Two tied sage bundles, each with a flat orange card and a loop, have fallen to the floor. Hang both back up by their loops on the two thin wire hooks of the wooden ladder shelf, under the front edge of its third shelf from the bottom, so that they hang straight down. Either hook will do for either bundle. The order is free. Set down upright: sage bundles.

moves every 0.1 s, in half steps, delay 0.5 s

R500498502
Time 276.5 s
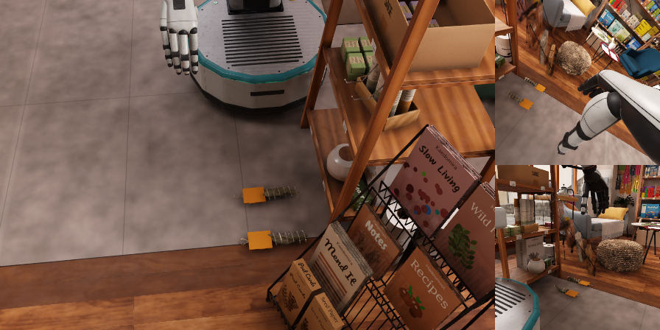C554 R450773558500600500510500401136t521485675i530648677m506649678r482650673l460647646e487645657

hold
Ri501500500m501500500r500485502l500497502
Ri503500500m502500500r501441491l502469509
Ri503500500m503500500r502416458l509424494
Rr503430424l510414454
Rr501468434l506446436
Rr501495466l501486452
Ri501500500l500501478
R502500500i501498501r501501498l501501491
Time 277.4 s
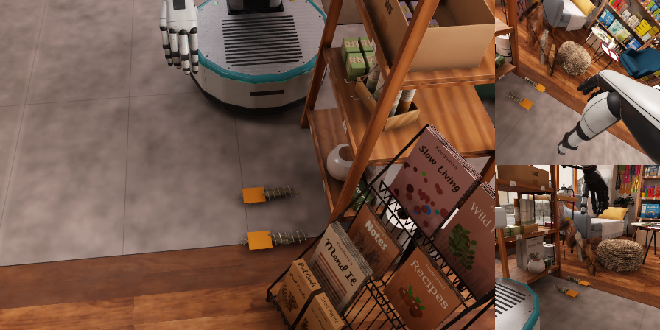C554 R450773558500600500510500401136t521485675i533648677m508649678r484572646l466588650e487645657

R510512494t500506501i500491501m500494500
R525530483502498498500t500511502i500486501m500488500l501501498
R543552472502498496500t500512501i500488500m500488500
R559572462502498494500t500513500i500490499m500488500
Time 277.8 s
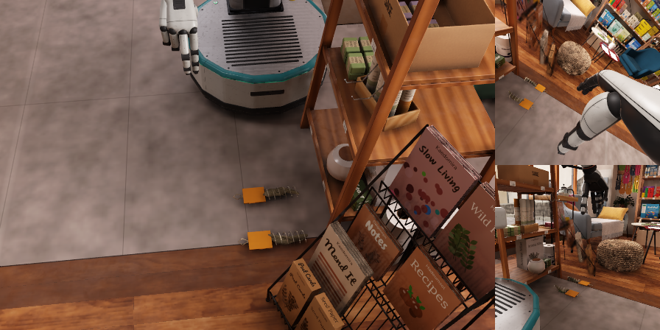C554 R450773558500600500510500401136t521484675i534648677m509649678r485557595l469555588e487645657

R566580457504498494500t500510500i500489500m500488500
R566580457504498494500t500511500i500488500m500488500
R566580459502500494500t500512500i500494500m500488500
R570582459502500494500i500495500m500495500
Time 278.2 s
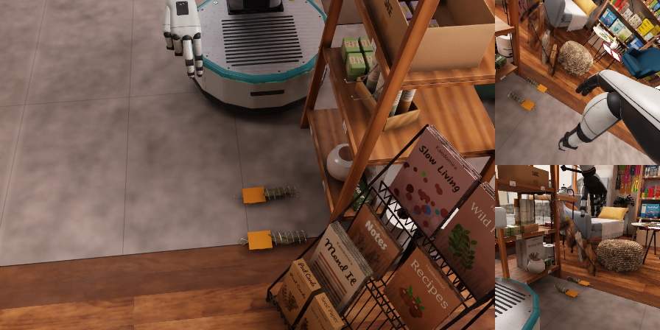C554 R457782553503600502511502401117t521496677i534633678m509637678r486557594l470556585e486647652

R568578459500500496500t500503500m500495500
R570580459500500496500t500499500i500499500m500499500
R568582459500502496500t500504500i500497500m500496500r500500498l500500499
R568580459500502498500t500501500i500499500m500499500r500499500l501500500
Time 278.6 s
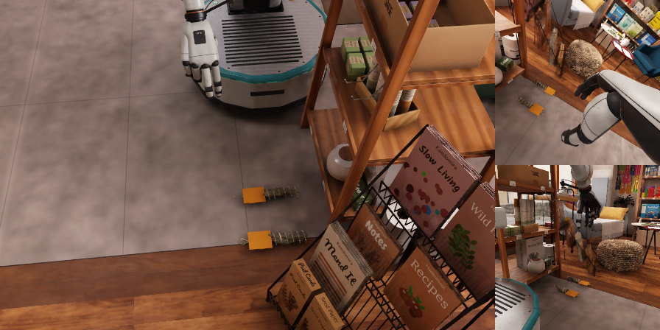C554 R470798545507600506513505401092t522509677i533621678m509623678r486557594l470556585e485656637

R570578459500500498500t500503500i500498500m500498500r500500499
R570578459500502498500t500499500i500501500m500501500r500500501
R565572461498502498500
R559564466498502498500
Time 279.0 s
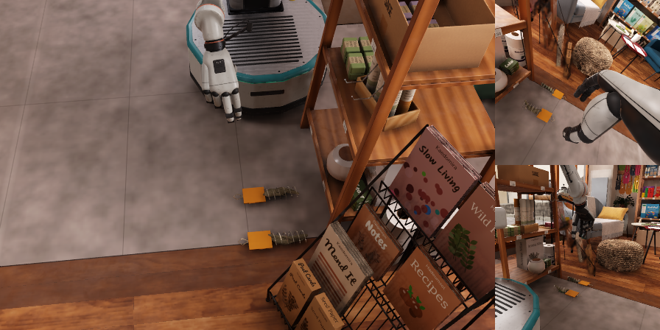C554 R485816537510599509513508401085t522513677i533619678m509619678r486558594l470556584e487668623

R547550472
R531534479496502498500
R519518485
hold
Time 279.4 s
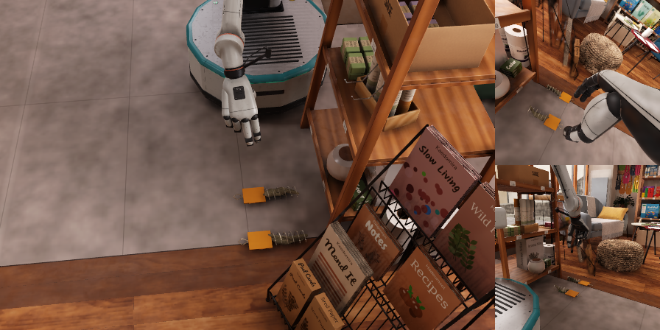C554 R502836528512599511512510401083t522514677i533619678m509619678r486557594l470556585e494682611

hold
R498498498
hold
R500502500
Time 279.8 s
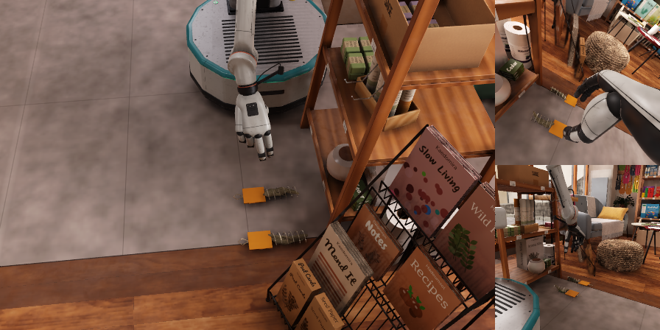C554 R508843524513599511511509401083t522514677i533619678m509619678r486557594l470556585e498691606

R500508500e500510500
R500518500e500522500
R500528502e500532502
R500536500e500540500
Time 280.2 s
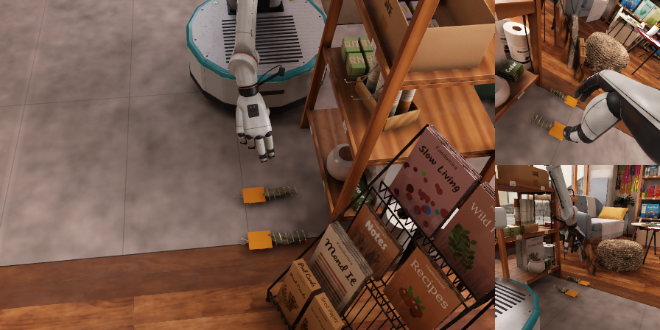C554 R508844524513599510511509401083t522514677i533619678m509619678r486557594l470556585e498691606

R500546500e500546498
R500552500e500552496
R500550502e500550498
R500540500e500544500
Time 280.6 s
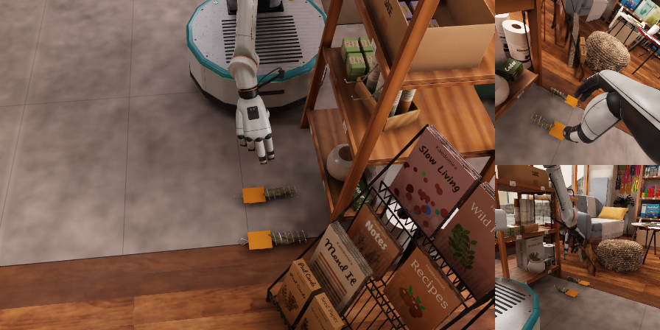C554 R508848524513599510511509401083t522514677i533619678m509619678r486557594l470556585e498696606

R500538502e500540500
R500536502e500538500
R500538500e500540500
R500540500e500542500
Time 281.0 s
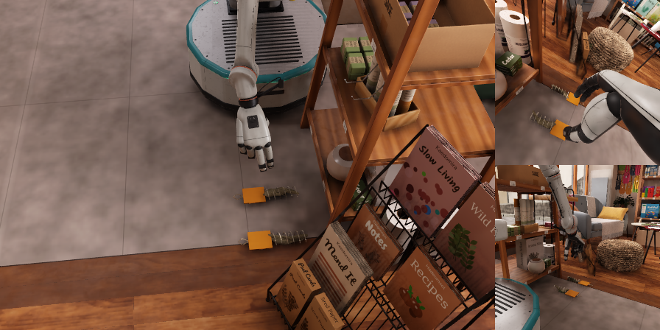C554 R508859524513599510511509401083t522514677i533619678m509619678r486557594l470556585e497706606

R500538502e500540500
R500538500e500540500
R500536500e500540500
R500538502e500540500
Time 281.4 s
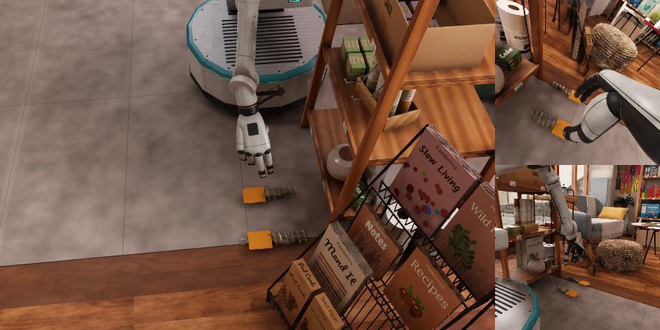C554 R508868524513599510511508401083t522514677i533619678m509619678r486557594l470556585e497715606

R500536500e500540500
R500540500e500542500
R500540500e500544500
R500542500e500544500
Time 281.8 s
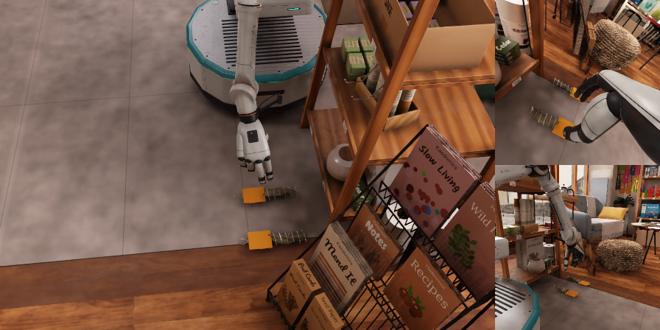C554 R508877524513599510511509401083t522514677i533619678m509619678r486557594l470556585e497724606

R500538500e500542500
R500538502e500542500
R500534500e500538502
R500526500e500532504
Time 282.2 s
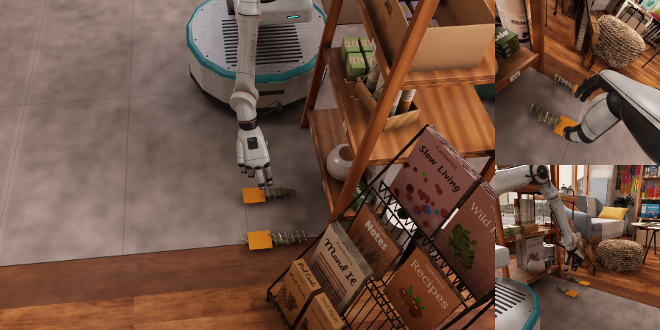C554 R508886524513599510511509401083t522514677i533619678m509619678r486557594l470556585e497733606

R500514500
hold
hold
R500502502
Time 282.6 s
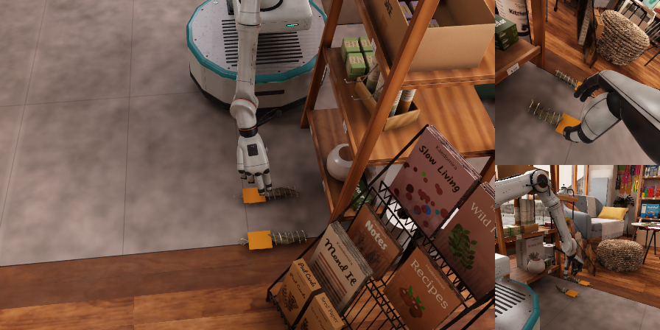C554 R508896524513599510511509401083t522514677i533619678m509619678r486557594l470556585e498742606

hold
hold
R520514503t500503500i500497500m500497500
R540530508t500505500i500495500m500495500
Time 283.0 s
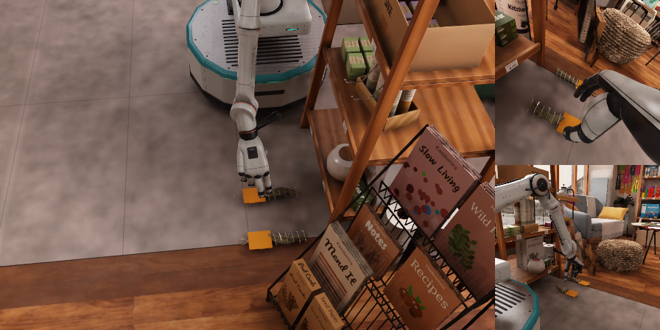C554 R508897524513599510511508401083t522514677i533619678m509619678r486557594l470556585e498744606

R553550514
R549560512500502500500t500502500i500499500m500499500
R540572510t500509499i500496500m500496499r500500497l500500498
R530574509t500501500i500499500m500499500r500500499l499500500
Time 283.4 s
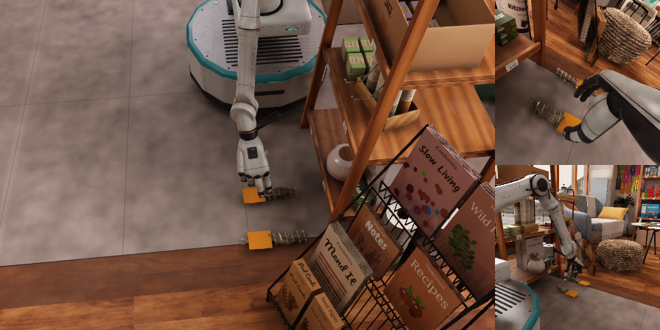C554 R511899525513599510511509401081t522515677i533617678m509618678r486557594l470556585e498745606

R516566507t500506500i500495500m500495500r500500498l500500498
R508554504t500497500i500501500m500501500r500500501l500500501
R502536500l501500501
R502524500
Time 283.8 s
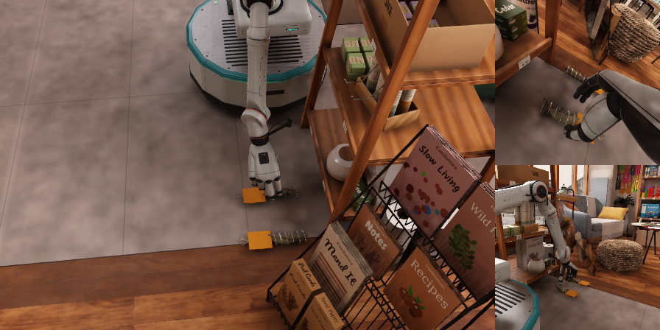C554 R520911527513599511511509401072t522520677i533614678m509614678r486557594l470556584e505755602

R500510500r500500501
Rt500499500
hold
hold
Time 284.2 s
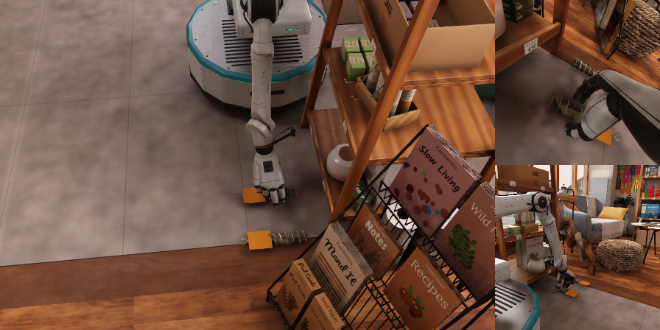C554 R522924528513599511511509401069t522522676i533612678m509613678r486557593l470555584e506765600

hold
hold
hold
hold
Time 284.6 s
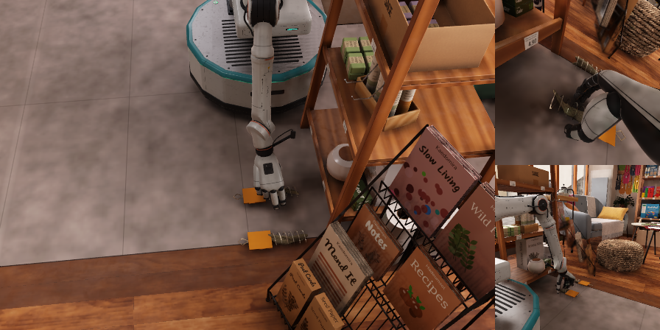C554 R523925528513599510510509401072t522520676i533613678m509613678r486557594l470555585e506766599

hold
R500500500t500505500i500495500m500496500
R500504500
R500508500t500505500i500495500m500496500
R500510500t500504500i500495500m500496500
R500498500i500495500m500496501
Rt500503500i500495500m500497501
Rt500503500i500495500m500496500
Rt500504500i500495500m500495500
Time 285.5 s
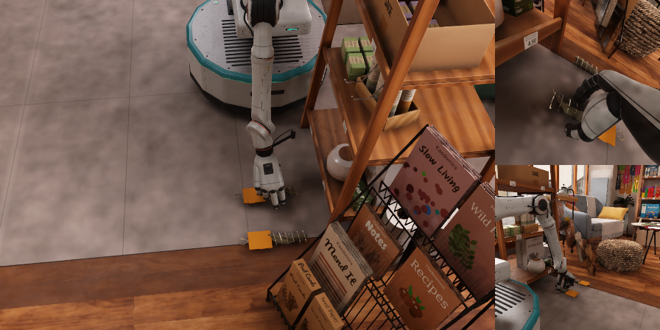C554 R523926528513599510510509401063t522524676i533608678m509609677r486557594l470555585e506767599

R500498502t499504500i500495500m500495500
Rt499504500i500495500m500495500
Rt500504500i500495500m500495500
R500494500t500504500i500495500m500495500
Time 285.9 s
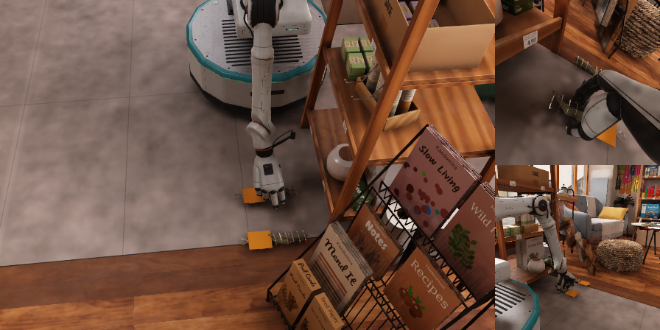C554 R522926528513599510510509401055t522528676i533603678m509605678r486557594l470555585e506767599

R500490500t500499500i500500499m500495500
Ri500501500m500495500
Rm500495500
Rm500495500
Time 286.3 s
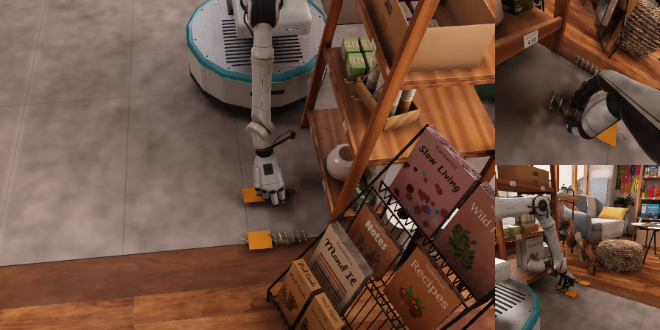C554 R523926528513599510510509401045t521532677i533597678m509599678r486557594l470555585e506767599

Rm500495500
Rm500495500
Rm500495500
Rm500495500
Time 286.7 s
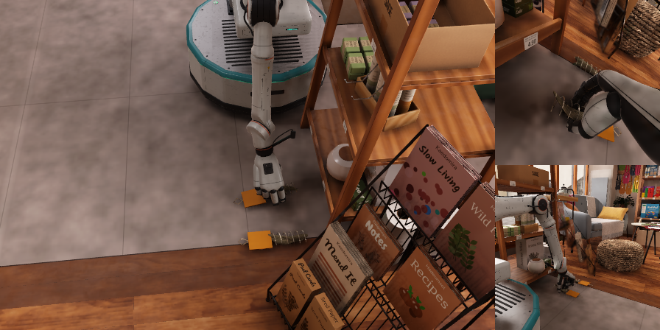C554 R523925528513599510510509401041t521531677i534596678m508592678r486557594l470555585e506766599

Rm500495500
Rt500502500i500499500m500499500
Rt501508499i500496499m500499499r500500499l500500499
Rt501513498i499494499m500497498r500500496l500500496
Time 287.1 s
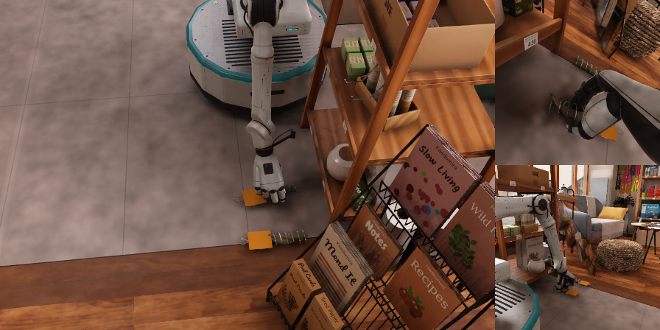C554 R523925528513599510510509401038t521531677i534596678m508586678r486557594l470555585e506766599

Rt501514497i499493498m500494497l501501496
Rt500510498r500500496l501501496
Rt500510498i499493498m500493497r500500496l501501496
Rr500500496
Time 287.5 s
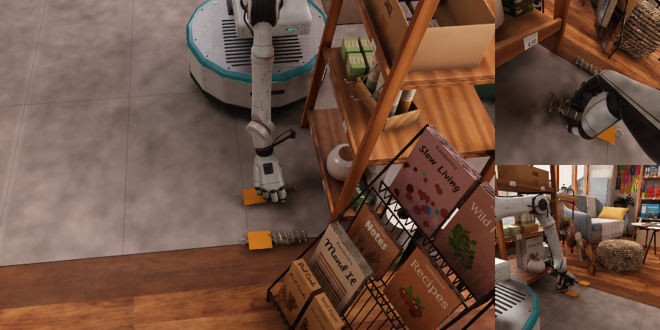C554 R523925528513599510510509401037t521531677i534595678m509583678r486557594l470555585e506766599

Rm500494498r500501496l500501497
R500496500r500501496l500501497
R498488502
R498476504500502502500m499496498r499501496l500501497
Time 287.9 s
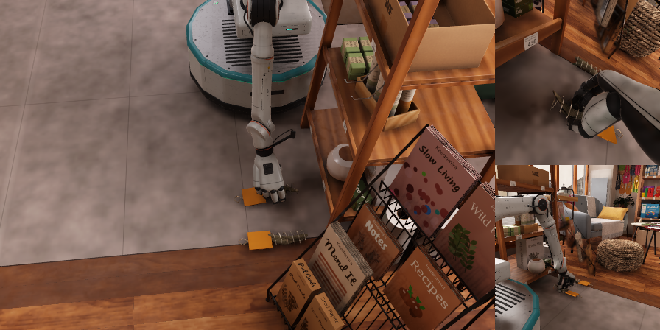C554 R523925528513599510510509401029t521537676i533593678m509582677r486557589l470556580e506766599

R500454504
R500436508
R498428510r500502498l500501499
R499430514
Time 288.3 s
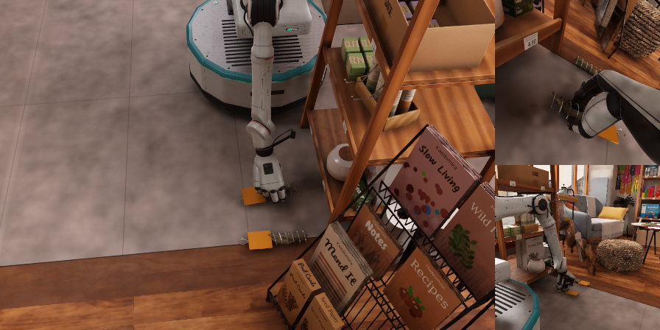C554 R523925528513599510510509401029t521537676i533593677m509580677r486558584l470558576e506766600

R500454512
R500482506
hold
hold
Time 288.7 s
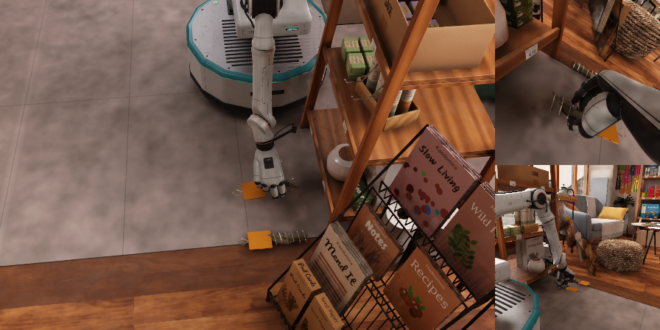C554 R522912529512599509509508401028t521537676i533593677m508580677r486559581l469559573e506754602

R504488496502508488500
R510476490501520478500
R511464484505528468500
R515460481506532460500
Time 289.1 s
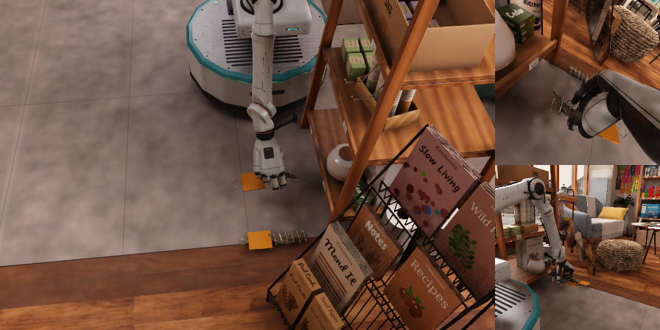C554 R522906531512599510509509401028t521537676i533593677m508580677r486560580l469560573e506748604

R513456479510534456500
R515456481514534455500
R515454479516534455500
R513452481520534455500
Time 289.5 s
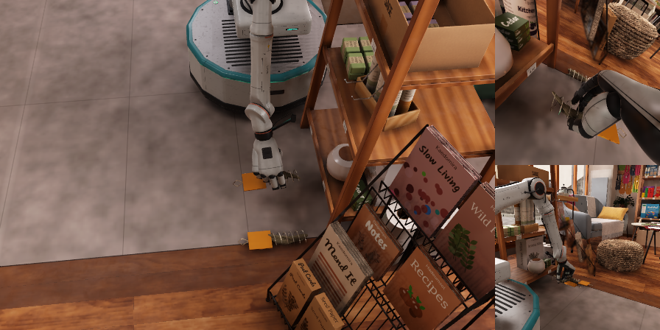C554 R525902529528596509498510401028t521537676i533593677m508580677r486560580l469560573e504747605

R513450479522532453500
R513448477526532453500
R513446477532530453500
R515442475536530451500
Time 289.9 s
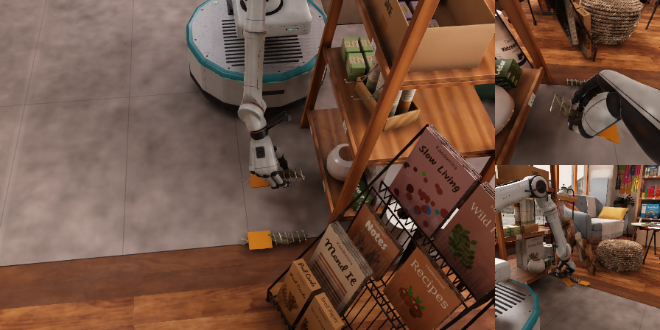C554 R529893524556583506480521404028t521537676i533593677m508580677r486560580l469560573e500746605

R513442477540530450500
R513440475546530452500
R513438475548528454500
R513438475552526456500
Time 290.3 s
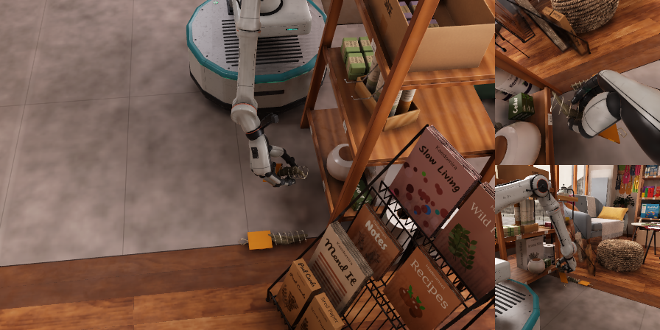C554 R535879519585553501469551420028t521537676i533593677m508580677r486560580l469560573e496746606

R513438475554524458500t501511498i500493499m500496499r499501499
R511436476556522460500
R511434476559522462500
R513434475559520464500i499490498m500497499
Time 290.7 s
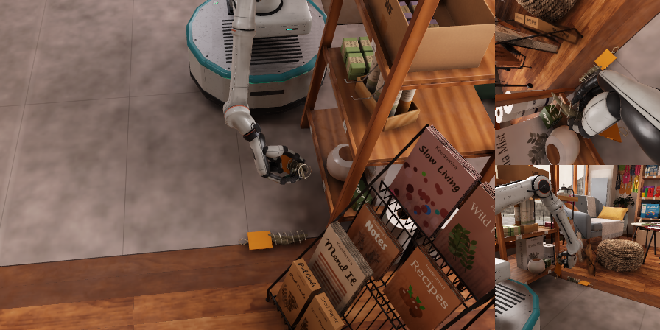C554 R538866514597525494476580445028t520537676i533593677m508580677r486560580l469560573e494747606

R515430473561520464500m500495498
R513430475563518463500
R511430476563516465500
R511428476563516467500t502510498i499494498m500497499
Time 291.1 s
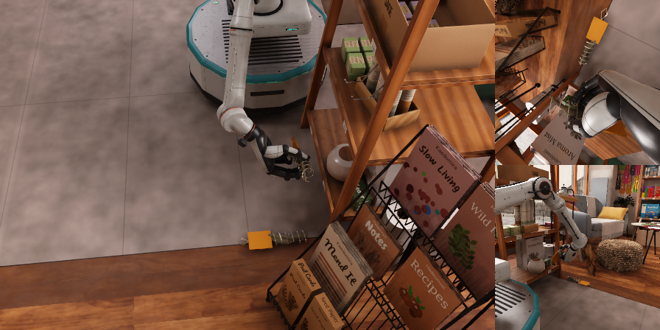C554 R541850507597498476500600493023t520540675i534591678m508579677r485561579l469560572e493749605

R511426478563514467500
R513424477563512465500
R513422479563510467500
R519416481565508469500
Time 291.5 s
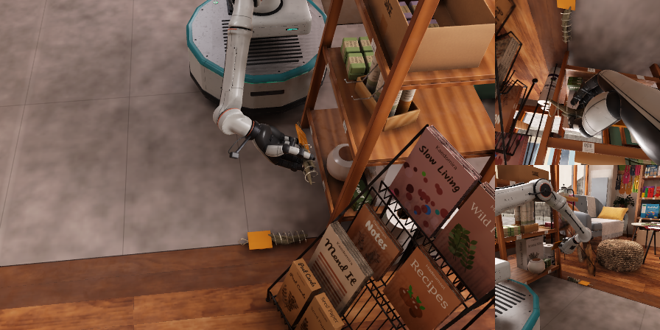C554 R543837501591490460525591533023t520540676i534590678m509578677r485561579l469560572e493752604

R527410483565506471500
R535412487559504476500
R540418492551500480500
R538432496537498484500
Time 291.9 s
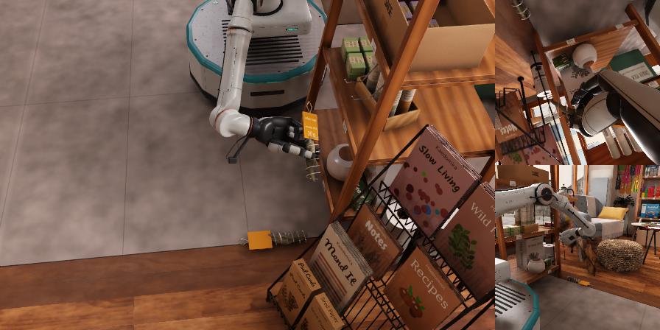C554 R545822496583494445548557567023t520540676i534590678m509578677r485561579l469560572e493757603

R530452499524500489500
R516472499510500494500
R506488502502500496500t503509498
hold
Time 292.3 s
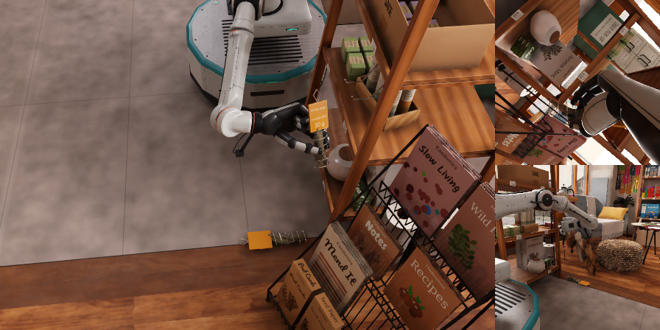C554 R552802492581510443557506582022t520540676i534590678m509578677r485561579l469560572e495763601

Rt503506499i499495499m500498499
R500496500498500498500
hold
R500498504504500500500t501506499
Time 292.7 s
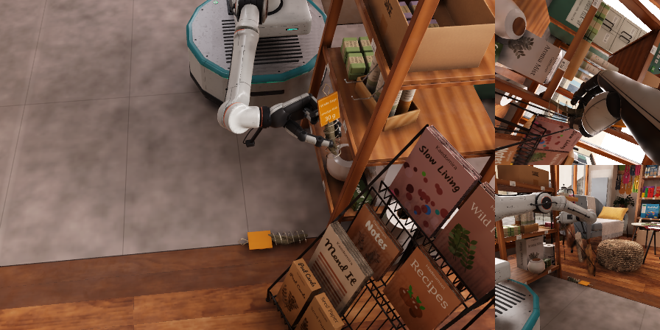C554 R556796492582514444557493582023t521540676i534590678m509578677r485561579l469560572e497764600

R502496508510500504500
R505494514518500507500
R505492520526500509500
R505492522530500511500t501508498
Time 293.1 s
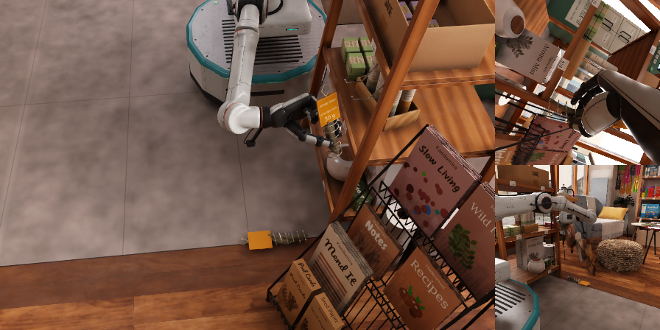C554 R556796492582512444557493582023t522540676i534590678m509578677r485561579l469560572e497765600

R505488522530500511500t501509498i498493498
R505484522532500511500t501510498m500497499
R505482522532500511500
R505480520530500511500
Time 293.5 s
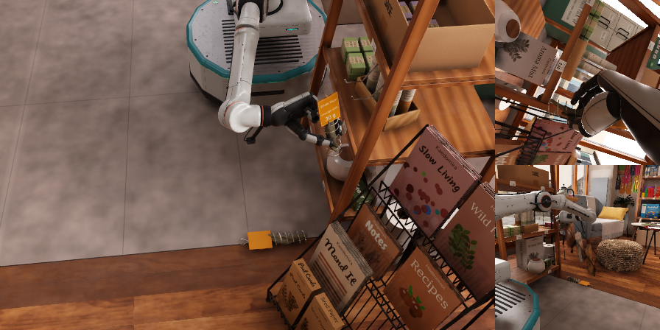C554 R556796494581521446557486581023t522539676i534590678m509578677r485561579l469560572e498759601

R505480518528500509500
R505482516522500507500
R504486512516500505500
R502488508510500504500
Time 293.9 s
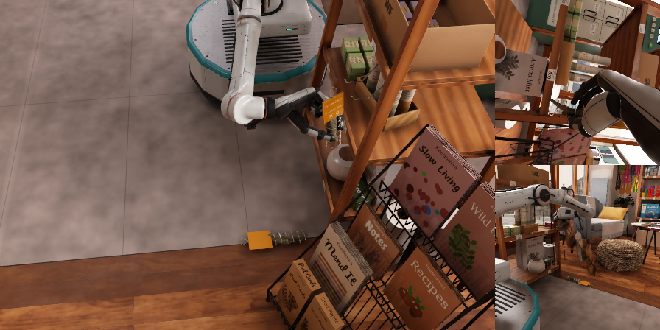C554 R557795499579540453559472576023t522540676i533590678m509578677r485561579l469560572e499754603

hold
hold
hold
R508498502
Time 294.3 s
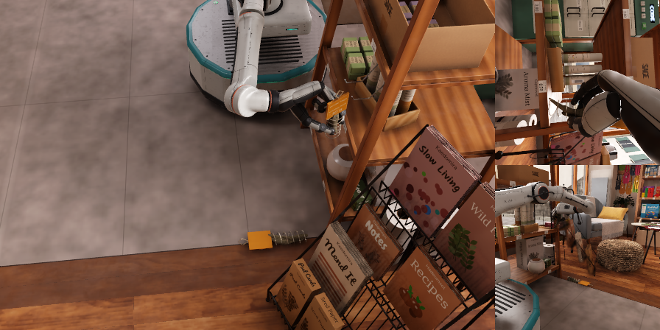C554 R558792503575554463562461568023t522540676i533590678m509577677r485561579l469560572e500752603

R516498499
R518498497500498500500
R516498495500496500500
R516498495
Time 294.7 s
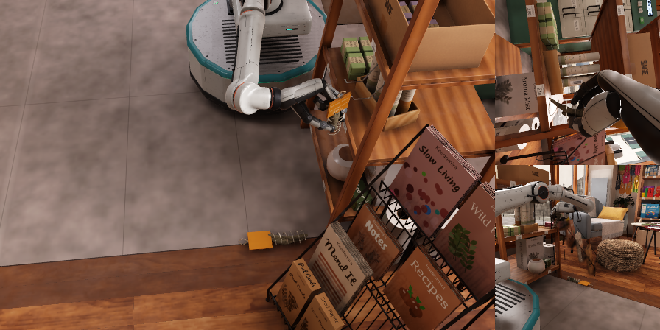C554 R558792503575556464562460568023t522540676i533590678m509577677r485561579l469560572e500752603

R514500495
R512502496
R510504498
R508504502
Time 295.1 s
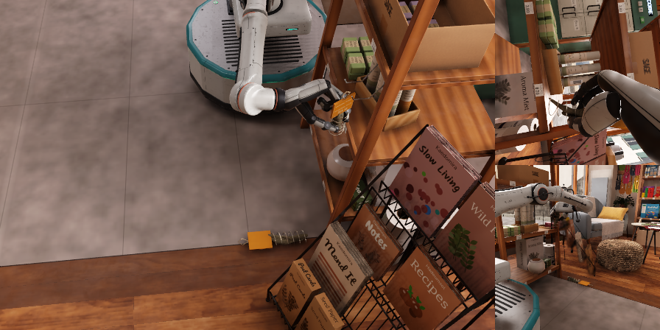C554 R562792503575556465561460569023t522540676i533590678m509577677r485561579l469560572e502757602

R508502502
R510504502
R510506502
R508504498494502500500
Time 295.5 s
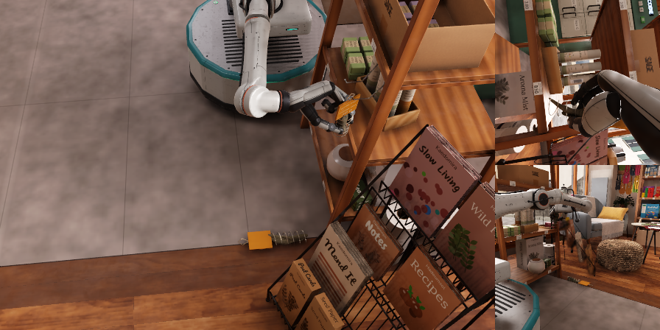C554 R565793502576556466561460569023t522540676i533590678m509577677r485561579l469560572e503760601

R506504492490502500500
R503504486484502501500
R499506478480502501500
R499504474476502501500
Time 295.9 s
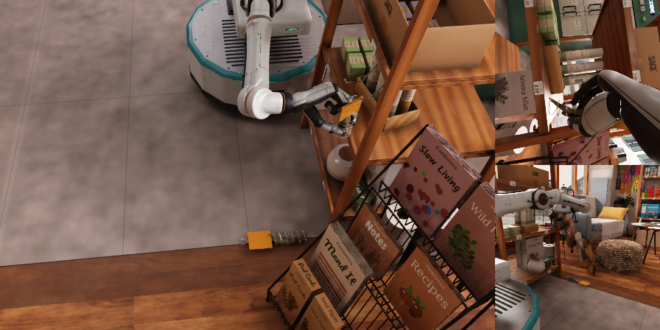C554 R567794502576556466561460569023t522540676i533590678m509577677r485561579l469560572e504760601

R499506472476504503500t500510498
R499502476478504501500
R497500482484502501500
R498500490490502500500
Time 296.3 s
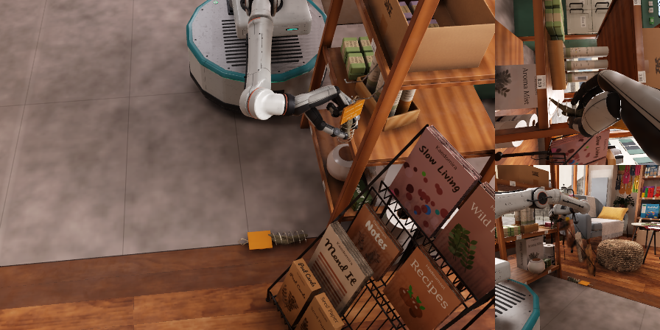C554 R568795497575551458562470572023t522540676i533590678m509577677r485561579l469560572e504760601

hold
hold
hold
hold
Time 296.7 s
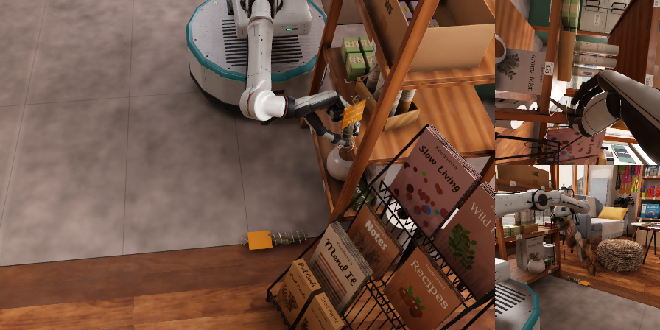C554 R568796492573545450563481575023t521540676i533590678m509577677r485561579l469560572e504762600

hold
hold
R498498504
hold
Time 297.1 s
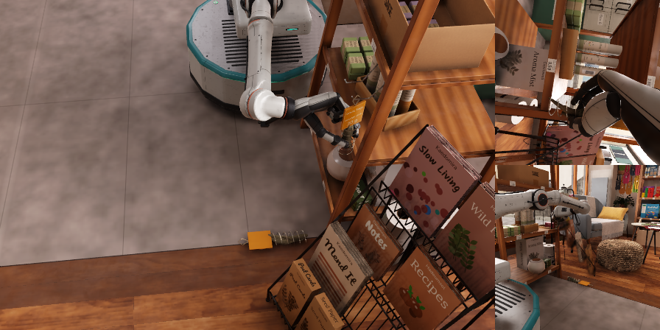C554 R568796492573545449564481575023t521540676i533590678m509577677r485561579l469560572e504760601

hold
R500498502
hold
Rt500505499i500497499m500499499
Rt499500500i500499500m500500501
Rt500499500i500501500m500501500
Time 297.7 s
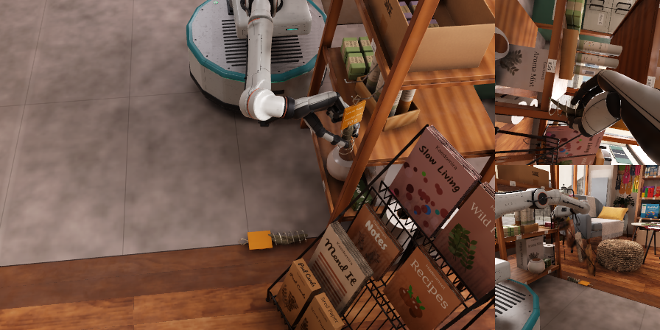C554 R567796492573545449564481575023t521540676i533590678m509577677r485561579l469560572e504759601

Rt500498500i500502500m500502500
Rt500498500i500502500m500503499
Rt500498500i500503500m500503500
Rt500493500i500508500m500512500r500500504l501497503
Rt500488500i500513500m500523500r500498505l500498504
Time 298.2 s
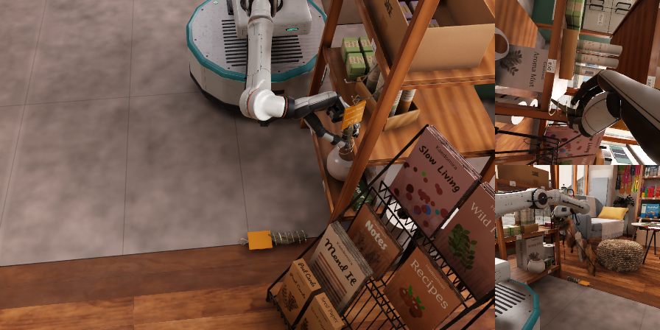C554 R568796492573545449564481575025t521538676i534591678m509578678r485561579l469560572e504759601

Rt500489500i500512500m500520500r500497510l501497508
Rt500494500i500506500m500514500l501500505
Rt501500500i500501500r500500505l501500503
Rt500502500i500499500r500500503l501500502
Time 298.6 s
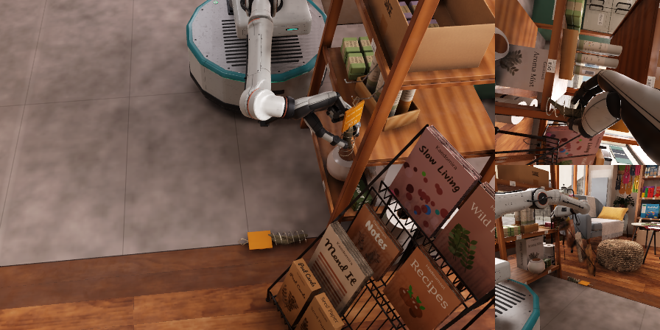C554 R568796492573545449564481575033t521535676i534596678m509584678r485560580l469559573e504759601

Rr500500503l500500502
Rl500500502
R500500502r500500502l500500502
hold
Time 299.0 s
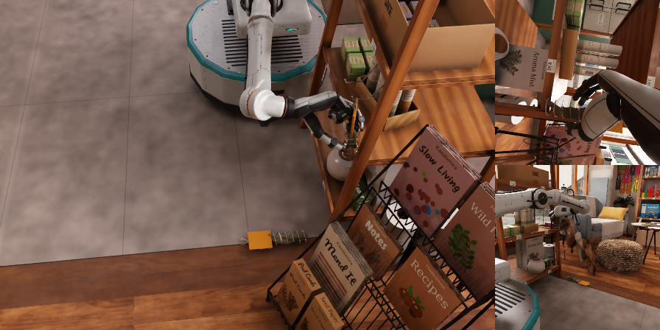C554 R568796492573545449564481575059t521525676i534607678m509605678r485558590l469557580e504759601

Rl501499501
Rl501499501
hold
hold
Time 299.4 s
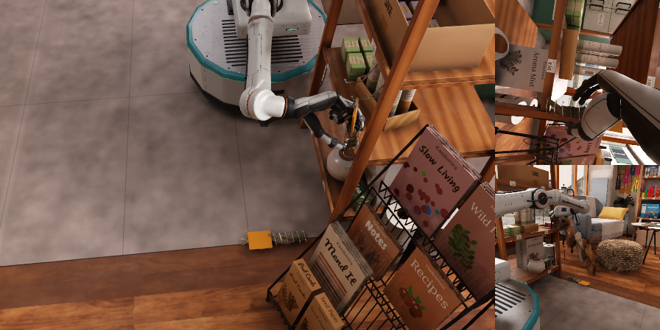C554 R568797492573545449564481575058t521527676i534606678m509606678r486558593l469556583e504759601

R477498517t500494500i500506500m500506500
R447500532498498502500t500489500i500512500m500512500
R415506537480494507500t500488500i500512500m500512500
R395520536460488512500i500507500
R397530524445482516500
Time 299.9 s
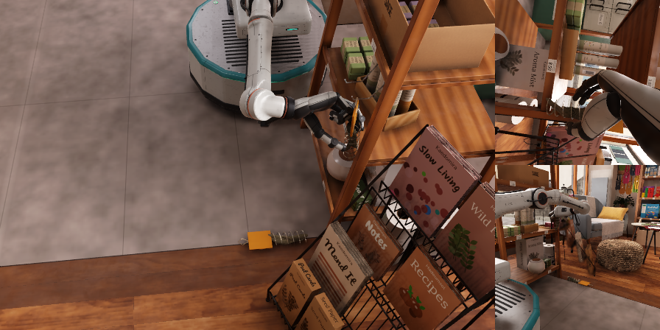C554 R568797492573545449564481575058t521527676i534606678m509606678r486557594l470555584e504759601

R410540512437478521500
R428544505435474525500
R440548500435472525500
R452552498435470525500
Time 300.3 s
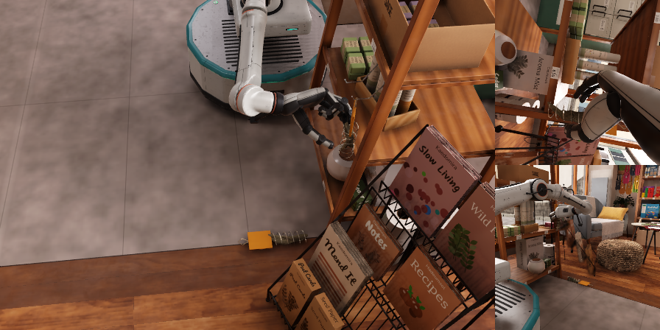C554 R554798498573541445563492578080t521516676i534618678m509618678r486557594l470555584e497744607

R462558496437470527500
R474562491439472526500
R483566487439472526500
R489572484437470529500
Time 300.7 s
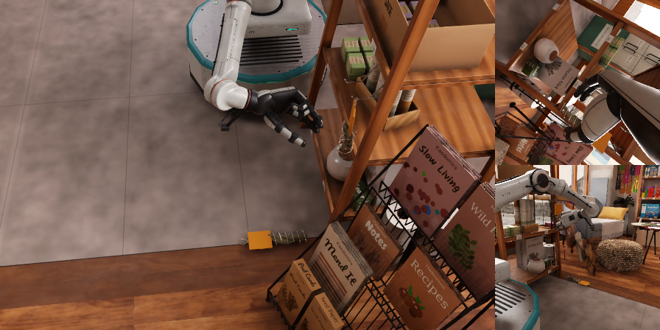C554 R536806500578524442547540579083t521514676i534618678m509619678r486557594l470555584e491741609

R495572482439470530500
R499574480439472532500
R501570480441472532500
R497568480441470532500
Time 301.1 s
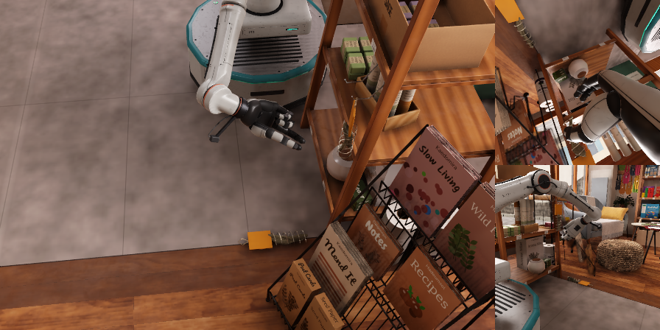C554 R529819499587512453520580557083t521514676i534618678m509619678r486557594l470555584e490743608

R493566480441470534500
R491560480443470534500
R489558482445468536500
R485556485445468538500
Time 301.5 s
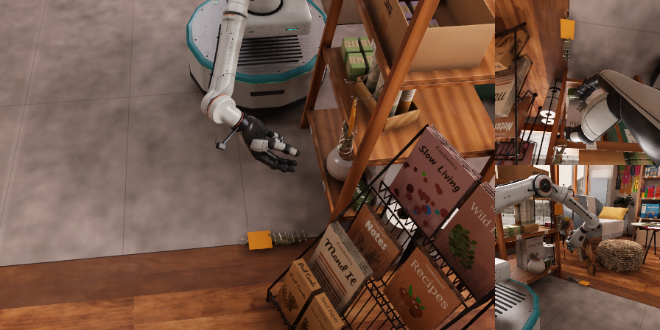C554 R529835496594513469491599514083t521514676i534618678m509619678r486557594l470555584e491747606

R481554485447468538500
R481554485450466540500
R483554485452466542500
R485554483452466546500
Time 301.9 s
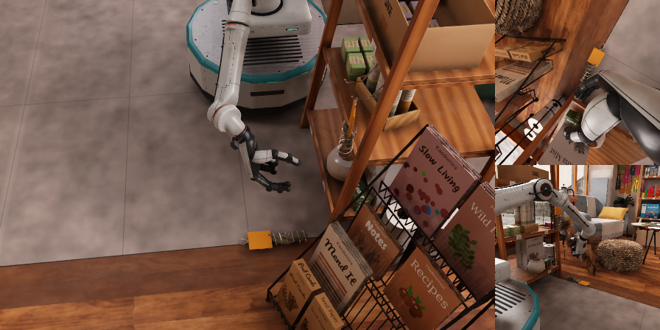C554 R527852492595529489469586460083t521514676i534618678m509619678r486557594l470555584e492752604

R485554483456466548500
R487556482460468548500
R489558480460468550500
R491556480464468549500
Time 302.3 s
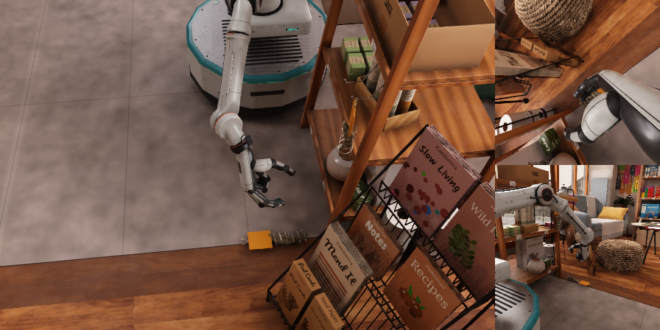C554 R522864490586551498465557426083t521514676i534618678m509619678r486557594l470555584e492757603

R491554482470470549500
R491552482472470549500
R491546484476472547500
R493536486482478539500
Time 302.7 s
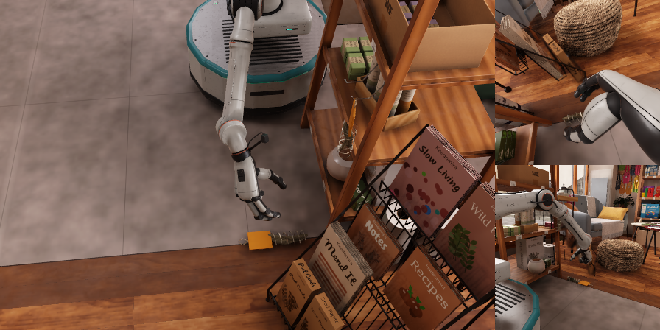C554 R518879486563578498476518405083t521514676i534618678m509619678r486557594l470555584e495763601

R496524490487486527500
R498512494493492514500
hold
hold
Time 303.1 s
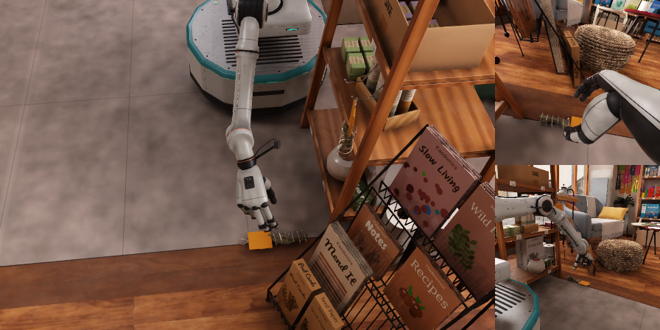C554 R514891482532594491499491400083t521514676i534618678m509619678r486557594l470555584e498770599

R500498500
Rt500504500i500499500m500499500
R516508501t500507500i500495500m500495500
R538522502502502500500t500507500
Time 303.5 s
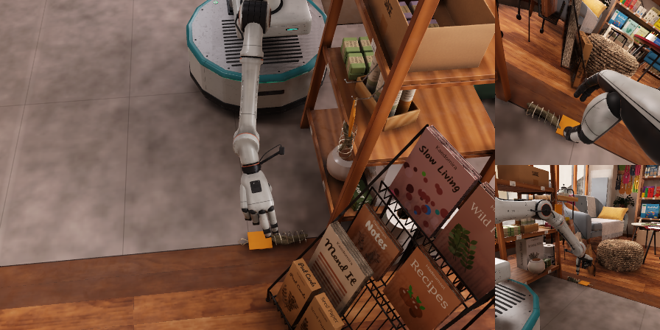C554 R512897480516598486512484402083t521514676i534618678m509619678r486557594l470555584e500773599

R552542502504502502500t500505500i500495500m500495500
R552556500t500504500i500495500m500495500
R546568498502500502500t500503500i500495500m500495500
R536576497t500503500i500495500m500495500
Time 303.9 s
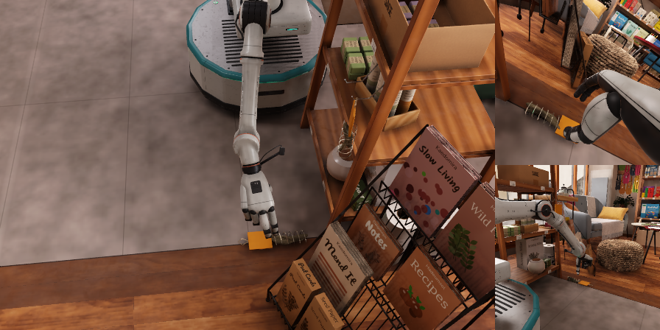C554 R512897480516598486512484402081t521516676i534618678m509619678r486557594l470555584e500773599

R522568493500502500500t500503500i500495500m500495500
R512556494t500503500i500495500m500495500
R506540492t500504500i500495500m500495500
R504528494t500504500i500495500m500495500
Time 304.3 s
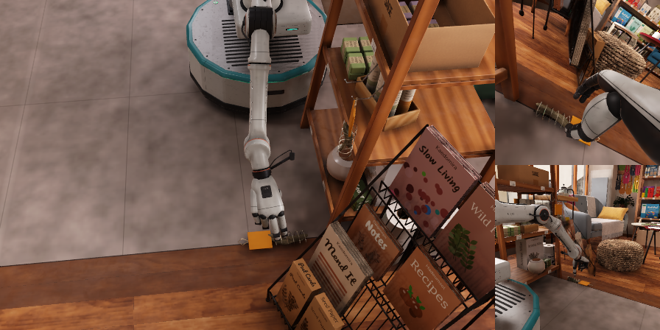C554 R524910480515598489511488401066t521523676i534610678m509611678r486557594l470555584e507785599

R500514496t500504500i500495500m500495500
R500504498t500504500i500495500m500495500
Rt500504500i500495500m500495500
Rt500504500i500495500m500495500
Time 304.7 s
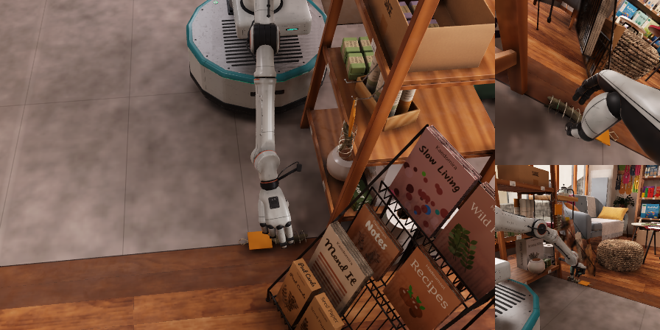C554 R527923480515598490511489401056t521527676i534604678m509604678r486557594l470555584e508803602

Rt500504500i500495500m500495500
Rt500504500i500495500m500495500
Rt500504500i500495500m500501500
Rt499500500i500495500
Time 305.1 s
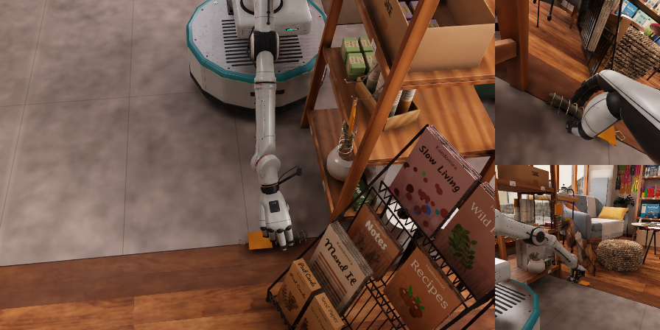C554 R528925479515598490510488401046t521531676i534598678m509599678r486557594l470555584e508807603

Rt500499500i500495500
Ri500495500
Ri500495500
Ri500494500
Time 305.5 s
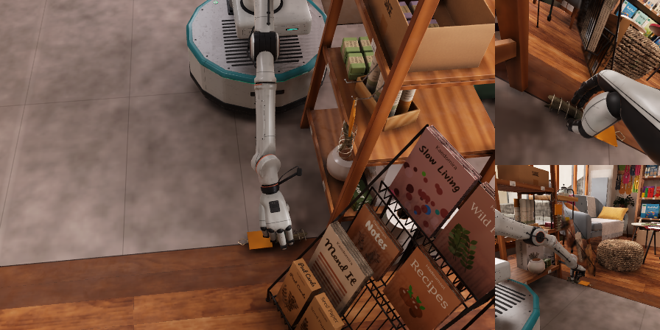C554 R528925479515598489510488401036t522535677i534592678m509594678r486557594l470555584e508807603

Rt500505499i500498499m500498499
Rt501511498i499498498m500496499r500500496l501501497
Rt501515497i499496498m499494498l501501496
Rr500500496
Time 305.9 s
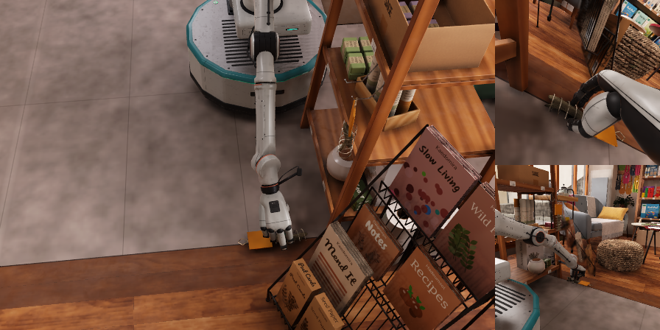C554 R528925479515598489510488401035t521535677i534586678m509596678r486557594l470555584e508807603

Ri499493498r500500496l501501496
Rm500494499r500501496
Rr500501496l501501497
Rr500501496l500501497
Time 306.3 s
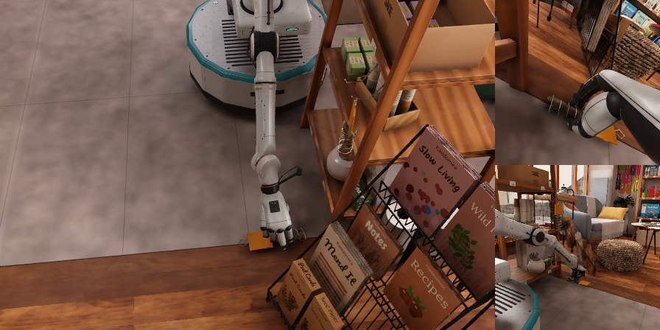C554 R528925479515598490510488401031t521537676i534585678m509595677r486558592l470556582e508807603

hold
Rr500501496l500501497
hold
R500490502m500495498r500501497l500501497
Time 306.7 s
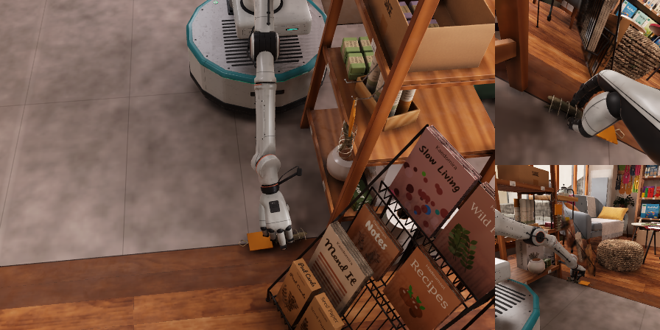C554 R528925479515598489510488401030t521538676i534584678m509594677r486558587l470557578e508807603

R498480502500498500500
R498458504t501512498i499493498m500494498r499502498
R498438508
R498426512
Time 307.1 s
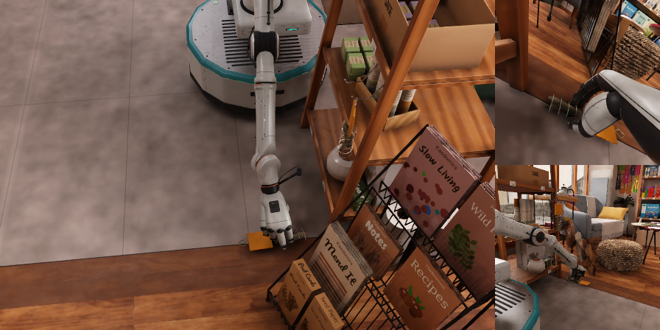C554 R528925479515598489510488401030t521538676i534584678m509594678r486559582l470559574e508807603

R499426518
R499446518
R500474512
hold
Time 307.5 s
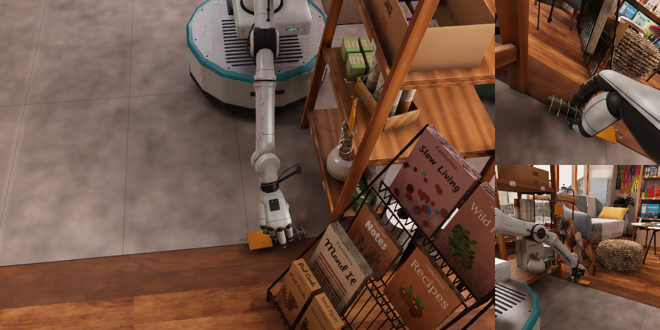C554 R527919479515598489511487401029t521538676i534583678m509593677r486560580l469559572e508794600

hold
hold
hold
R502484508505506486500
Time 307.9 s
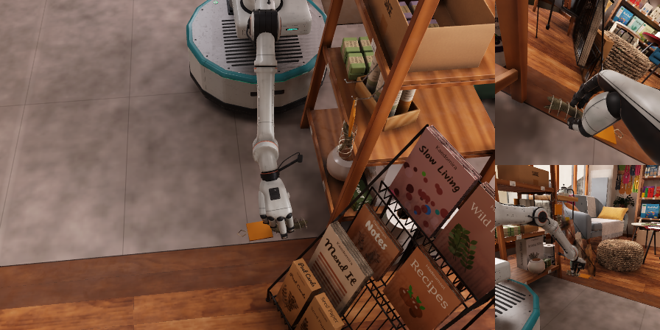C554 R527906482515598489511487401029t521538677i534583678m509593677r485561580l469559572e508780598

R505470514513514471500
R505456516518520461500
R507452520522522455500
R507450524528524453500
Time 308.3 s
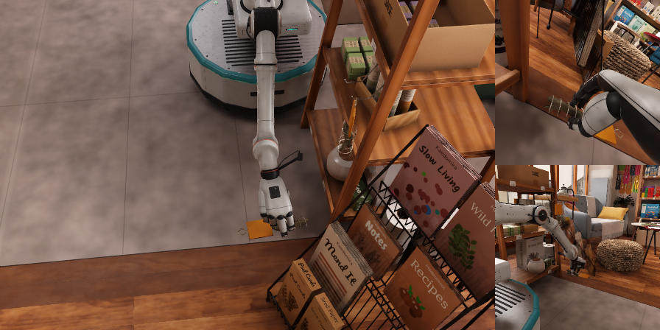C554 R527906482515598490511488401029t521538677i534583678m509593677r485561580l469559572e508779598

R509446524534526453500i499495499
R507444524538528454500
R509436526544530452500
R507434528548530454500
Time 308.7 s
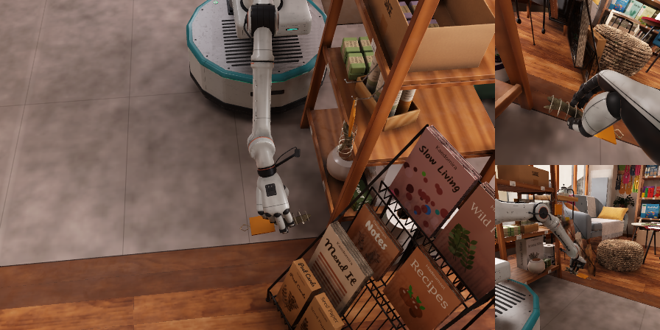C554 R530899485536593496498497400029t521538677i534583678m509593677r485561580l469559572e504774599

R507434528554530456500
R509434528558530458500
R507436526559528464500
R509434524561528466500
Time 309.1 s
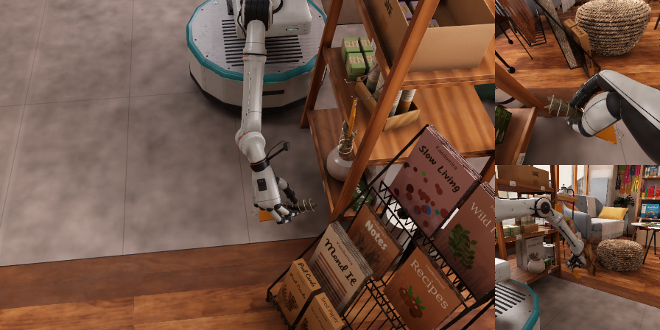C554 R534887490567574507481526405029t521538677i534583678m509593677r485561580l469559572e500768600

R509434524563528469500
R509434524563526471500
R509432522563526473500
R511430524567526475500
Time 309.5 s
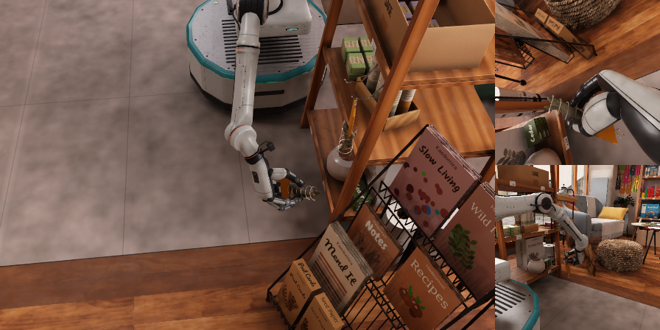C554 R537872497589545511475567430029t521538677i534583678m509593677r485561580l469559572e496763601

R513430522565524475500
R513430522567524477500
R511428522567522477500
R509428522567520479500
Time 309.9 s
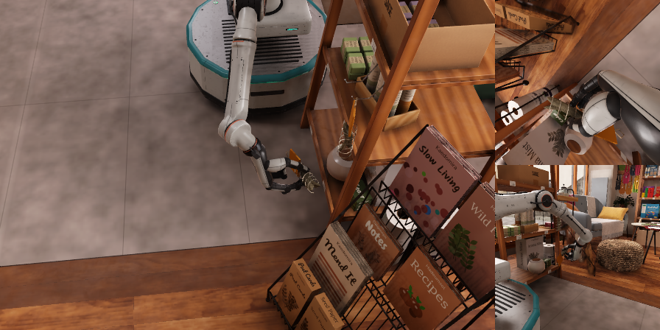C554 R539856501598519503482595475029t521538677i534583678m509593677r485561580l469559572e495761601

R509426522569520481500
R509424520569518481500
R507424518567516481500
R507422518571516481500
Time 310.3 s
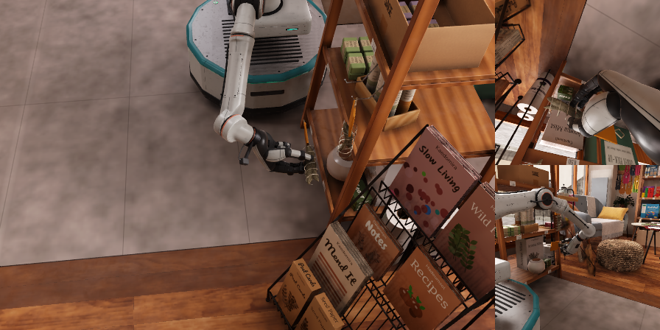C554 R542839505599504485501594533029t521538677i534583678m509593677r485561580l469559572e494759602

R511418516571514481500
R514418511569512481500
R520422507563508481500
R526430505553504482500
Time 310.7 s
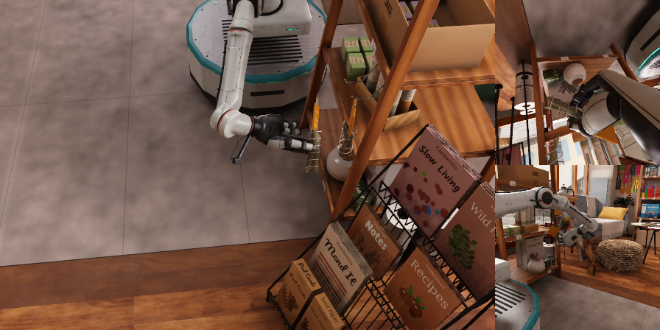C554 R544825508596504472518569570029t521538677i534583678m509593677r485561580l469559572e493759602

R526446503539502486500
R520460501526500489500
R510478502514500491500
hold
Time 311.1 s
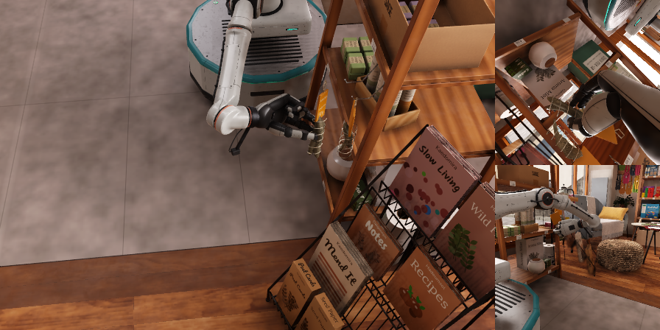C554 R546808510593511464534521592029t521538677i534583678m509593677r485561580l469559572e493761602

hold
hold
R516492505
R530486511
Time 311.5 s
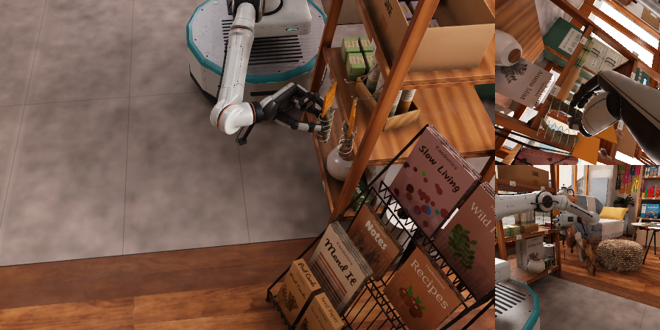C554 R550798511593513466536492593029t521538677i534583678m509593677r485561580l469559572e494764601

R532486509
R522494505
R520498503
R520496503
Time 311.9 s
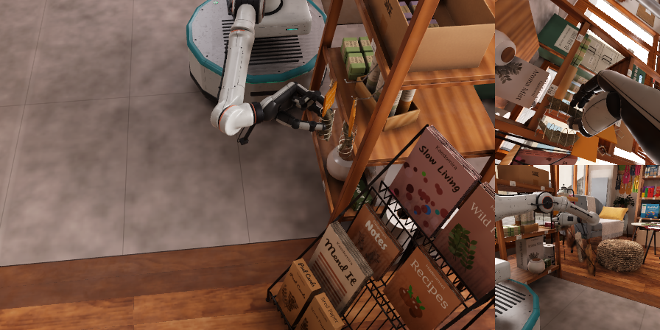C554 R551798511593512465536492593029t521538677i534583678m509593677r485561580l469559572e495762601

R516498503
R516498503
R514502503
R514506503
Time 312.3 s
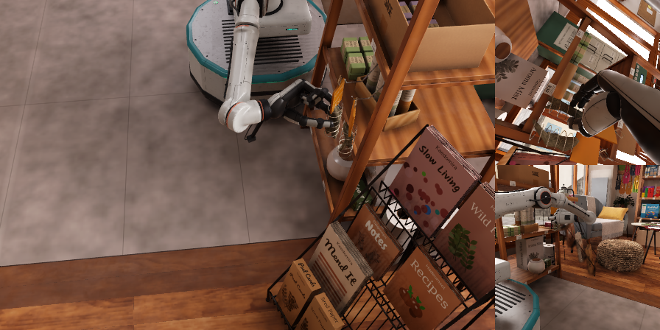C554 R557796512593512465536492593029t521538677i534583678m509593677r485561580l469559572e498758602

R512510504
R510512502
R504514502
R502512502
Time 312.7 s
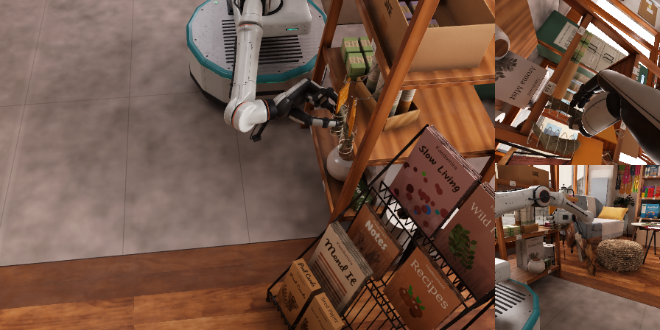C554 R561797513593512465536492593029t521538677i534583678m509593677r485561580l469559572e500756602

R500508502
R500504502
hold
hold
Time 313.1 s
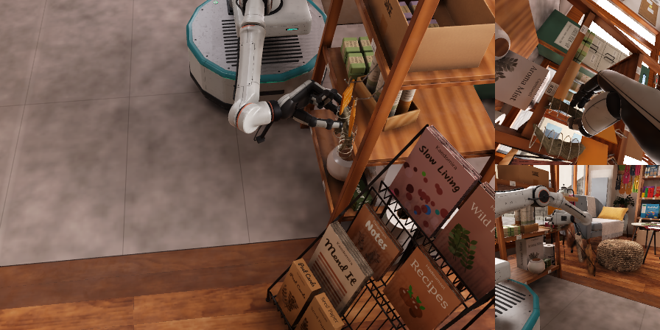C554 R564799513593512465536492593029t521538677i534583678m509593677r485561580l469559572e500757601

Rt500509498i499496499m500495498
Rt500503499i500499499m500498499
Rt500499500i500501500m500501500
Rt500499500m500502500
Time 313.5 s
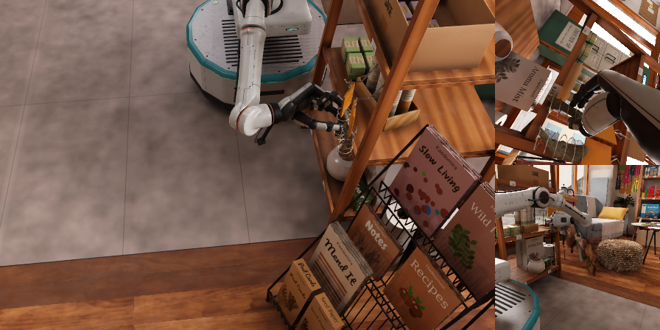C554 R564801513593512465536492593029t522538677i534584678m509593677r485561580l469559572e501758601

Rt500499500i500502500m500502500
Rt500498500i500503500m500503500
Rt500495500i500507500m500505500r500499502l500499502
Rt500490500i500517500m500511500r501496504
Ri500518500m500510500r500498508l501497507
Rt500496500m500506500r500499506l501498504
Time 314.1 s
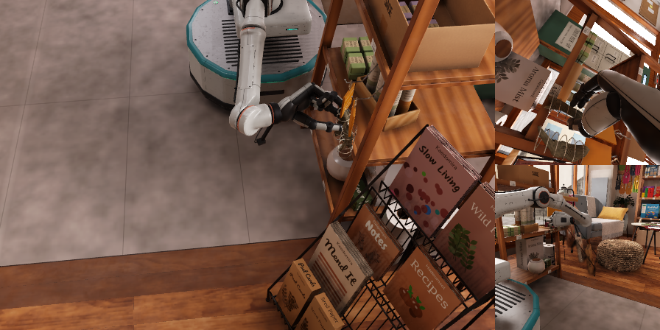C554 R564801513593512465536492593032t521536677i534585678m509595677r485561580l469559572e501758601

Ri500505500m500501500r500500504l501498508
Rr500500503
Rr500500503l501499506
R500500500r500500503
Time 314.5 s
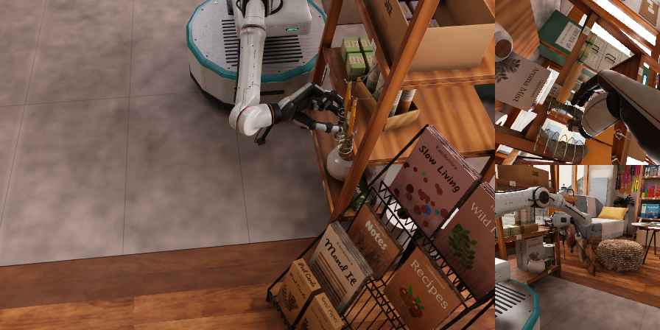C554 R564801513593512465536492593050t521529677i534597678m509603677r486558583l469558574e501758601

Rr500500503
Rr500500503
hold
hold
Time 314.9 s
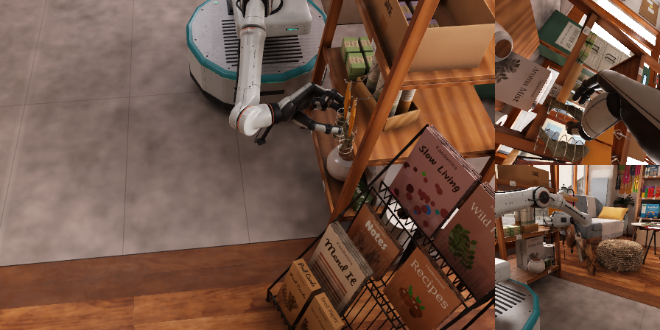C554 R564801513593512465536492593058t521527677i534606678m509606677r486558589l469556582e501758601

R480498513t500494500i500506500m499505500
R459500526t500489500i500511500m499511500
R437502535t500488500i500512500m500512500
R428508543i500507500
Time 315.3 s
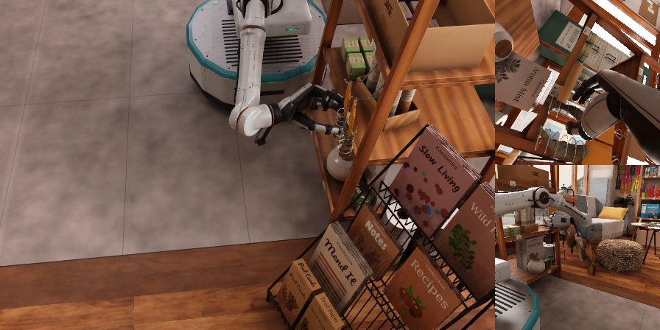C554 R564801513593512465536492593057t521527677i534606678m509606677r486557593l470555585e501758601

R420508547
R418508547
R430506541
R447506532
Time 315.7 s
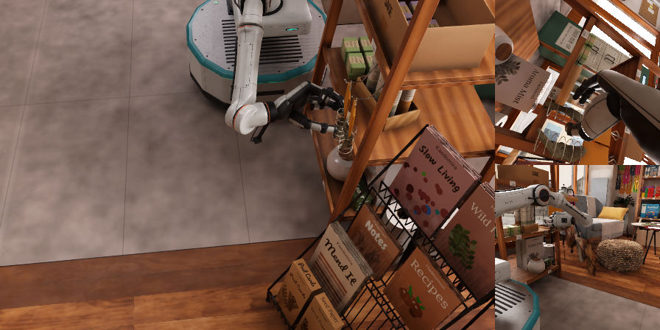C554 R558802516593512465536492593073t521520677i534614678m509614678r486558593l470555585e497752603

R473502517
R492500506
hold
hold
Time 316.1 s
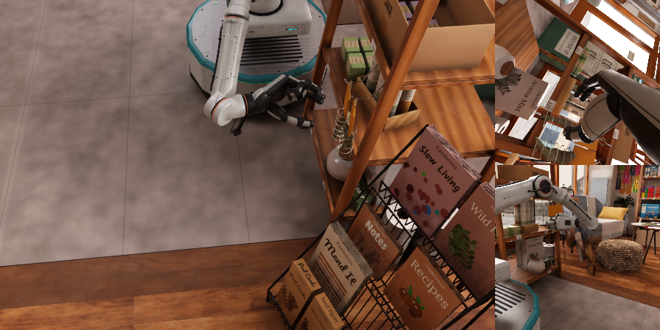C554 R540804526593512464537492593083t521515677i534618678m509619677r486558593l470555585e489745608

hold
hold
R500498500
hold
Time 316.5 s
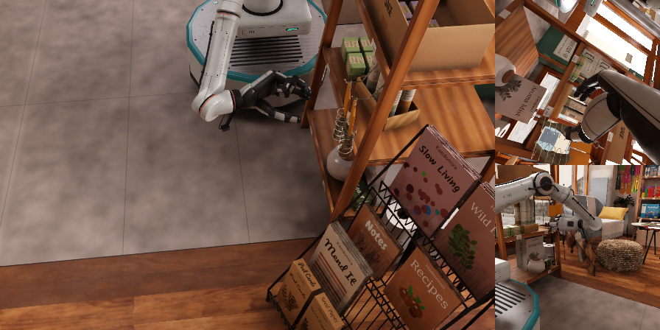C554 R535804529593512465536492593083t521514677i534618678m509619677r486558593l470555585e487744608

hold
hold
hold
hold
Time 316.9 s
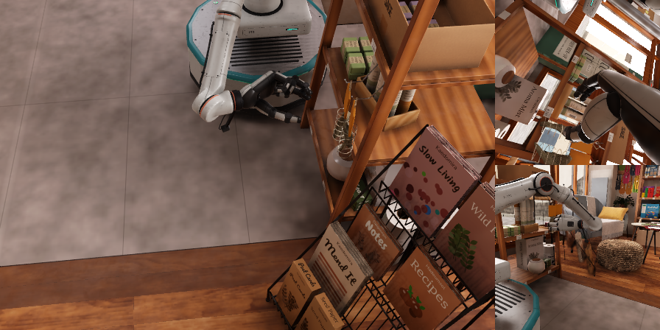C554 R535804529593512465536492593083t521514677i534618678m509619677r486558593l470555585e487745608

hold
hold
hold
hold
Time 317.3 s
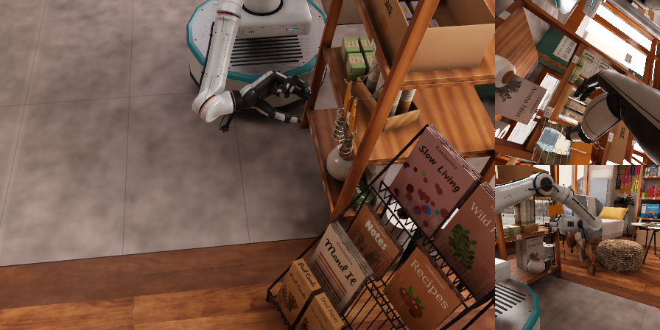C554 R535804529593512465536492593083t521514677i534618678m509619677r486558593l470555585e487745608

done
